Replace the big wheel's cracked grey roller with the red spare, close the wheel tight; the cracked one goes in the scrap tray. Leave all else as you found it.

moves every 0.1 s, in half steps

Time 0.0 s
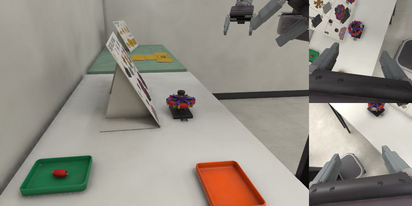C523 R591521496471574439411502546094e627413519 L572513397450574546587543526094e626408388

L501498502
B503503497
R503498501 B512510491
B525520483
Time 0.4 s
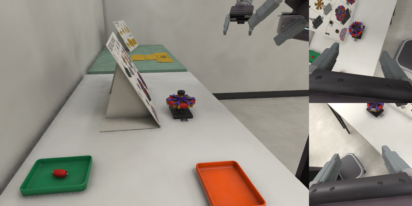C523 R590521496470573439412502547094e626414518 L571513398450574546587543525094e624408387

L493504493 B536529475
B543534469
B547537467
B546536468
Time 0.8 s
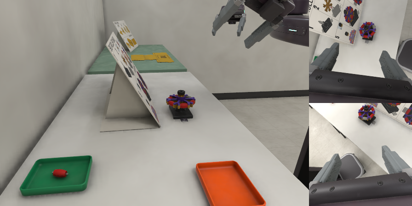C523 R573521487465574443416503555094e614413508 L544514391455574551589543517094e601408378

B540531472
B531524477
B519515486
hold
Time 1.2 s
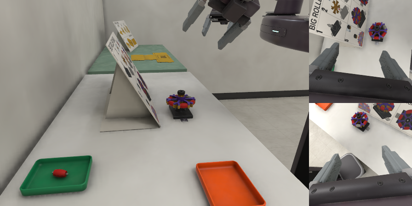C523 R563521484462574445420503559094e604413502 L529514390459574553590542511094e582408372

hold
hold
hold
hold
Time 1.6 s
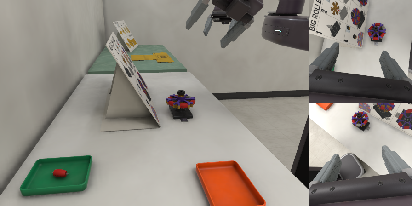C523 R565521485461574445420502559094e604413502 L531513390458574553590543511094e582408372

hold
hold
hold
hold
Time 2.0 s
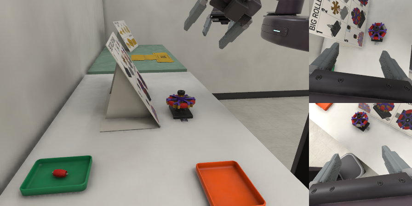C523 R564521485461574445420503559094e604413502 L530513390458574553590543511094e582408372

hold
hold
R500506500e500506500 L500506500e500506500
R500518500e500520500 L500518500e500520500
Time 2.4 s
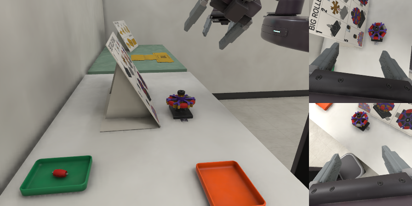C523 R564522485461574445420502559094e604414502 L530514390458574553590543512094e582409372

R502534499e500536500 L503534501e500536500
R502548499e497548502 L503548501e496546498
R503556501e495554506 L502556499e492552496
R501552502e496550505 L500552500e496550498
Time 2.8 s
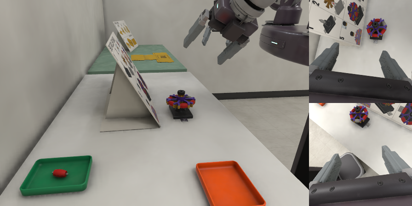C523 R564533485462574444419503559094e603423502 L530525390458574553590543511094e581418372

R500544500e500546500 L500544500e500546500
R500538500e504540495 L503538501e504540502
R503526501e509532492 L503526501e511534505
R503510501 L502510499
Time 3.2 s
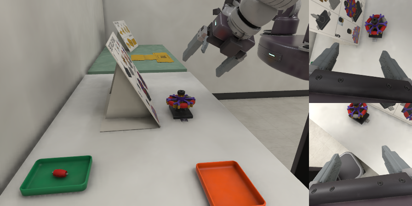C523 R564540485461574445420503559094e604432502 L530532390458574553590543512094e581427372

hold
hold
hold
hold
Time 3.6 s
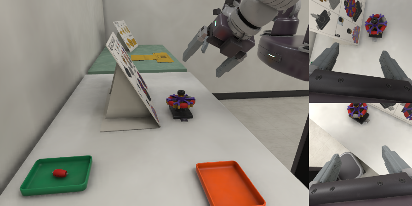C523 R564540485461574445420502559094e604432502 L530532390458574553590543511094e582427372

R494502487501492497460 L501508494488516501460
R486504473502482492460 L504516488478534503460
R479504459503472486460 L504526481465552505460
R472504449506466484483 L502532474456564506466
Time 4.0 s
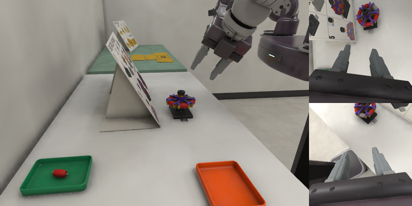C523 R561540478475577441412508547044e599432500 L530536387470582548587544478031e579428372

R469506444509464482500 L502532472453570506500
R465506442512466482500 L503532469450572505500
R461506439518468483500 L502532467453572506500
R459506436521470485500 L501532466455574504500
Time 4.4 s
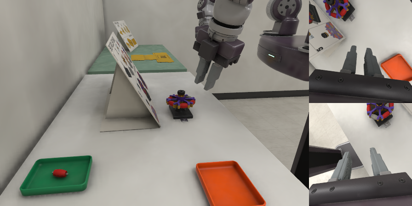C523 R553542466500585447405516526044e588433491 L530543381487595528559530425021e574429374

R454508432525476488500 L502530464457574505500
R450508430528480491500 L500530464458576507500
R444508429531484496500 L500532464458576509500
R440508427532490500500 L495532465461570514500
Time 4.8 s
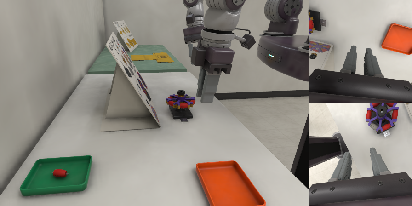C523 R541544450511594467403517516044e579435477 L529550373490599504508505400021e569431377

R438510426531498506500 L492530467470546523500
R439514428530502509500 L490528471479520529500
R441524431528506512500 L491526472487506533500
R443536437526510514500 L491524472489500534500
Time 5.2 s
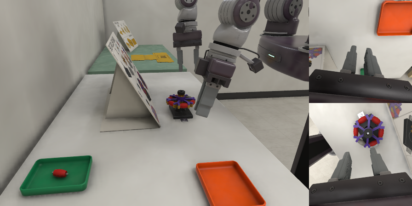C523 R528548435505599488402508521044e573442461 L525556367469595493493491401021e566435376

R457546454525512512500 L492524471491500533500
R473552475520514508500 L491522472490504531500
R488542489513510505500 L491520477491506530500
R497526499 L495516482495504528500
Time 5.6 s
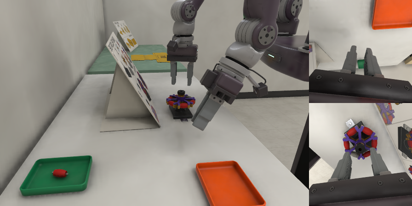C523 R523558429501600501404500528044e568452452 L523561362448585490492484402021e562442371

L498512487499502520500
R502502503498500501500 L500508493499500513500
L501502497
hold
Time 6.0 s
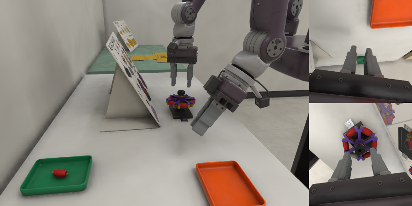C523 R523559429500600500404500528044e568453451 L522563360442581490493483402021e561447368

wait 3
R504498502
R505496504 L503496501
hold
L504498502
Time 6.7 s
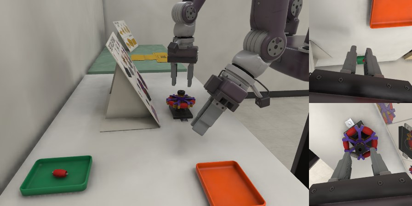C523 R523558429500600500404500529044e568452452 L522563360442581490493483402021e561446367

hold
hold
R501506497
R501514494500498500500
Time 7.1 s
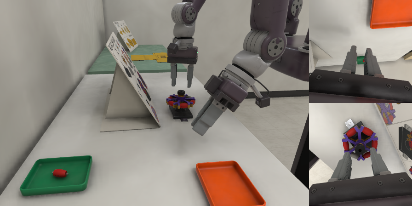C523 R523559429500600500404500528044e568453451 L522563360442581490493483402021e561447368

R502524496
R502530499
R501528502
R503520501
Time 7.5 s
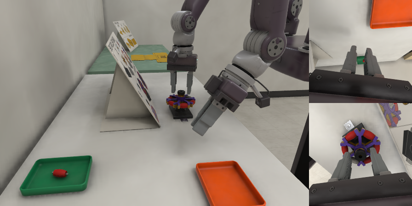C523 R523565428500600500404500528044e566457450 L522563360442581490493483402021e561447368

R503510501
hold
hold
R502498503500500500460
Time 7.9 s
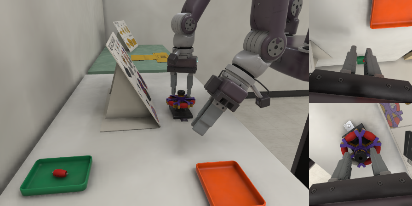C523 R523566428500600500404500528044e565458450 L522563360442581490493483402021e561447368

R502498503500500500460
R501498502500500500460
R501498502500500500490
R501498502498500501490
R501498502498500501490
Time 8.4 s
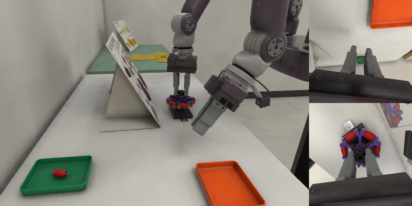C523 R523566428500600500404500528025e565458450 L522563360442581490493483402021e561447368

R501498502500500500500
hold
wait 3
R501498502500474500500
R501498502500444500500
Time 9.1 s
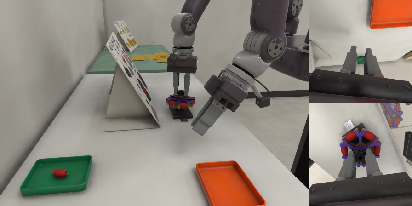C523 R523566428500600500402500522025e565458450 L522563360442581490493483402021e561447368

R501498502497414499500
R501498502497396499500
R501498502497388499500
R501498502499386498500
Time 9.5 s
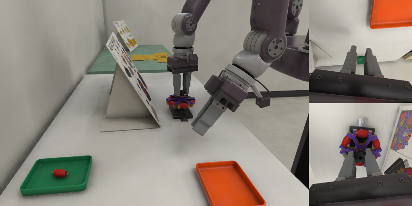C523 R523566428500600500411500454025e565458450 L522563360442581490493483402021e561447368

R501498502499384498500
R501498502498384497500
R501498502498384497500
R501498502497386499500
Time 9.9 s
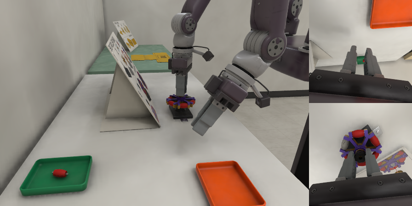C523 R523566428500600500475500403025e565458450 L522563360442581490493483402021e561447368

R501498502497386499500
R501498502497386499500
R500498500497386499500
R500498500497386499500
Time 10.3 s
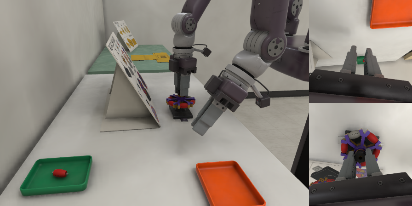C523 R523566429500600501555501416025e566458450 L522563360442581490493483402021e561447368

R500498500497386499500
R500498500496386498500
R502498499496386498500
R503498501496384498500
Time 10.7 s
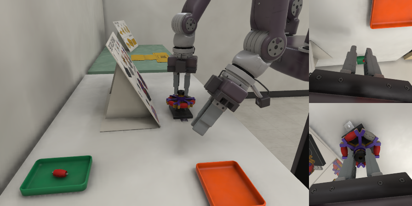C523 R523566429500600501596500473025e566458450 L522563361442581490493483402021e561447368

R503498501499384498500
R503498501499386498500
R503498501499386498500
R503498501498386497500
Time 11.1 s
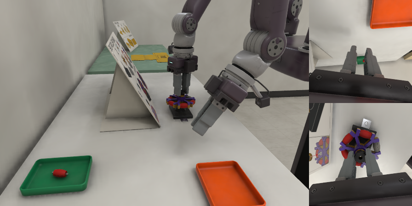C523 R523566429499600501585500553025e566458450 L522563360442581490493483402021e561447367

R503498501498384497500
R503498501498386497500
R503498501499388498500
R503498501497394499500
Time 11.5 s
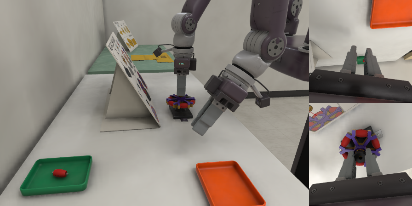C523 R523566429500600501507499600025e566458450 L522563360442581490493483402021e561447367

R503498501497432499500
hold
R503498501499496498500
hold
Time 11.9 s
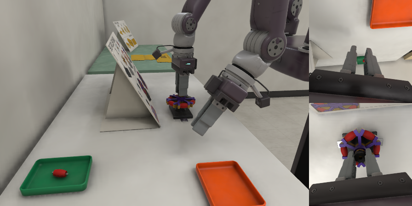C523 R523566428500600501477499597025e566458450 L522563360442581490493483402021e561447367

hold
R503498501499512498512
R503498501499530498500
R503498501500566500500
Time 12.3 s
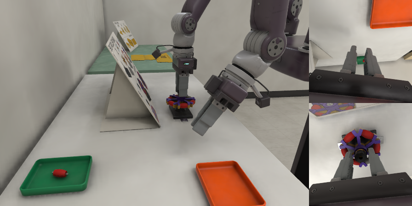C523 R523566428500600500492500600037e566458450 L522563360442581490493483402021e561447367

R501498502501602502500
R501498502501620502500
R501498502500622500500
R504498502500624500500
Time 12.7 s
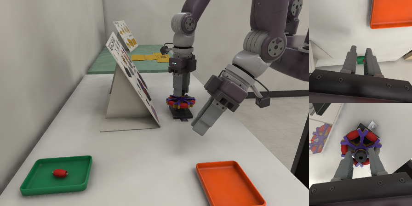C523 R523566428500600500562500579037e566458450 L522563360442581490493483402021e561447368

R504498502503622501500
R503498501503622501500
R500498500501624502500
R501498502501624502500
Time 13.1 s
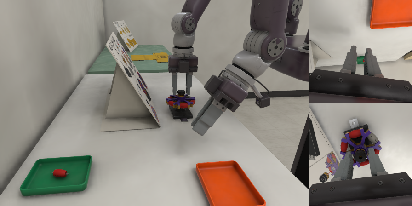C523 R523566428500600500600500501037e566458450 L522563360442581490493483402021e561447368

R501498502503624501500
R503498501502624499500
R503498501500624500500
R502498503501622502500
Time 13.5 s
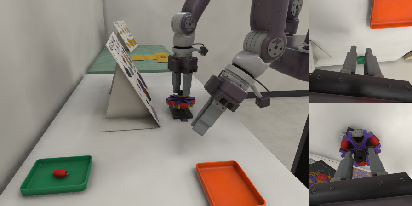C523 R523566428500600500554500416037e566458450 L522563360442581490493483402021e561447368

R502498503503622501500
R503498501501624502500
R503498501501624502500
R503498501501622502500
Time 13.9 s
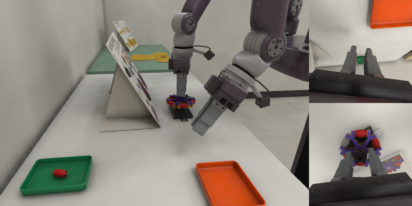C523 R523566428500600500468500405037e566458450 L522563360442581490493483402021e561447368

R501498502501624502500
R501498502500624500500
R501498502500624500500
R503498501503624501500
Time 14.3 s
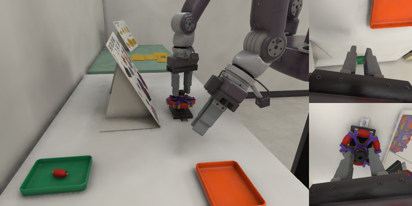C523 R523566428500600500410500456037e566458450 L522563360442581490493483402021e561447368

R503498501503624501500
R503498501501622502500
R502500503501614502463
hold
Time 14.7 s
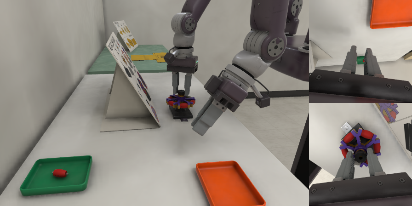C523 R523566428500600500412500547026e566458450 L522563360442581490493483402021e561447368

R501498502500500500500
R503498501500438500500
R503498501497398499500
R503498501497380499500
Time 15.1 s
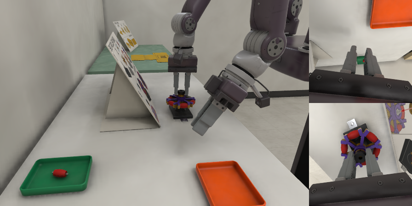C523 R523566428500600500400500500026e566458450 L522563361442581490493483402021e561447368

R501498502497376499500
R501498502499374498500
R501498502499376498500
R501498502497376499500
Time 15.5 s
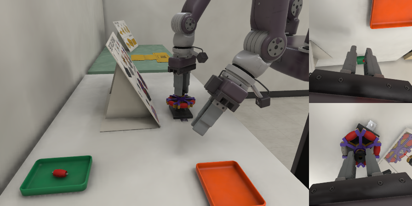C523 R523566428500600500438500421026e566458450 L522563360442581490493483402021e561447368

R501498502497378499500
R501498502498376501500
R501498502498374501500
R501498502497376499500
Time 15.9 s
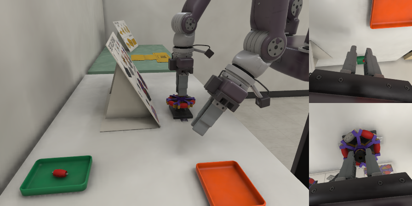C523 R523566429500600500524500403025e566458450 L522563360442581490493483402021e561447368

R503498501499378498500
R503498501499376498500
R503498501497376499500
R503498501497376499500
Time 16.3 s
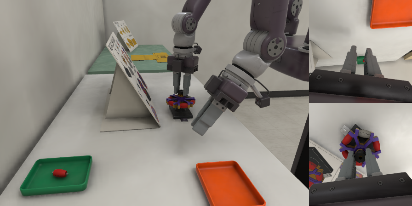C523 R523566428499600500585501448025e566458450 L522563361442581490493483402021e561447368

R503498501499376498500
R501498502499376498500
R501498502498376497500
R501498502498376497500
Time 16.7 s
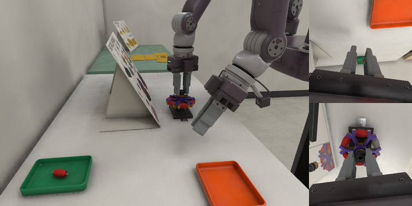C523 R523566428500600500589500545025e566458450 L522563360442581490493483402021e561447367

R501498502499376498500
R501498502500376500500
R501498502499376498500
R501498502497376499500
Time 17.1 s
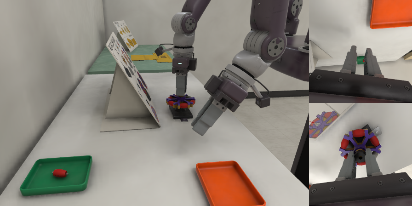C523 R523566429500600500521500598025e566458450 L522563360442581490493483402021e561447368

R501498502497384499500
R501498502497426499500
R503498501497472499500
hold
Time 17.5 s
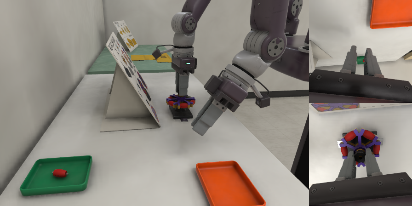C523 R523566429500600500477499597025e566458450 L522563360442581490493483402021e561447368

hold
R503498501500512500512
R503498501500530500500
R501498502500566500500
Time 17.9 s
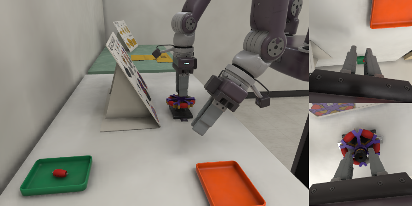C523 R523566428500600501492499600037e566458450 L522563360442581490493483402021e561447368

R501498502500602500500
R501498502501620502500
R503498501501624502500
R503498501501624502500
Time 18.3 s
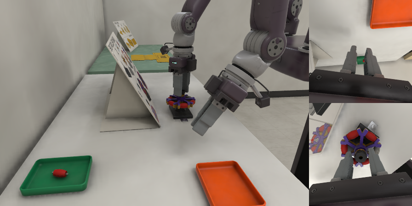C523 R523566428500600500570500571037e566458450 L522563360442581490493483402021e561447368

R503498501501622502500
R501498502503622501500
R501498502502624499500
R501498502500624500500
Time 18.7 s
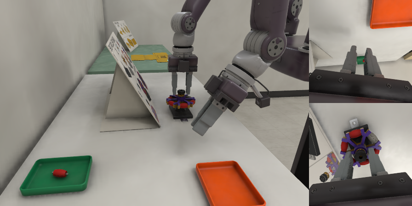C523 R523566428500600500599500490037e566458450 L522563360442581490493483402021e561447368

R504500502501624502500
R504498502503624501500
R503498501503624501500
R501498502501624502500
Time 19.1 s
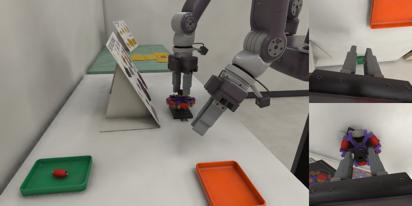C523 R523566428500600501554500416037e566458450 L522563360442581490493483402021e561447368

R501498502501624502500
R501498502500624500500
R503498501500624500500
R503498501501624502500
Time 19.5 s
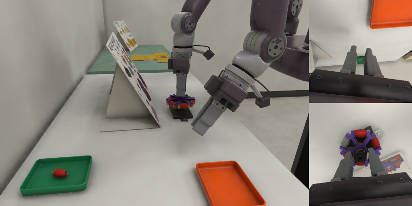C523 R523566428500600500468500405037e566459450 L522563360442581490493483402021e561447368

R503498501503624501500
R503498501503624501500
R501498502501624502500
R501498502501624502500
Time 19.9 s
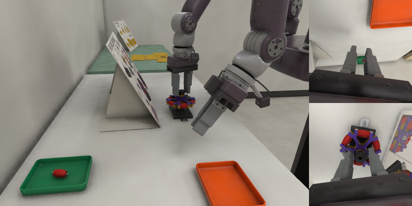C523 R523566428500600500406500467037e566459450 L522563360442581490493483402021e561447368

R502498503501624502500
R504498502501622502500
R503498501501614502463
hold
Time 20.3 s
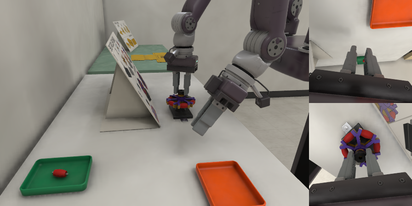C523 R523566428500600500409500541027e567458450 L522563360442581490493483402021e561447368

R503498501500500500500
R503498501499438498500
R503498501497398499500
R503498501497380499500
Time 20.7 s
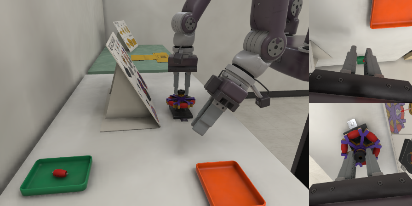C523 R523566428500600500400500499026e567458450 L522563360442581490493483402021e561447367

R501498502497376499500
R501498502499376498500
R501498502499376498500
R501498502499376498500
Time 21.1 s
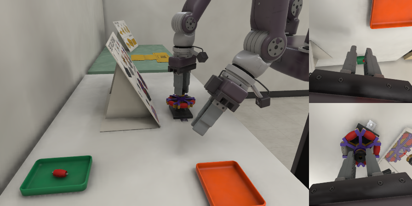C523 R523566428500600500438500421026e567458450 L522563360442581490493483402021e561447367

R501498502497376499500
R501498502497376499500
R501498502497376499500
R501498502497376499500
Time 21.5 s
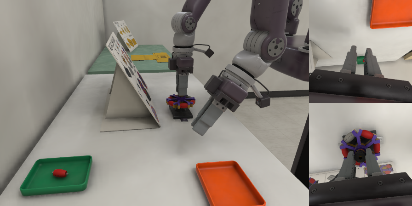C523 R523565429500600500523500403026e567458450 L522563360442581490493483402021e561447368

R503498501497376499500
R503498501497374499500
R503498501499376498500
R503498501499376498500
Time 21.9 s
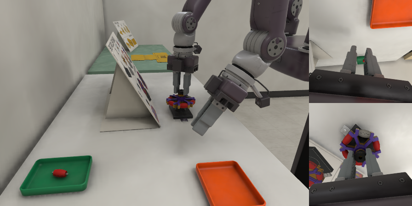C523 R523565429499600501585501448026e567458450 L522563361442581490493483402021e561447368

R503498501498376497500
R503498501498376497500
R503498501498378497500
R503500501499376498500
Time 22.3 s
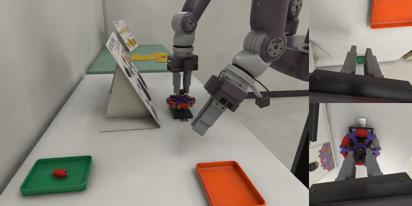C523 R523565429500600500589500545026e567458450 L522563361442581490493483402021e561447367

R503498501499376498500
R503498501499376498500
R503498501497378499500
R503498501497376499500
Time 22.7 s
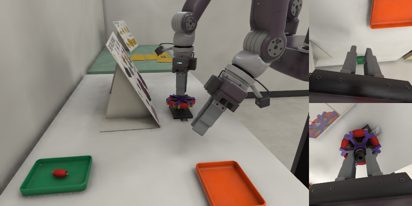C523 R523565429500600500521500598026e567458450 L522563360442581490493483402021e561447367

R503498501497384499500
R503500501497426499500
hold
R503500501499496498500
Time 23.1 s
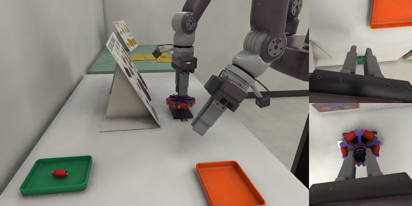C523 R523565429500600500477500597026e567458450 L522563360442581490493483402021e561447367

hold
hold
R503500501498512501511
R503500501500530500500
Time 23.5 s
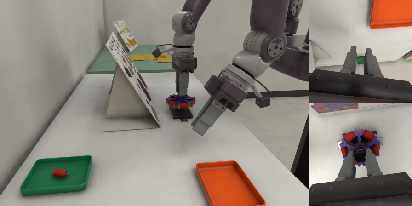C523 R523565429500600500479500598026e567458450 L522563360442581490493483402021e561447367

R503500501500568500500
R500498500500602500500
R501496502501618502500
R501496502501624502500
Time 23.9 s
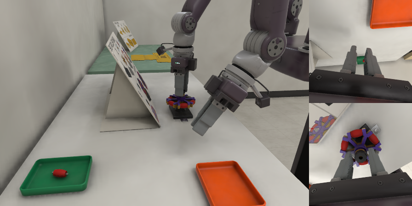C523 R523565428500600500552500585037e567459450 L522563360442581490493483402021e561447368

R503498501501624502500
R503498501500624500500
R501498502502622499500
R502498503503624501500
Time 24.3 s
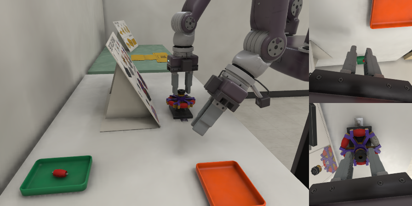C523 R523565428500600500599500512037e567459450 L522563360442581490493483402021e561447368

R501500502503624501500
R503498501501624502500
R503498501501624502500
R503498501501624502500
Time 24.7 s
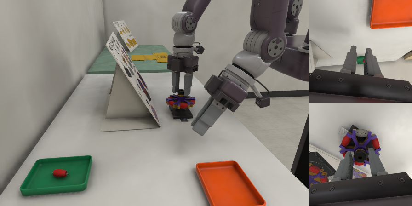C523 R523565428500600500571500430037e567458450 L522563360442581490493483402021e561447368

R501498502500624500500
R501498502500624500500
R501498502503622501500
R503498501503622501500
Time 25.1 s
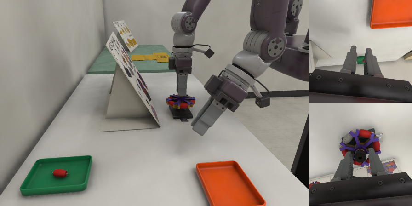C523 R523565428500600501489501401037e567459450 L522563360442581490493483402021e561447368

R503498501501624502500
R502498503501624502500
R502498503501624502500
R501498502501624502500
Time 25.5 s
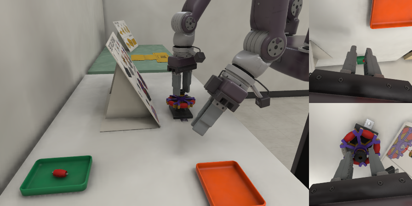C523 R523565428500600500415500447037e567459450 L522563360442581490493483402021e561447368

R503498501500624500500
R503498501500614500463
hold
R501498502501500502500
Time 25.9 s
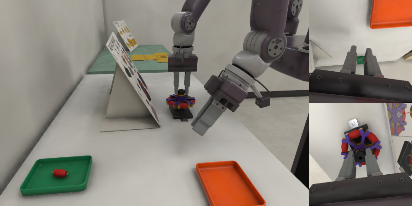C523 R523565428500600500400500504025e567459451 L522563360442581490493483402021e561447368

R501498502500438500500
R501498502497398499500
R501498502497380499500
R501498502497376499500
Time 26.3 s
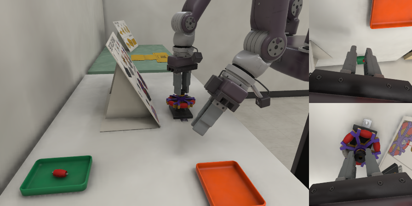C523 R523565428500600500416500446025e567459450 L522563360442581490493483402021e561447368

R501498502497376499500
R501498502497378499500
R501498502497376499500
R501498502497376499500
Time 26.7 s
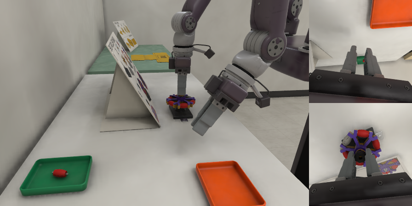C523 R523565429500600500501500400025e567459451 L522563360442581490493483402021e561447368

R500498500497376499500
R500498500497376499500
R500498500497376499500
R502498499497376499500
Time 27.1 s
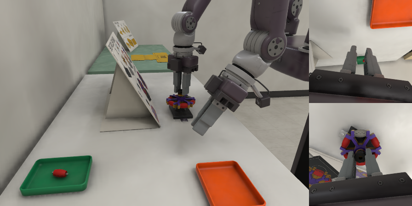C523 R523565429500600501579501439025e567459450 L522563361442581490493483402021e561447368

R502498499497376499500
R502498499496376498500
R502498499496376498500
R502498499496376498500
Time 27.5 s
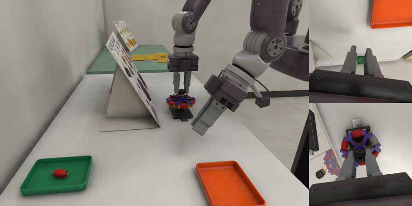C523 R523565429499600501597501523025e567458450 L522563361442581490493483402021e561447367

R502498499498376497500
R502498499498376497500
R503498501498376497500
R503498501497376499500
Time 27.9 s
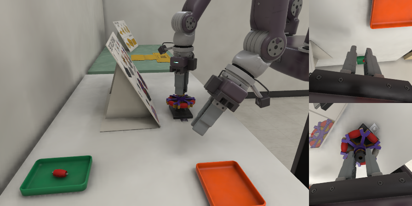C523 R523565429500600500542500591025e567459450 L522563360442581490493483402021e561447367

R503498501497376499500
R503498501499384498500
R503498501499428498500
R503498501499472498500
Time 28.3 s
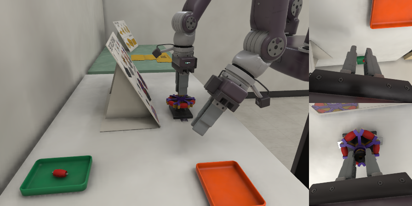C523 R523565428499600501478499597025e567458450 L522563360442581490493483402021e561447367

hold
hold
R503498501499512498512
R503498501499530498500
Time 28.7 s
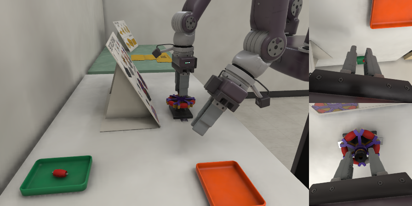C523 R523565428500600501480499598037e567458450 L522563360442581490493483402021e561447367

R503500501500566500500
R503500501500602500500
R504498502501620502500
R502498503501624502500
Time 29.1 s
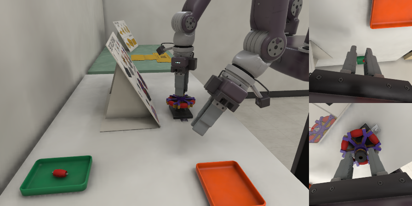C523 R523565428500600500542500591037e567459451 L522563360442581490493483402021e561447368

R501498502503624501500
R501498502502622499500
R503498501501624502500
R503498501501624502500
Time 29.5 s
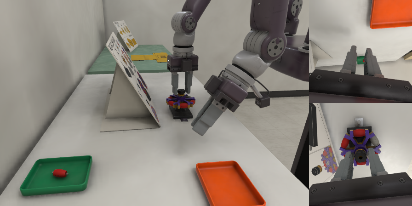C523 R523565428500600500599500512037e567459451 L522563360442581490493483402021e561447368

R503498501501622502500
R501498502502624499500
R501498502502624499500
R501498502501624502500
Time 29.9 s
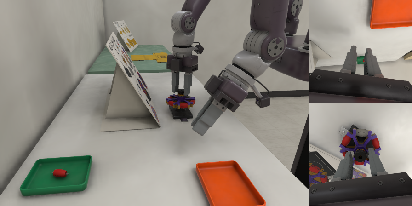C523 R523565428500600500571500430037e567459450 L522563360442581490493483402021e561447368

R504498502501624502500
R504498502501624502500
R501498502501624502500
R501498502500622500500
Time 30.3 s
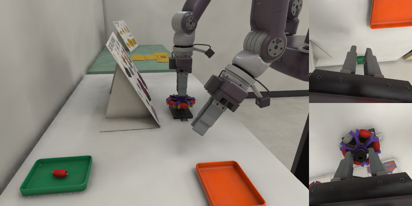C523 R523565428500600500500500400037e567459451 L522563360442581490493483402021e561447368

R503498501500624500500
R503498501503624501500
R503498501503624501500
R501498502501622502500
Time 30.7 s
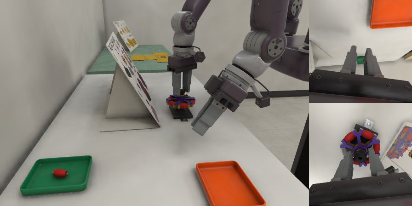C523 R523565428500600500416500446037e567459450 L522563360442581490493483402021e561447368

R501500502501624502500
R501498502501614502463
hold
R503498501500500500500
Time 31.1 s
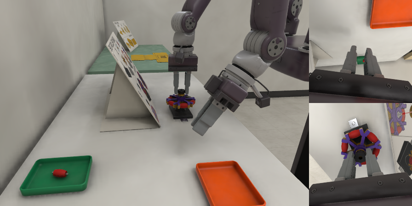C523 R523565428500600500400500504027e567459451 L522563360442581490493483402021e561447368

R501498502497438499500
R501498502497398499500
R501498502497380499500
R501498502499376498500
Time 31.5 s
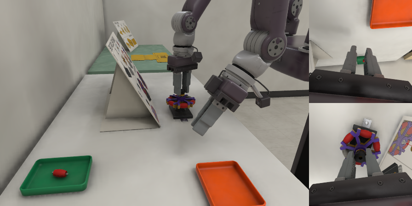C523 R523565428500600500422500437026e567459451 L522563360442581490493483402021e561447368

R501498502497374499500
R501498502497376499500
R501498502499378498500
R501498502498376501500
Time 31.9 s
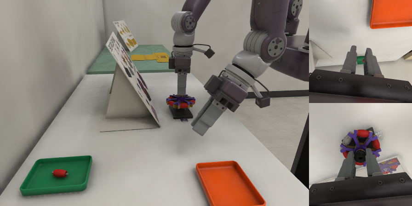C523 R523565428500600500490500401026e567459451 L522563360442581490493483402021e561447368

R500498500497376499500
R500498500497376499500
R500498500497374499500
R500498500497376499500
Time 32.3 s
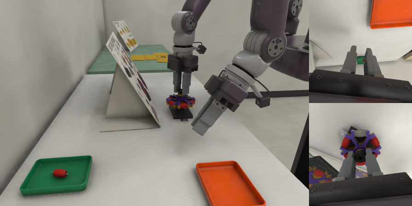C523 R523565429500600501579501439026e567459450 L522563361442581490493483402021e561447368

R502498499497376499500
R502498499496376498500
R502498499496374498500
R502498499496376498500
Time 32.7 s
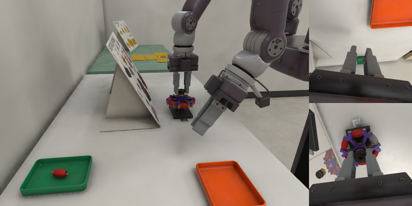C523 R523565429500600501597500524026e567459450 L522563361442581490493483402021e561447368

R502498499497376499500
R502496499497376499500e494494499 Le501500502
R503496501499378498500
R503494501498376497500
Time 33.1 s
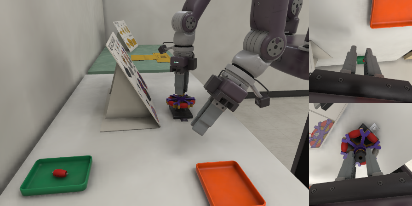C523 R523565428500600500542500591026e567458450 L522563360442581490493483402021e561447368

R503494501498376497500
R503494501497384499500
R503496501498426501500
R501498502498472501500
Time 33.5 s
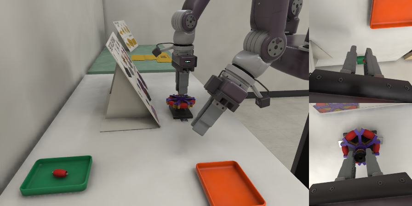C523 R523564428500600500477500597026e567457450 L522563360442581490493483402021e561447368

hold
hold
R503490501
R504480499500500500500
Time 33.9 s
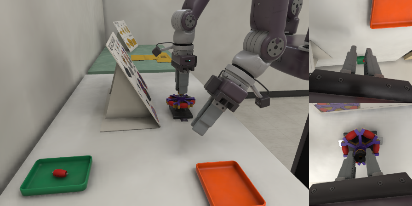C523 R523564428500600500477500597026e567457451 L522563360442581490493483402021e561447368

R509458496500496500500
R519442489500494500500
R541460472500492500500
R562496455502490499500
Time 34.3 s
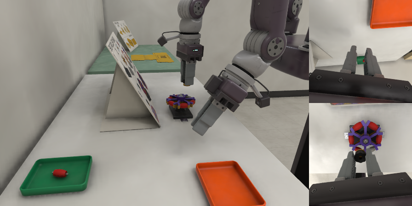C523 R529555424499600500472500596026e572450450 L522563361442581490493483402021e561447368

R568532451502490499500
R563552454499490498500
R555572463499490498500
R543580471498490501500
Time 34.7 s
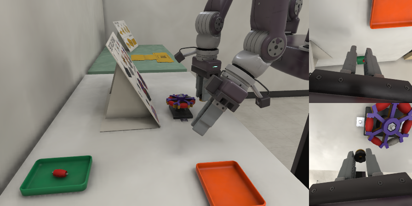C523 R541568415500600501465499594026e575454442 L522563360442581490493483402021e561447368

R529580482498492501500
R516572492498492501500
R506554498
R503536501
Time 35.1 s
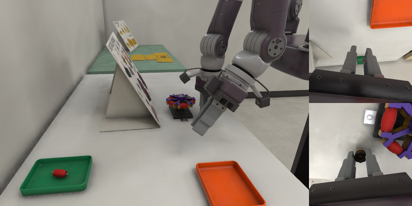C523 R544581413500600500461500592026e573465437 L522563360442581490493483402021e561447368

R501520502
R502510503
R501502502
hold
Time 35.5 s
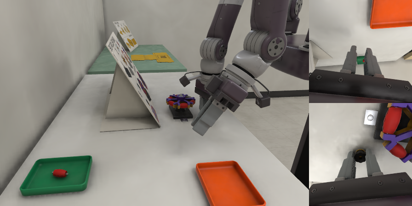C523 R544583413500600500461500592026e573467436 L522563360442581490493483402021e561447368

hold
R501500502499500498513
hold
hold
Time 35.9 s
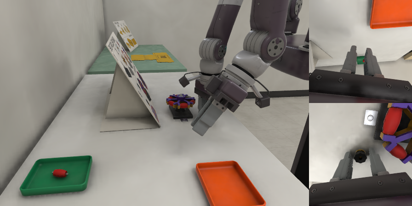C523 R544584413500600500461500592039e572467436 L522563360442581490493483402021e561447368

hold
R503488501
R503474501
R504458509501508502507
R509442523501524502500
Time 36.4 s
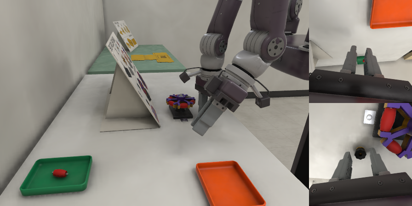C523 R544579413500600500463500593046e574463437 L522563360442581490493483402021e561447368

R512436543500538500500
R515442565500546500500
R497450570502548499500
R463454556502548499500
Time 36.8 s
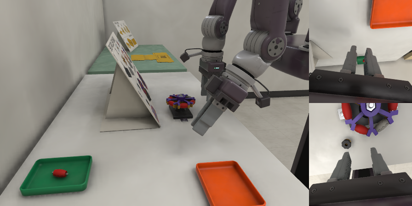C523 R546568423499600499488500599046e576451446 L522563360442581490493483402021e561447368

R434460535502548499500
R418470515502548499500
R419490502502546499500
R431516499501542502500
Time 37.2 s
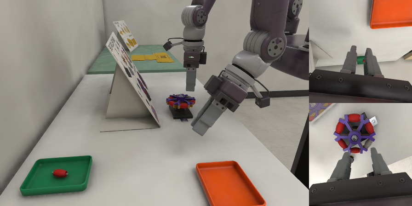C523 R531561429501600500523500597046e571453451 L522563360442581490493483402021e561447368

R454536500501532502500
R481544501
R496536501499504503500
R503522501
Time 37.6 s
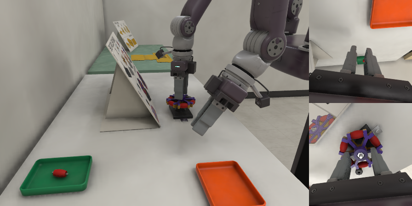C523 R523569428501600500540499592046e565461450 L522563360442581490493483402021e561447368

R503506501498500501460
R503500501500500500460
R501498502500500500460
hold
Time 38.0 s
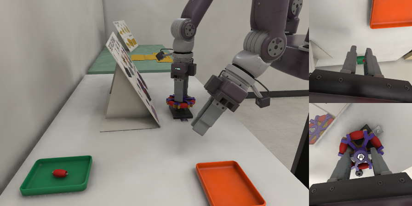C523 R523570428500600500540500592046e565462450 L522563360442581490493483402021e561447368

hold
hold
R503498501500500500490
R503500501500500500490
R503500501500500500490
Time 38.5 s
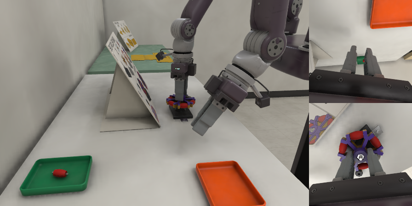C523 R523570428500600500540500592032e565462450 L522563361442581490493483402021e561447368

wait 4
R503472501 L504494524500508500500
R499446503499502503500 L508490550500516500500
R492428517499508506500 L511486577500524500500
R485424535497514507500 L514484595500530500500
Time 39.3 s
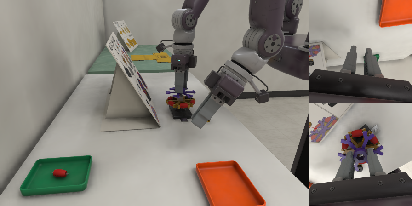C523 R523563429499600500541500591032e568455452 L523562367441581494486483403021e561445373

R475428556497516509500 L514484606501532502500
R468438570498518511500 L516484608501534502500
R464446578498520511500 L516484608500534500500
R463450581498520511500 L514484606500534500500
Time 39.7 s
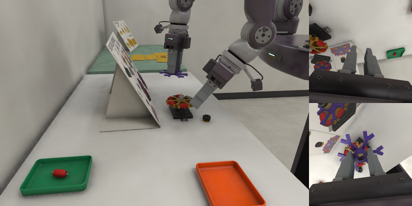C523 R517549441492600498552506585032e571446461 L526559389441581507464482408021e562442386

R463450584496520512500 L516484608502534499500
R463452581498520511500 L516484608503534501500
R468456573498518511500 L516486608503534501500
R472464562500514510500 L514490609503536501500
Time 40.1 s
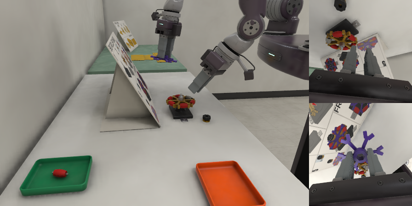C523 R508538459483598497564514576032e573441471 L530555415445581522441482421021e566440400

R482474544500510507500 L513500607502536499500
R488482528501506504500 L511512601500534500500
L506530576502530499500
R499496503 L503542547503524501500
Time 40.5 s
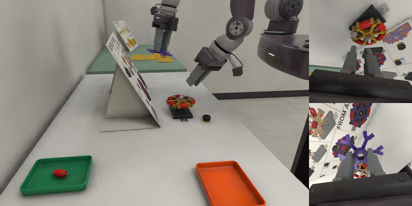C523 R505534466479598498567516572032e574439474 L532558435453581534424482437021e567442410

L499538520503514501500
L499524506
hold
L502502499
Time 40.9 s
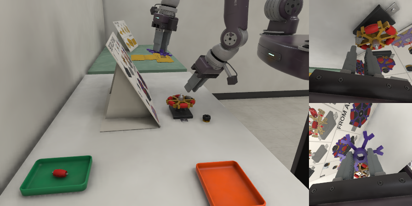C523 R504534466479598498567516572032e574439474 L532564438455581538421483442021e562448412

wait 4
R502498499
hold
hold
R502498499
hold
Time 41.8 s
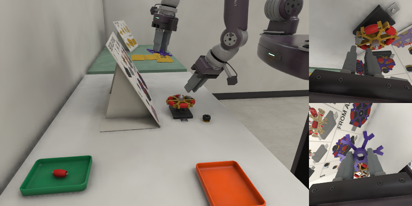C523 R504534466479598498567516572032e573439474 L532564437455581538421483442021e562448412

hold
L501514509
L500528517500502500500
L499528516
L498520504
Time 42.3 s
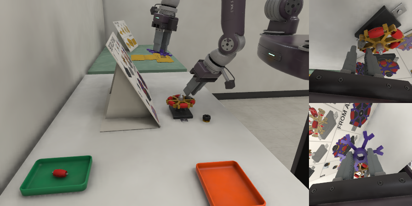C523 R504534466479598498567516572032e574439474 L531569440455581538420483442021e560453415

L501514497
L501510497
L502508499
hold
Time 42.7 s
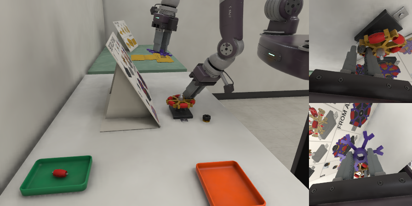C523 R504534466479598498567516572032e574439474 L531572440455581538420483442021e559456416

hold
L502498499500500500497
L502498499500500500496
hold
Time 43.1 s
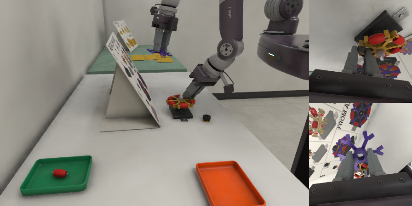C523 R504534466479598498567516572032e574439474 L531572440455581538420483442018e559456416

L500498500500500500497
hold
hold
hold
hold
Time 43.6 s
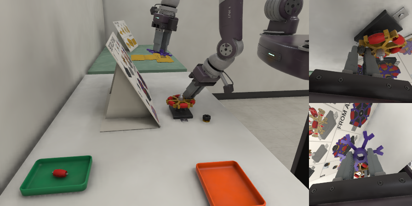C523 R504534466479598498567516572032e574439474 L531572440455581538420483442017e559456415

L503480501500500500492
L502460496500498500492
L505442475500492500492
L505436451501484497500
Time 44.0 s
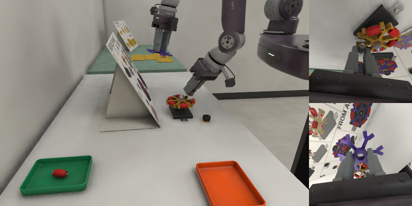C523 R504534466479598498567516572032e574439474 L531565438454581537421483441015e562449413

L505448422503480493500
L506468399503478493500
L507484389503476493500
L507494389501476494500
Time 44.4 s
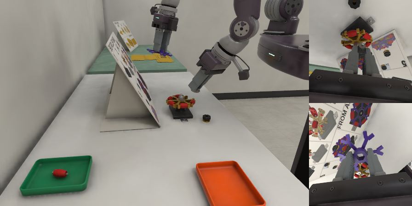C523 R504534466479598498567516572032e573439474 L531557421453582533429487431015e565440398

L506500392501476494500
L505504395501478494500
L507504396501478494500
L507504393501478494500
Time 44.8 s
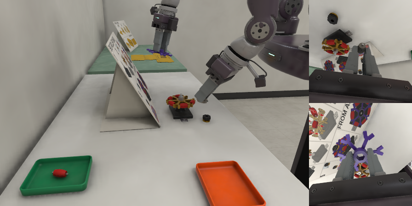C523 R504534466479598498567516572032e573439474 L532557398452583527440491420015e564440380

L508504391501476494500
L507504389501476494500
L505504387501476494500
L505504387501476494500
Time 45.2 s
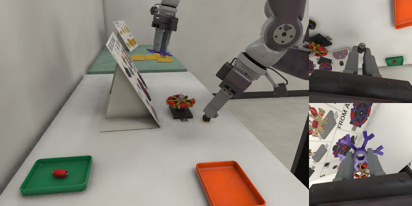C523 R504534466479598498567516572032e573439474 L533559372451585520455495411015e567440363

L506508385501476494500
L506514385501476494500
L505524387501476494500
L505536397500476493500
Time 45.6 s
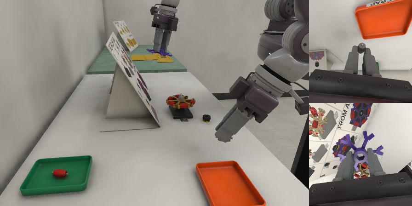C523 R504534466479598498567516572032e573439474 L534561351452586514469498405015e571443348

L504548425500478493500
L503552454499484496500
L505540479499490498500
L504522495
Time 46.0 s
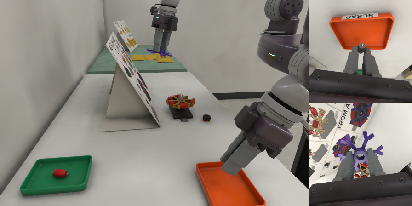C523 R504534466479598498567516572032e573439474 L534571337454588509481500402015e570452340

L503508501
hold
hold
L501508502
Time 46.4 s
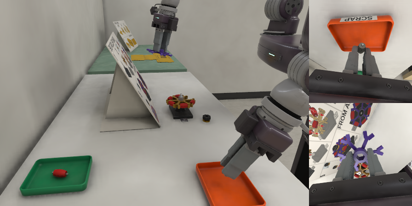C523 R504534466479598498567516572032e573439474 L535573337454588508482500402015e569453339

L501520502
L503524501
L503524501500500500500
L503518501
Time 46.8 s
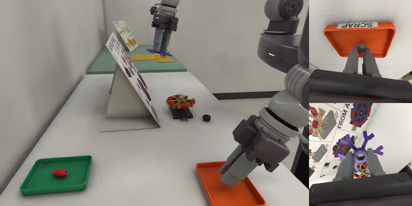C523 R504534466479598498567516572032e573439474 L535579336454588508482500402015e568458337

L502514503
L502508503
L501504502
hold
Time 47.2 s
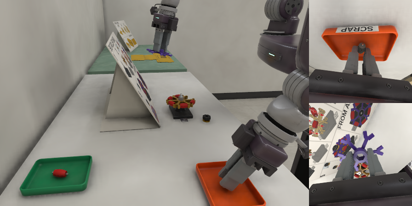C523 R504534466479598498567516572032e573439474 L535581337454588508482500402015e567460337

hold
L503498501
hold
L501498502500500500518
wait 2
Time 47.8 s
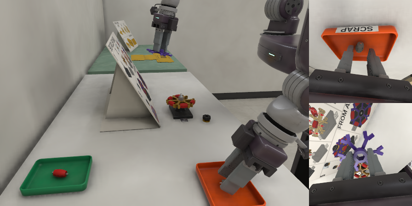C523 R504534466479598498567516572032e573439474 L534581337454588508482500402033e567460337

hold
L503494501
L503482501
L501466502500494500500
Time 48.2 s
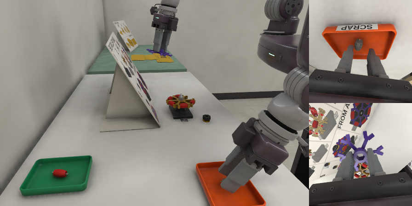C523 R504534466479598498567516572032e573439474 L535579336454588508482500402033e568459337

L489450502506468498500
L474442501512440499500
L451446502518422502500
L430456504522416507500
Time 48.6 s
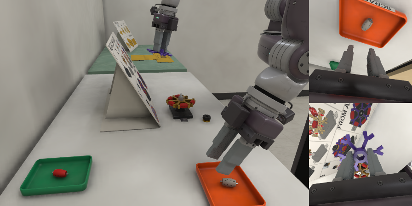C523 R504534466479598498567516572032e573439474 L527568337453588496527510404033e566449346

L420468506524416510500
L418476508528416512500
L419482509530416516500
L421486508531418517500
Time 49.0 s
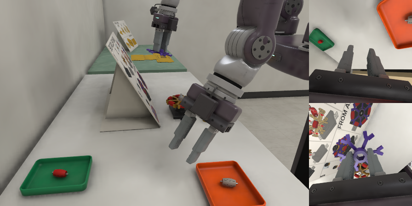C523 R504534466479598498567516572032e573439474 L511564338451586486570529435033e559447356

L422488510533418516500
L420490511536420514500
L414492513539428507500
L409492516542436501500
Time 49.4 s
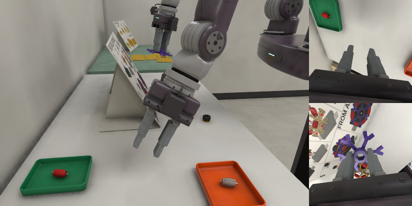C523 R504534466479598498567516572032e574439474 L491562341455587482589546500033e551450363

L412492517543436500500
L418494515544432504500
L424496516544428511500
L430498514544426518500
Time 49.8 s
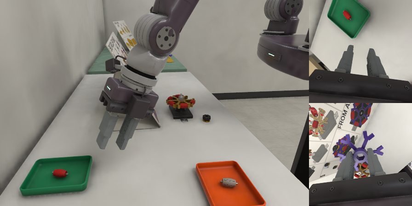C523 R504534466479598498567516572032e574439474 L474562344458590490573540556033e544457364

L433500512545426523500
L434504509545426523500
L436510505545426523500
L439518503546428522500
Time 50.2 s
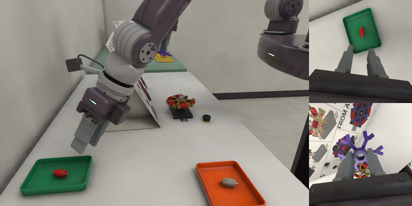C523 R504534466479598498567516572032e574439474 L460564346449586495526521594033e540466364

L448524502542434519500
L460526501536446514500
L476520500521468510500
L488514496508488504500
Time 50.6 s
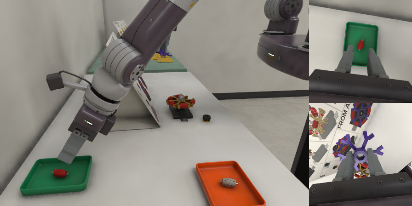C523 R504534466479598498567516572032e574439474 L452569346443582497494500600033e537475363

L498508497
hold
hold
hold
hold
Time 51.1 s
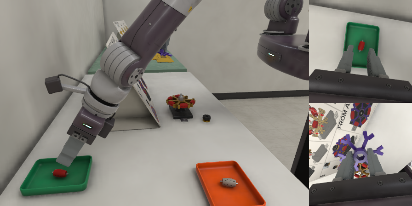C523 R504534466479598498567516572032e574439474 L451570346443582497494500600033e536477363

L495514503500514510500
L485530506499524520500
L478534503500520517500
L475530502
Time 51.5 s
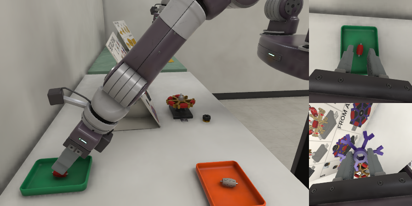C523 R504534466479598498567516572032e574439474 L448576346436577504506500600033e537486361

L477526501499502503500
L481520504
L488512503
L494506502499500503467
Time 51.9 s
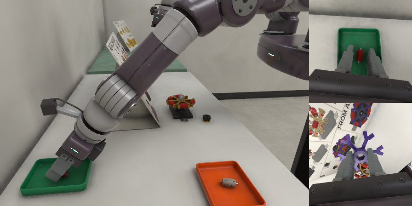C523 R504534466479598498567516572032e574439474 L444580347436576504506500600033e535494361

hold
L503500501500500500500
hold
hold
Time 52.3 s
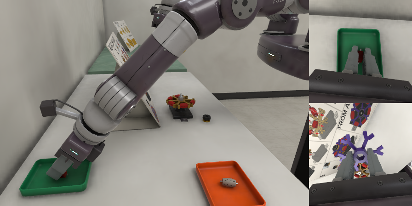C523 R504534466479598498567516572032e574439474 L444581347435576504506500600016e535495361

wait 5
L502496503
hold
hold
L504496502
hold
L504494502
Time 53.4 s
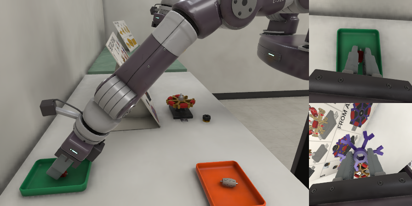C523 R504534466479598498567516572032e574439474 L444580347435576504506500600016e535495361

L504478502
L507458503
L517438510497504495500
L534426521493510490500
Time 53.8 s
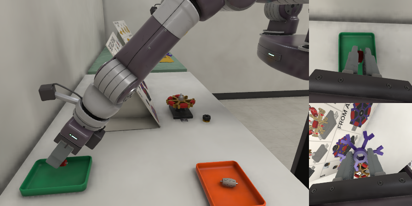C523 R504534466479598498567516572032e574439474 L445571348437577504508502600016e536487362

L558430538492514484500
L580446554491516477500
L594464564492520474500
L601474569491522472500
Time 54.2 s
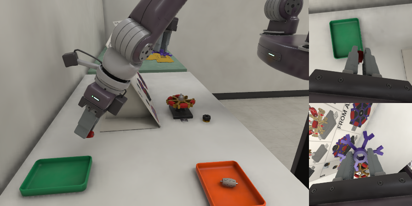C523 R504534466479598498567516572032e574439474 L461561359449586505521506598016e539466367

L606486570491524472500
L605490572491524472500
L603492570490526475500
L602492571489528476500
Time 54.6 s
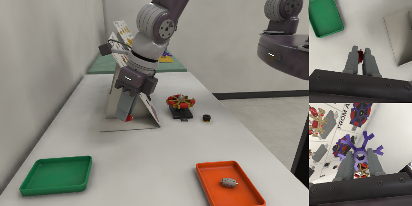C523 R504534466479598498567516572032e574439474 L478559371463593506536508593016e545452375

L601492574490532478500
L597490574489534481500
L593490577487536485500
L589490580487538487500
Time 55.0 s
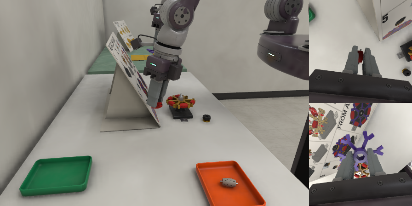C523 R504534466479598498567516572032e574439474 L500557388477597504561511579016e550443385

L581488583489536495500
L577488588493532505500
L570486592500524510500
L563486595506516513500
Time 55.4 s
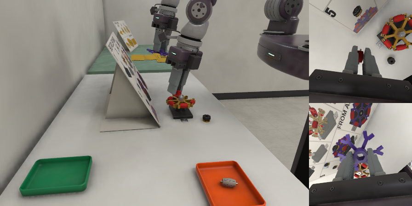C523 R504534466479598498567516572032e574439474 L515555407474596505575516564016e558436396

L559488600510514515500
L556494607511516517500
L553508609513518513500
L552526600513516508500
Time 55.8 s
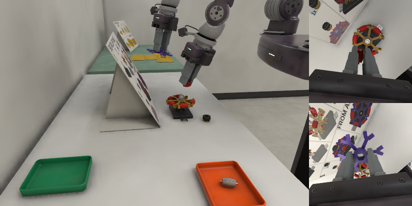C523 R505534466479598498567516572032e573439474 L526555428466593516580520557016e565435407

L540546577512512504500
L525558548510508500500
L513550523
L506530505502502499500
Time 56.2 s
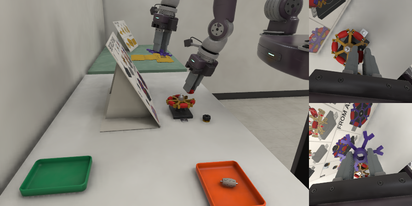C523 R504534466479598498567516572032e573439474 L530566437466592522582517554016e561444416

L504512499
hold
hold
hold
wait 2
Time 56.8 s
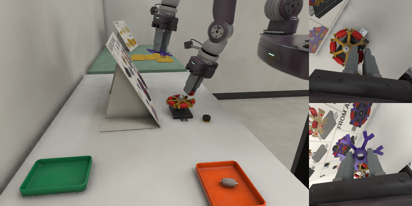C523 R504534466479598498567516572032e574439474 L531567437467592522582517554016e560445417

L502500499
L501500497
hold
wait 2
L500504514
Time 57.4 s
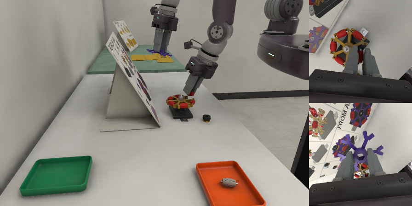C523 R504534466479598498567516572032e574439474 L530567436467592522582517554016e560445417

L501508526500498500500
L502508521
L500508507
L502510499
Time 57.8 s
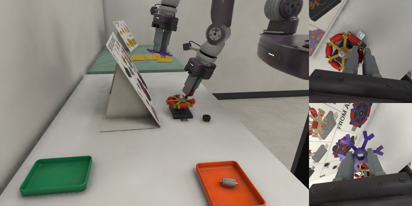C523 R504534466479598498567516572032e574439474 L530569440467592522582517555016e560447420

L502508499
L503506501
L501504502
hold
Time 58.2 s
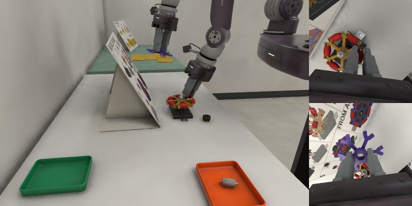C523 R504534466479598498567516572032e574439474 L530571440467592522582517555016e559449420

L499498503502500503500
L498498501510500508500
L500500500516500513500
L503502498516500513500
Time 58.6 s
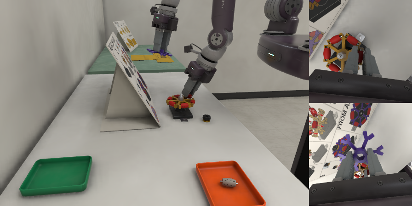C523 R504534466479598498567516572032e574439474 L530571441462588528581517556016e558451420

L503500498515500511500
L502500499510500508500
hold
hold
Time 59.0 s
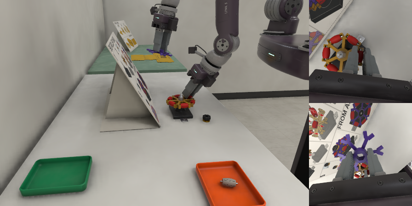C523 R504534466479598498567516572032e574439474 L530571440457584534580517557016e557453419

hold
L503500498504498502500
L503502498506496505500
L503504498506498505500
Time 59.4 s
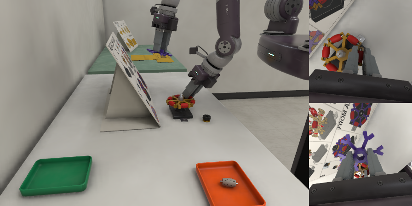C523 R504534466479598498567516572032e574439474 L530572440455582536579518559016e556454419

hold
L502502499
hold
hold
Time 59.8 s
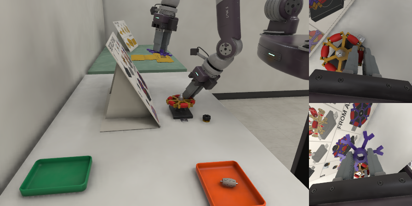C523 R504534466479598498567516572032e574439474 L530572440455581537579518559016e555456419

hold
hold
L501498502500500500510
L501498502500500500505
hold
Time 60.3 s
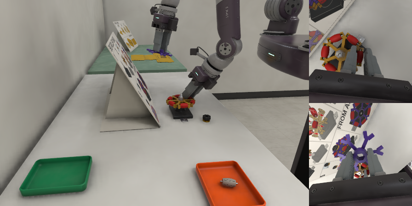C523 R504534466479598498567516572032e574439474 L530572440455581537579517559021e556456419

L502498499
hold
L502496499
L503488501
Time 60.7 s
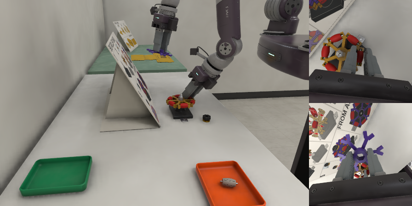C523 R504534466479598498567516572032e574439474 L530572440455581537579517559021e556456419

L506476501
R508504487500498500500 L506458491501492502529
R519516468502494496500 L506442467500480500500
R531528443502486492500 L501444434500472500500
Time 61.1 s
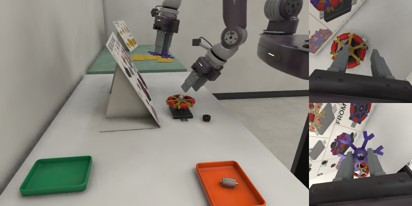C523 R507537462481598498565514575032e573440472 L531562436451581533573517566050e560448416

R540538420502480489500 L495462407500468500500
R545546406504478488500 L489482391500466500500
R547550405503478486500 L487496385498464501500
R546552408503478486500 L487504385498464501500
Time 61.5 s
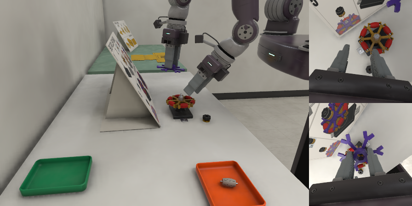C523 R516547443491600499554506584032e572444463 L528559413445581520555517582050e560443403

R546558411503478486500 L489506384498464501500
R539560425502480489500 L489506384498464501500
R529560451500482490500 L488504387498464501500
R516548474500488493500 L488504387498464501500
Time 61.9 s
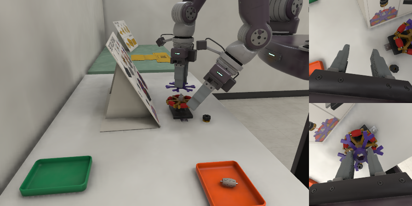C523 R523560429499600500542500591032e569453452 L525560389441581506533517593050e557444387

R508528490 L488506387498464501500
R503512501 L490506393497466499500
L491504402497470499500
L495502421498474501500
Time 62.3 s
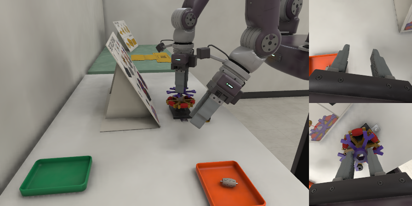C523 R523563428500600500541500591032e567457451 L522562367441581493512517598050e557445372

L496500445498482501500
L499500470497490499500
hold
L502498499
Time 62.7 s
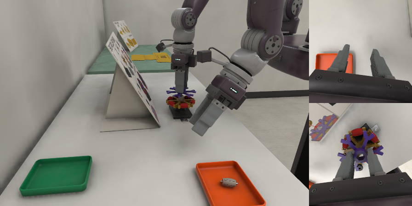C523 R523563428500600500541500591032e567457451 L522562361442581488506518598050e558446368

R503498501
L503498501
R503502501500498500500
R504510502500494500500
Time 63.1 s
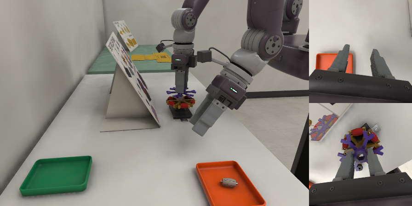C523 R523563428500600500540500592032e567457450 L522562361442581488506518598050e558446368

R502516503
R502514503
R502510503
R503506501
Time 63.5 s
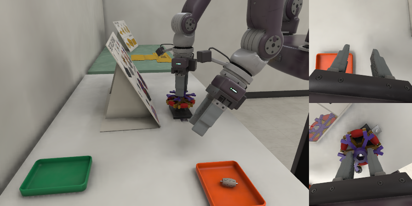C523 R523566428500600500538500592032e566459450 L522562361442581488506518598050e558446368

R503508501
R504510502
R506514501
R506512501
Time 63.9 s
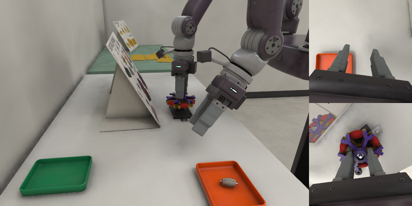C523 R523569428500600500539500592032e566460450 L522562361442581488506518598050e558446368

R506510501
R506512501
R506510501
hold
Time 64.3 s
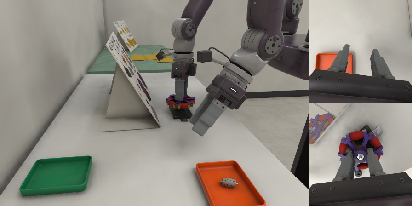C523 R523570428500600500538500592032e565461450 L522562361442581488506518598050e558446368

hold
R506506501500500500514
R506504501
hold
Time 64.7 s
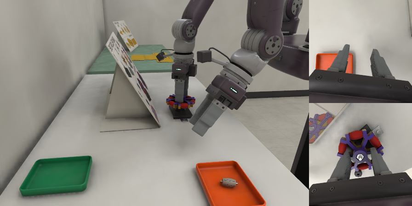C523 R524571428499600500538500592046e565462449 L522562361442581488506518598050e558446368

hold
hold
R504498502
R504494502
R503476501
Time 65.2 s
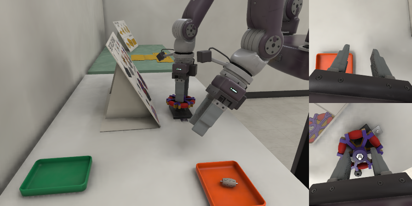C523 R524570428500600500538500592046e566461450 L522562361442581488506518598050e558446368

R503452501500496500496
R508434497499482498500
R517428489499466498500
R539448471500458500500
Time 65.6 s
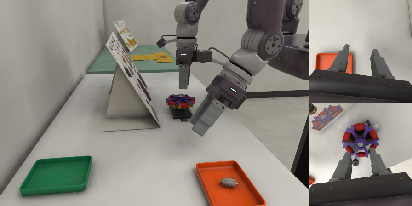C523 R526557427500600500523500597042e570453451 L522562361442581488506518598050e558446368

R559474455500454500500
R567508449500452500500
R565534450499450498500
R554556458499452498500
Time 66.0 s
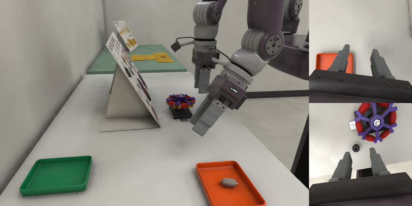C523 R539560416500600500488500599042e576450445 L522562361442581488506518598050e558446368

R542568469499454498500
R526568482497460499500
R514560493497468499500
R507542500498482501500
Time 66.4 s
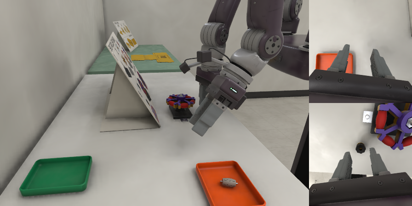C523 R544574412501600500462500592042e575459439 L522562361442581488506518598050e558446368

R503524501
R501510502
R503504501500500500500
hold
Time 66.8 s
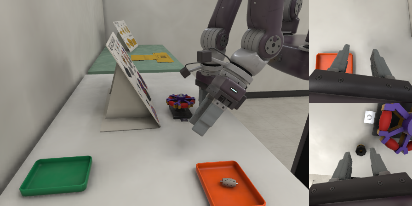C523 R544576412500600500461500592042e575462438 L522562361442581488506518598050e558446368

R501498502
hold
hold
R502498503
hold
R502498503
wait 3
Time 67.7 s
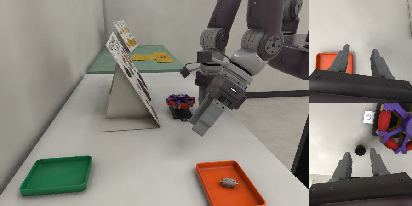C523 R544576413500600500461500592042e574461438 L522562361442581488506518598050e558446368

R501500502500512500500
R501502502500528500500
R501504502500544500500
R501504502501556502500
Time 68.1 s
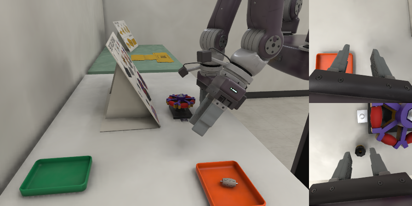C523 R544577413500600500483500599042e574462438 L522562361442581488506518598050e558446368

R501506502501558502500
R503508501500552500500
R503516501500532500500
R501524502
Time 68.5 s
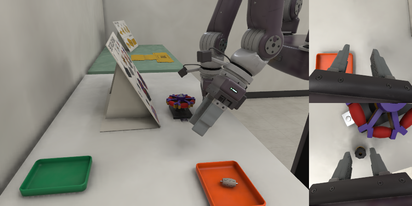C523 R544580413500600500514500599042e574464437 L522562361442581488506518598050e558446368

R501524502
R501516502500500500460
R503506501498500501460
R503500501498500501469
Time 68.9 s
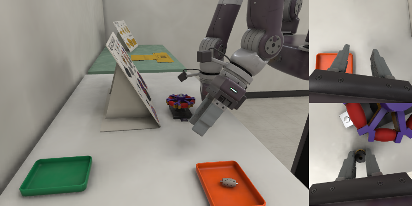C523 R544583413500600500514500599025e573467437 L522562361442581488506518598050e558446368

hold
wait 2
R501492502
R501482502500498500500
R498456504500492500500
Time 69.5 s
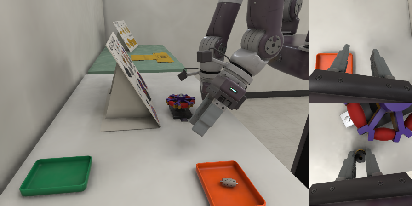C523 R544581413500600500513500599025e573466437 L522562361442581488506518598050e558446368

R491432508500486500500
R481412518500480500500
R469408529500478500500
R453414537500478500500
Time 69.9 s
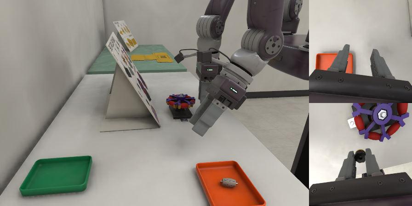C523 R539565416499600499501501600025e575454443 L522562361442581488506518598050e558446368

R444428546502478499500
R436450551502476499500
R436478551500478500500
R453516537500480500500
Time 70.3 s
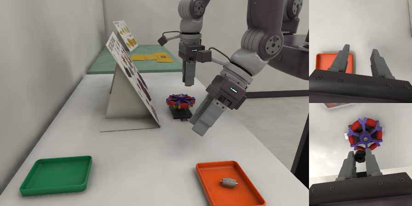C523 R526555426500600500484500599025e571451451 L522562361442581488506518598050e558446368

R476546521501484502500
R494546509
R501528502
R503512501498500501500
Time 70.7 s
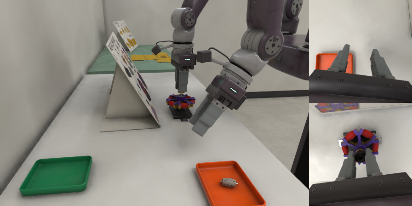C523 R523563428500600500477500597025e567457451 L522562361442581488506518598050e558446368

R504508502
R502508503
R501508502
hold
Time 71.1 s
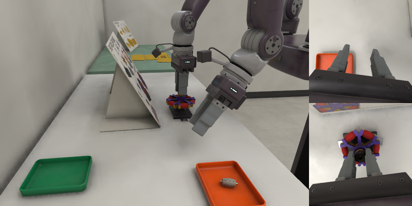C523 R523565428500600500477500597025e567458451 L522562361442581488506518598050e558446368

hold
R504500502500526500500
R504500502500558500500
R504500502501588502500
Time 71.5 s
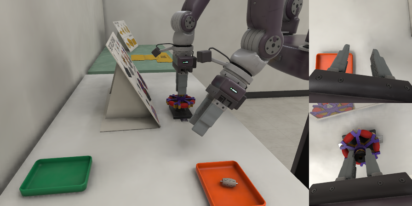C523 R523565428500600500496500600025e567458451 L522562361442581488506518598050e558446368

R504500502503606501500
R504500502503614501500
R503500501503618501500
R503500501503618501500
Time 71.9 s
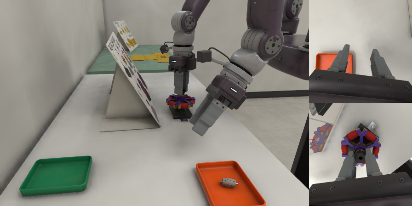C523 R523565429500600499569501572025e567458451 L522562361442581488506518598050e558446368

R503500501503618501500
R503500501503618498500
R502500499502618499500
R502500499502618499500
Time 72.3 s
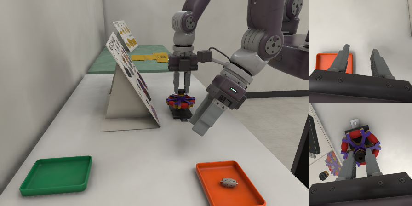C523 R523565429499600500600500494025e567458451 L522562361442581488506518598050e558446368

R500500500502618499500
R500500500502618499500
R500500500503618501500
R500500500503618501500
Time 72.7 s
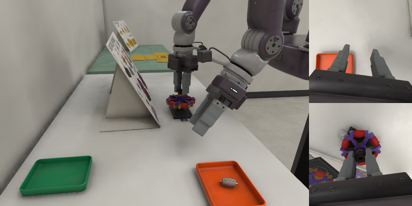C523 R523565429500600500561500421025e567458451 L522562361442581488506518598050e558446368

R500500500503620501500
R498500501501618502500
R498500501501618502500
R498500501503618501500
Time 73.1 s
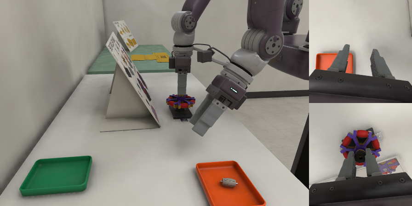C523 R524565428501600499480499402025e567458451 L522562361442581488506518598050e558446368

R499500503504618502500
R499500503504618502500
R499500503503618501500
R499500503503620501500
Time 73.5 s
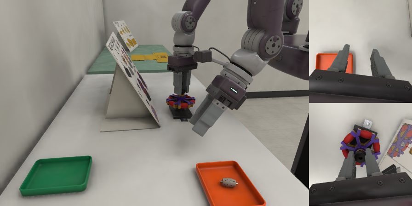C523 R523565428500600499413499451025e567458451 L522562361442581488506518598050e558446368

R501500504504618499500
R501500504504618499500
R501500504504618499500
R501500504503618501500
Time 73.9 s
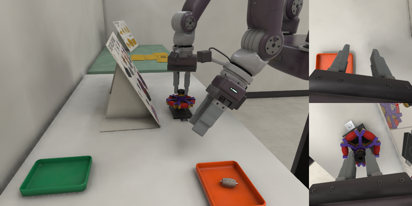C523 R523565428500600499406500534025e567458451 L522562361442581488506518598050e558446368

R502500503503612501500
R502500503502572499500
R502500503502528499500
hold
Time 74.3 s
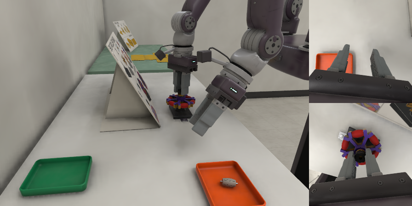C523 R523565428500600499437500578025e567458451 L522562361442581488506518598050e558446368

hold
R502500503502488499512
R502500503502470499500
R501498502500432500500
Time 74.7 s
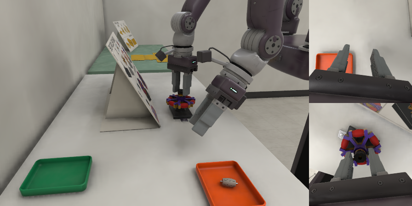C523 R523565429500600500433500574037e567459451 L522562361442581488506518598050e558446368

R503496501498398501500
R503496501497380499500
R503498501499376498500
R501500502499376498500
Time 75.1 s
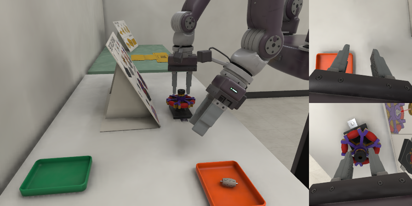C523 R523565429500600500400500509037e567458450 L522562361442581488506518598050e558446368

R501498502497378499500
R501498502497378499500
R501498502497376499500
R503498501497376499500
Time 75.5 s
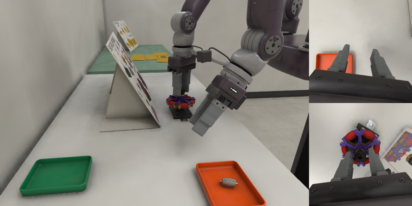C523 R523565429500600500439500421037e567459451 L522562361442581488506518598050e558446368

R503498501497376499500
R501498502498376501500
R501498502498376501500
R503498501499376498500
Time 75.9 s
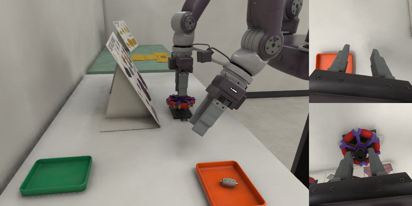C523 R523565428500600500524500403037e567458451 L522562361442581488506518598050e558446368

R503498501499376498500
R501498502497376499500
R502498503498378501500
R502498503498378501500
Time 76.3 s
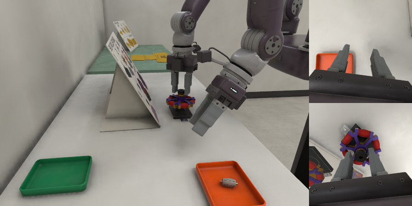C523 R523565428500600500586500448037e567458451 L522562361442581488506518598050e558446368

R503498501498376501500
R503498501499376498500
R503500501499376498500
R501498502497376499500
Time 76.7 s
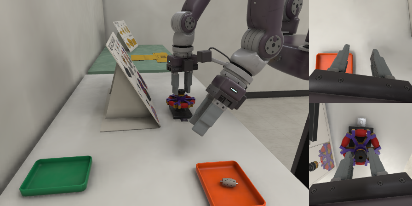C523 R523565428500600500594500535037e567459450 L522562361442581488506518598050e558446368

R501498502498376501500
R501498502498376501500
R503498501497388499463
R501498502
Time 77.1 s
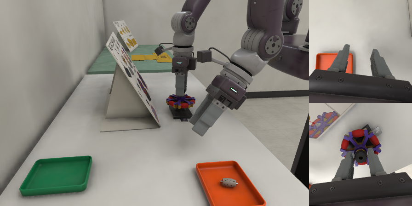C523 R523565429500600500523500597026e567458451 L522562361442581488506518598050e558446368

R501498502500498500500
R501498502501560502500
R501498502501602502500
R501498502501620502500
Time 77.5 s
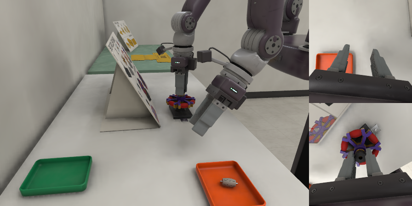C523 R523565429500600500552500585026e567458451 L522562361442581488506518598050e558446368

R501498502503622501500
R501498502503624501500
R501498502503626501500
R500498500503626501500
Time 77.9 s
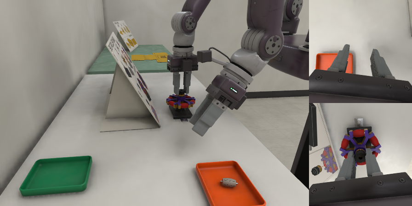C523 R523565429500600500599500512026e567458451 L522562361442581488506518598050e558446368

R500498500503622501500
R500498500501624502500
R500498500501624502500
R500498500501624502500
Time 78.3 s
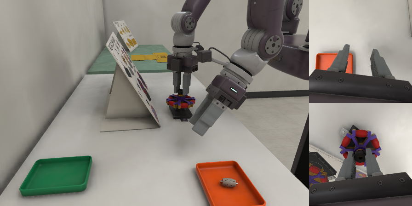C523 R523565429500600500579500438026e567459450 L522562361442581488506518598050e558446368

R500498500501622502500
R501498502501624502500
R501498502503624501500
R501498502503624501500
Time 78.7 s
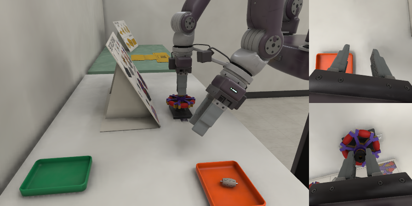C523 R523565429501600500490500401026e567459451 L522562361442581488506518598050e558446368

R501498502503624501500
R501498502503622501500
R501498502503622501500
R501498502503624501500
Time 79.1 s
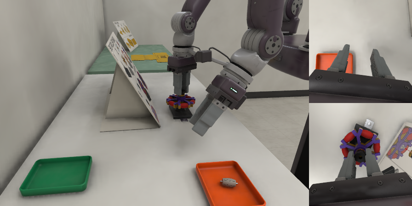C523 R523565429500600500416500446025e567459451 L522562361442581488506518598050e558446368

R501498502503624501500
R500498500503624501500
R500498500501624502500
R500500500501624502500
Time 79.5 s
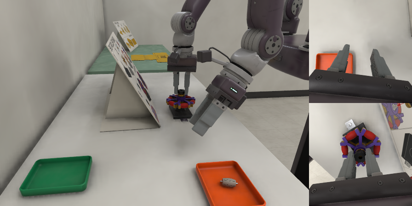C523 R523565429501600500405501532025e567459451 L522562361442581488506518598050e558446368

R500500500501616502500
R500498500501576502500
hold
R501498502501504502500
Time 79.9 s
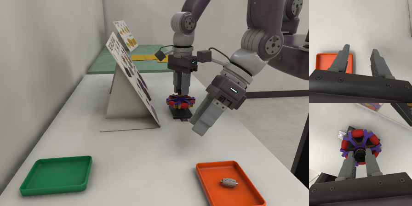C523 R523565429501600499436501577025e567459451 L522562361442581488506518598050e558446368

hold
hold
R501498502501488502512
R501498502500470500500
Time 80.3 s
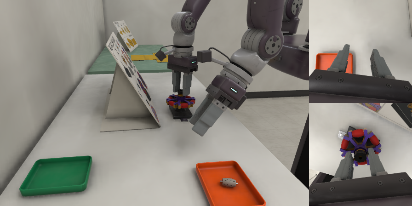C523 R523565428500600500432500574037e567459451 L522562361442581488506518598050e558446368

R501500502500434500500
R501500502498398501500
R503498501497380499500
R504498502499378498500
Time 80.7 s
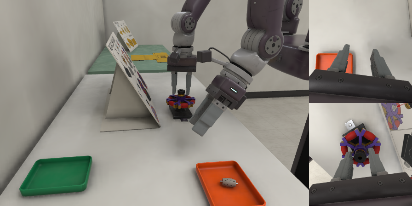C523 R523565428500600500402500521037e567459451 L522562361442581488506518598050e558446368

R504498502499376498500
R501498502497376499500
R501498502497376499500
R501498502497376499500
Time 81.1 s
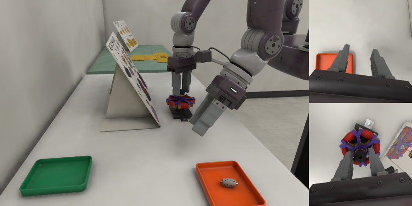C523 R523565429500600500431500428037e567459451 L522562361442581488506518598050e558446368

R503498501497378499500
R503498501497378499500
R503498501498376501500
R501498502498376501500
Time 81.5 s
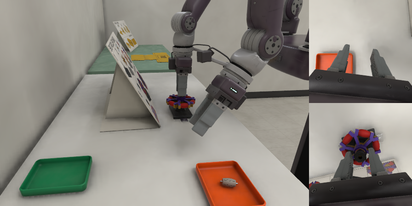C523 R523565428500600500513500401037e567459451 L522562361442581488506518598050e558446368

R502498503499376498500
R502500503499378498500
R501500502498378501500
R503498501498376501500
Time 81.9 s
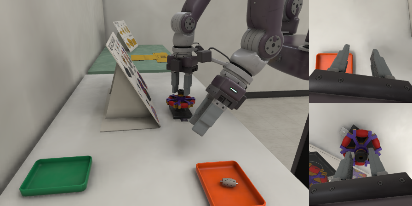C523 R523566429500600500585500448037e567459451 L522562361442581488506518598050e558446368

R503496501499376498500
R503498501499376498500
R501500502497376499500
R502498503497376499500
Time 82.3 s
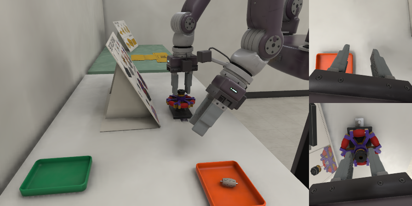C523 R523566428500600500597500525037e567459450 L522562361442581488506518598050e558446368

R502498503498378501500
R503498501498376501500
R503498501497376499500
R501498502497386499463
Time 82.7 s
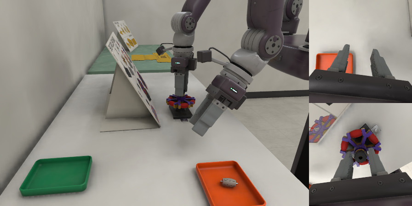C523 R523565429500600500532500595037e567459451 L522562361442581488506518598050e558446368

R501498502
R501498502500500500500
R503498501501560502500
R503498501501602502500
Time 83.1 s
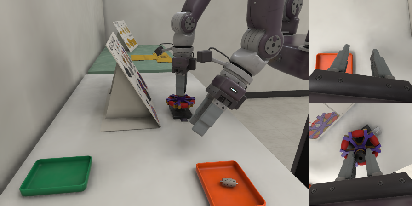C523 R523566429500600500542500591026e567459451 L522562361442581488506518598050e558446368

R503498501503620501500
R503498501503624501500
R503498501503624501500
R503498501500626500500
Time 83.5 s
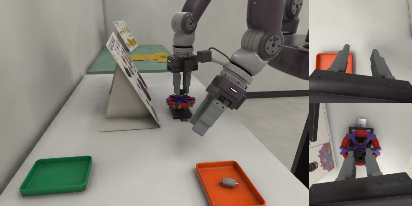C523 R523566429500600500597500524025e567459450 L522562361442581488506518598050e558446368

R501498502500626500500
R501498502501624502500
R500498500503622501500
R500498500503624501500
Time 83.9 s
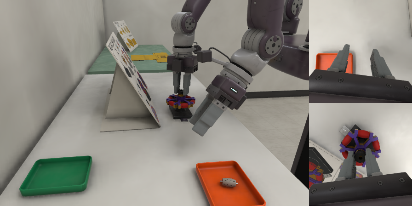C523 R523566429500600500585500448025e567459451 L522562361442581488506518598050e558446368

R500498500501624502500
R500498500501624502500
R500498500501624502500
R501498502504624502500
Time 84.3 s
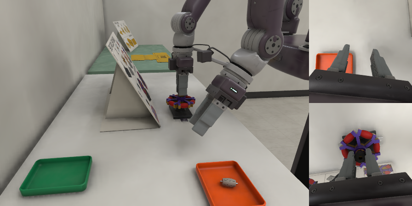C523 R523566429501600499513499401025e567459451 L522562361442581488506518598050e558446368

R499498503504624502500
R499498503503624501500
R499498503503622501500
R499498503503624501500
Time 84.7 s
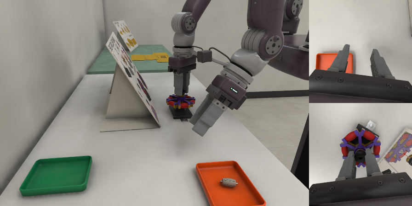C523 R523566428500600499422499437025e567459451 L522562361442581488506518598050e558446368

R499498503503624501500
R501498502503622501500
R501498502504624499500
R501498502503624501500
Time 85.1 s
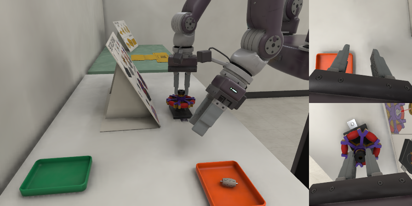C523 R523566428500600500402500521025e567459451 L522562361442581488506518598050e558446368

R501498502503624501500
R501498502503616501500
R501498502503572501500
R501498502501528502500
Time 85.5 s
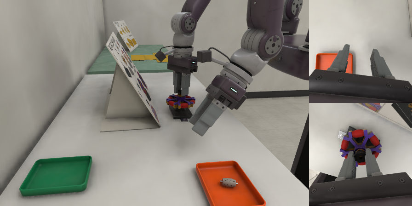C523 R523566428500600500436501577025e567459451 L522562361442581488506518598050e558446368

hold
hold
R501498502500488500512
R501498502500470500500
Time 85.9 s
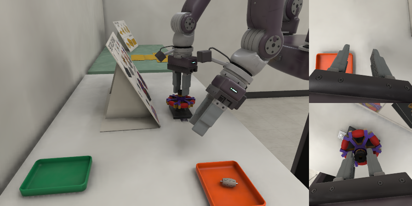C523 R523566428500600500432501573037e567459451 L522562361442581488506518598050e558446368

R502498503500432500500
R504498502498398501500
R503498501498382501500
R501498502497378499500
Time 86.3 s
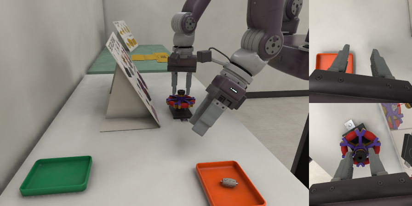C523 R523566428500600500400500510037e567459451 L522562361442581488506518598050e558446368

R501500502499376498500
R501500502499376498500
R503498501497376499500
R504498502497376499500
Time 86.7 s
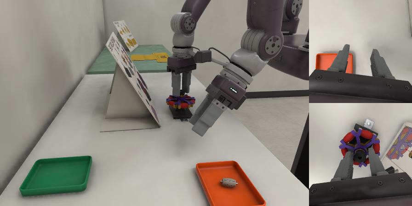C523 R523566428500600500430500428037e567459450 L522562361442581488506518598050e558446368

R504498502497376499500
R501498502497376499500
R501498502498378501500
R501498502500376500500
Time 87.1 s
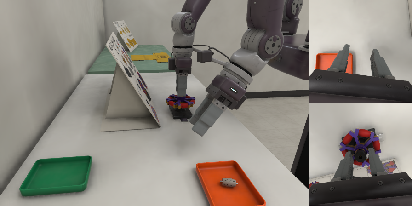C523 R523566429500600500513500401037e567459451 L522562361442581488506518598050e558446368

R503498501499376498500
R503498501499376498500
R502498503497376499500
R502498503497374499500
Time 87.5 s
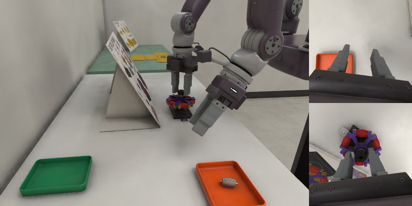C523 R523566429500600500586500448037e567459451 L522562361442581488506518598050e558446368

R503498501497376499500
R503498501498378501500
R501498502498378501500
R501498502498376501500
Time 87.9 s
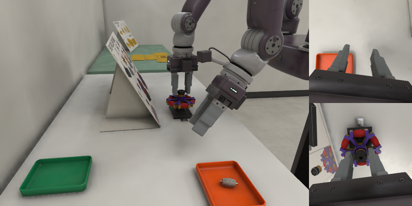C523 R523566429500600500597500524037e567459451 L522562361442581488506518598050e558446368

R501500502497376499500
R503500501499386498463
hold
R503498501499500503500
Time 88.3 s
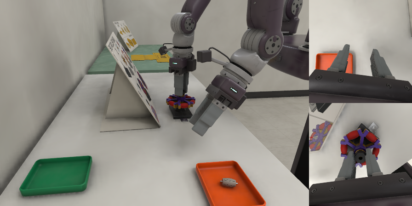C523 R523566429500600500557500582026e567459450 L522562361442581488506518598050e558446368

R503498501501562502500
R503498501501602502500
R501498502501620502500
R501498502502624499500
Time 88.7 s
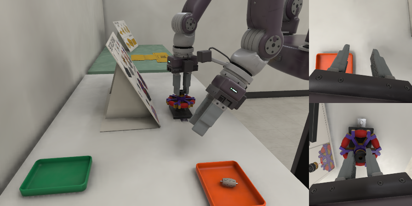C523 R523566429500600500597500524026e567459450 L522562361442581488506518598050e558446368

R501498502502624499500
R500498500503624501500
R500498500501624502500
R500498500501624502500
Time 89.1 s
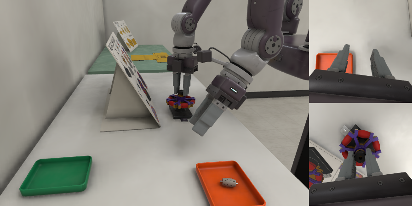C523 R523566429500600500579500439025e567459450 L522562361442581488506518598050e558446368

R501498502501624502500
R501498502501624502500
R501498502501624502500
R501498502503624501500
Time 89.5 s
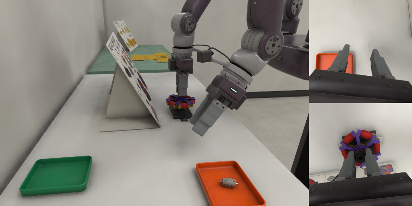C523 R523566429501600499501499400025e567459451 L522562361442581488506518598050e558446368

R501498502504622502500
R499498503504624502500
R501498502503624501500
R501498502503624501500
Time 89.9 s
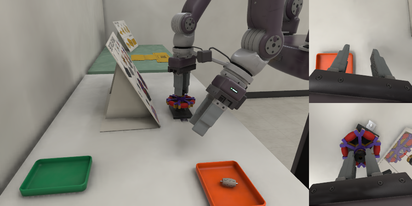C523 R523566428500600499430499429025e567459451 L522562361442581488506518598050e558446368

R501498502504622499500
R501498502504622499500
R501498502504622499500
R501498502503624501500
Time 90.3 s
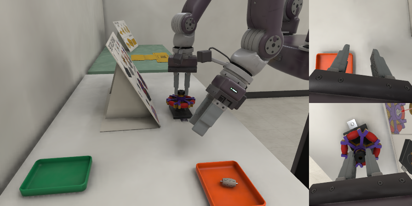C523 R523566428500600500402500521025e567459451 L522562361442581488506518598050e558446368

R501498502503624501500
R501498502503616501500
R501498502503574501500
hold
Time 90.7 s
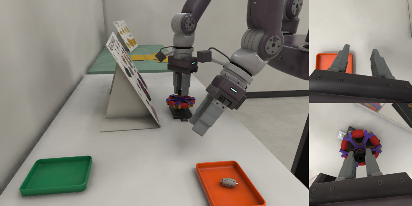C523 R523566428500600500436500577025e567459451 L522562361442581488506518598050e558446368

R501498502500504500500
hold
hold
R501498502500488500512
R501498502500470500500
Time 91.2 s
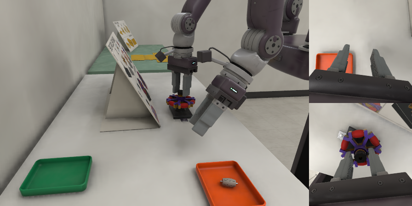C523 R523566428500600500434500575037e567459451 L522562361442581488506518598050e558446368

R502498503500434500500
R504498502500400500500
R503498501497382499500
R503498501497376499500
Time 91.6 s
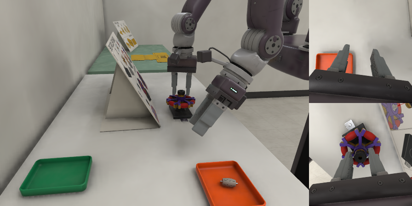C523 R523566428500600500402500521037e567459450 L522562361442581488506518598050e558446368

R501498502497376499500
R504498502499378498500
R504498502499378498500
R503498501497378499500
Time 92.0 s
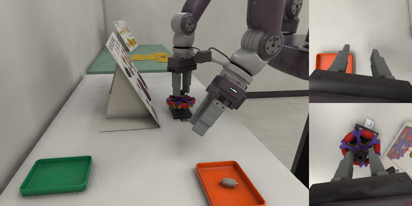C523 R523566429500600500422500437037e567459451 L522562361442581488506518598050e558446368

R501498502497378499500
R501498502497376499500
R501498502498376501500
R501498502498378501500
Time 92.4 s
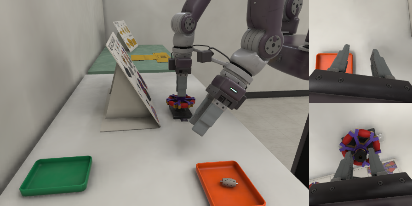C523 R523566429500600500512500401037e567459451 L522562361442581488506518598050e558446368

R503498501500376500500
R503498501499376498500
R503500501499378498500
R502500503497378499500
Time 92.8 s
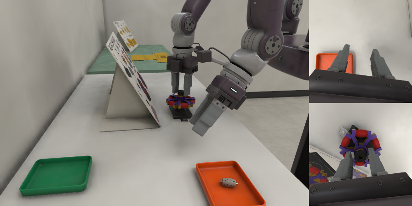C523 R523566428500600500585500447037e567459450 L522562361442581488506518598050e558446368

R502498503497376499500
R501498502498376501500
R501498502498378501500
R503498501498378501500
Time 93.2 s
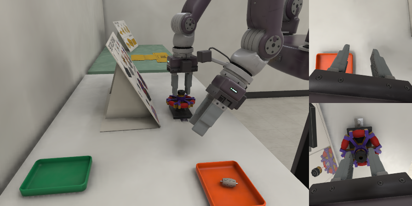C523 R523566429500600500594500533037e567459451 L522562361442581488506518598050e558446368

R503498501499378498500
R503498501499388498463
hold
R502498503498500501500
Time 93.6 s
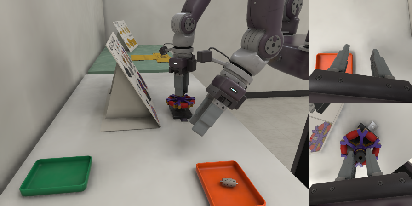C523 R523566429501600500559499581026e567459450 L522562361442581488506518598050e558446368

R501498502499558503500
R501498502501596502500
R501498502503614501500
R501498502503616501500
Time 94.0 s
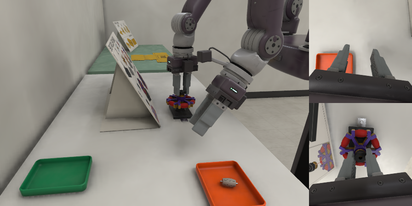C523 R523566429500600500597500525026e567459451 L522562361442581488506518598050e558446368

R501498502503616501500
R501498502503616501500
R501498502503616501500
R501498502501614502500
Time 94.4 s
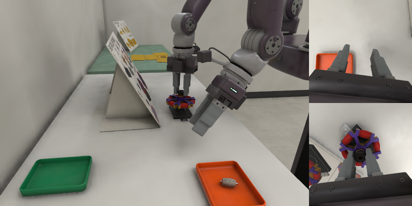C523 R523566429500600501583500445026e567459450 L522562361442581488506518598050e558446368

R501498502501614502500
R501498502501616502500
R501498502501616502500
R501498502501614502500
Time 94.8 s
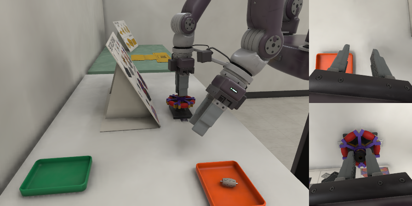C523 R523566429501600500515499401026e567459451 L522562361442581488506518598050e558446368

R501498502503614501500
R501498502503616501500
R501498502504616502500
R501498502504618502500
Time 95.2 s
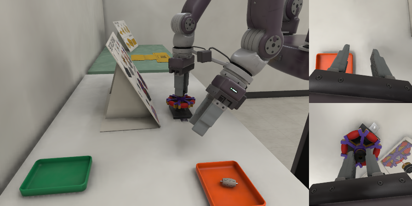C523 R523566429500600500436500424026e567459451 L522562361442581488506518598050e558446368

R501498502503616501500
R501498502503612501500
R501498502503594501500
R503498501500572500500
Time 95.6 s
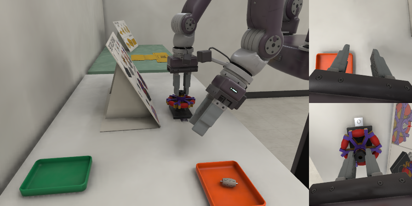C523 R523566429500600500402500480025e567459450 L522562361442581488506518598050e558446368

R502498499500554500500
R500498500500540500500
R500498500500524500500
hold
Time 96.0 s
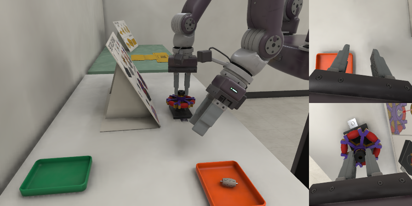C523 R523566429500600500400500508025e567459451 L522562361442581488506518598050e558446368

hold
R501498502500504500525
hold
R503498501
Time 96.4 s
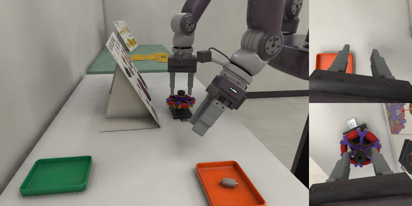C523 R523566429500600500400500510050e567459451 L522562361442581488506518598050e558446368

hold
R504494502
R502482503
R502468503499500503540
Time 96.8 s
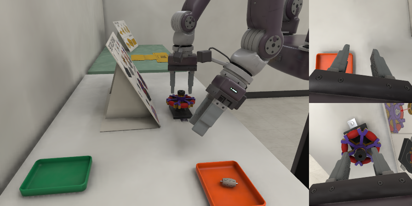C523 R523564429500600500401500510051e567458451 L522562361442581488506518598050e558446368

R507452503495500511540
R513440505489500520529
R522432511486500526500
R530430516486500529500
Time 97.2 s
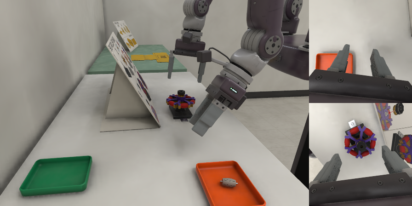C523 R526551430485599492402486511094e576446455 L522562361442581488506518598050e558446368

R536428517487500531500
R537430518487500531500
R534436518488500528500
R531444517487500523500
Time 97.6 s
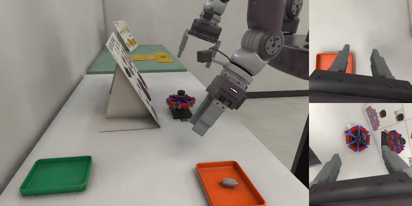C523 R533537433464592482407466513094e592432463 L522562361442581488506518598050e558446368

R522460511491500516500
R515476507495500511500
R507488503
hold
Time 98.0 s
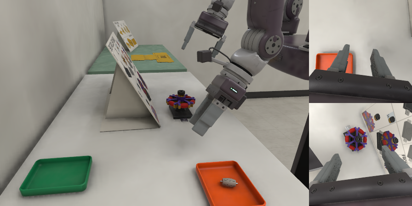C523 R536533435458588479410460515094e600429467 L522562361442581488506518598050e558446368

hold
hold
hold
hold
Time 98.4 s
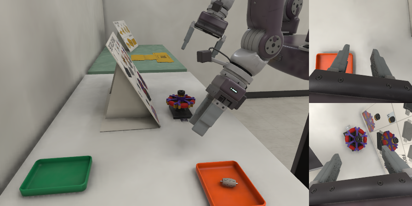C523 R536533435458588479409460514094e599428467 L522562361442581488506518598050e558446368

hold
hold
hold
hold
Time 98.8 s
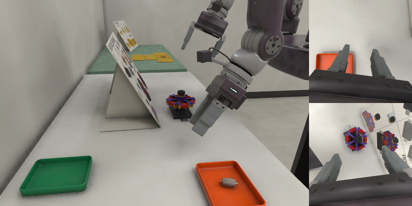C523 R536533435458588479409460514094e599429467 L522562361442581488506518598050e558446368

done
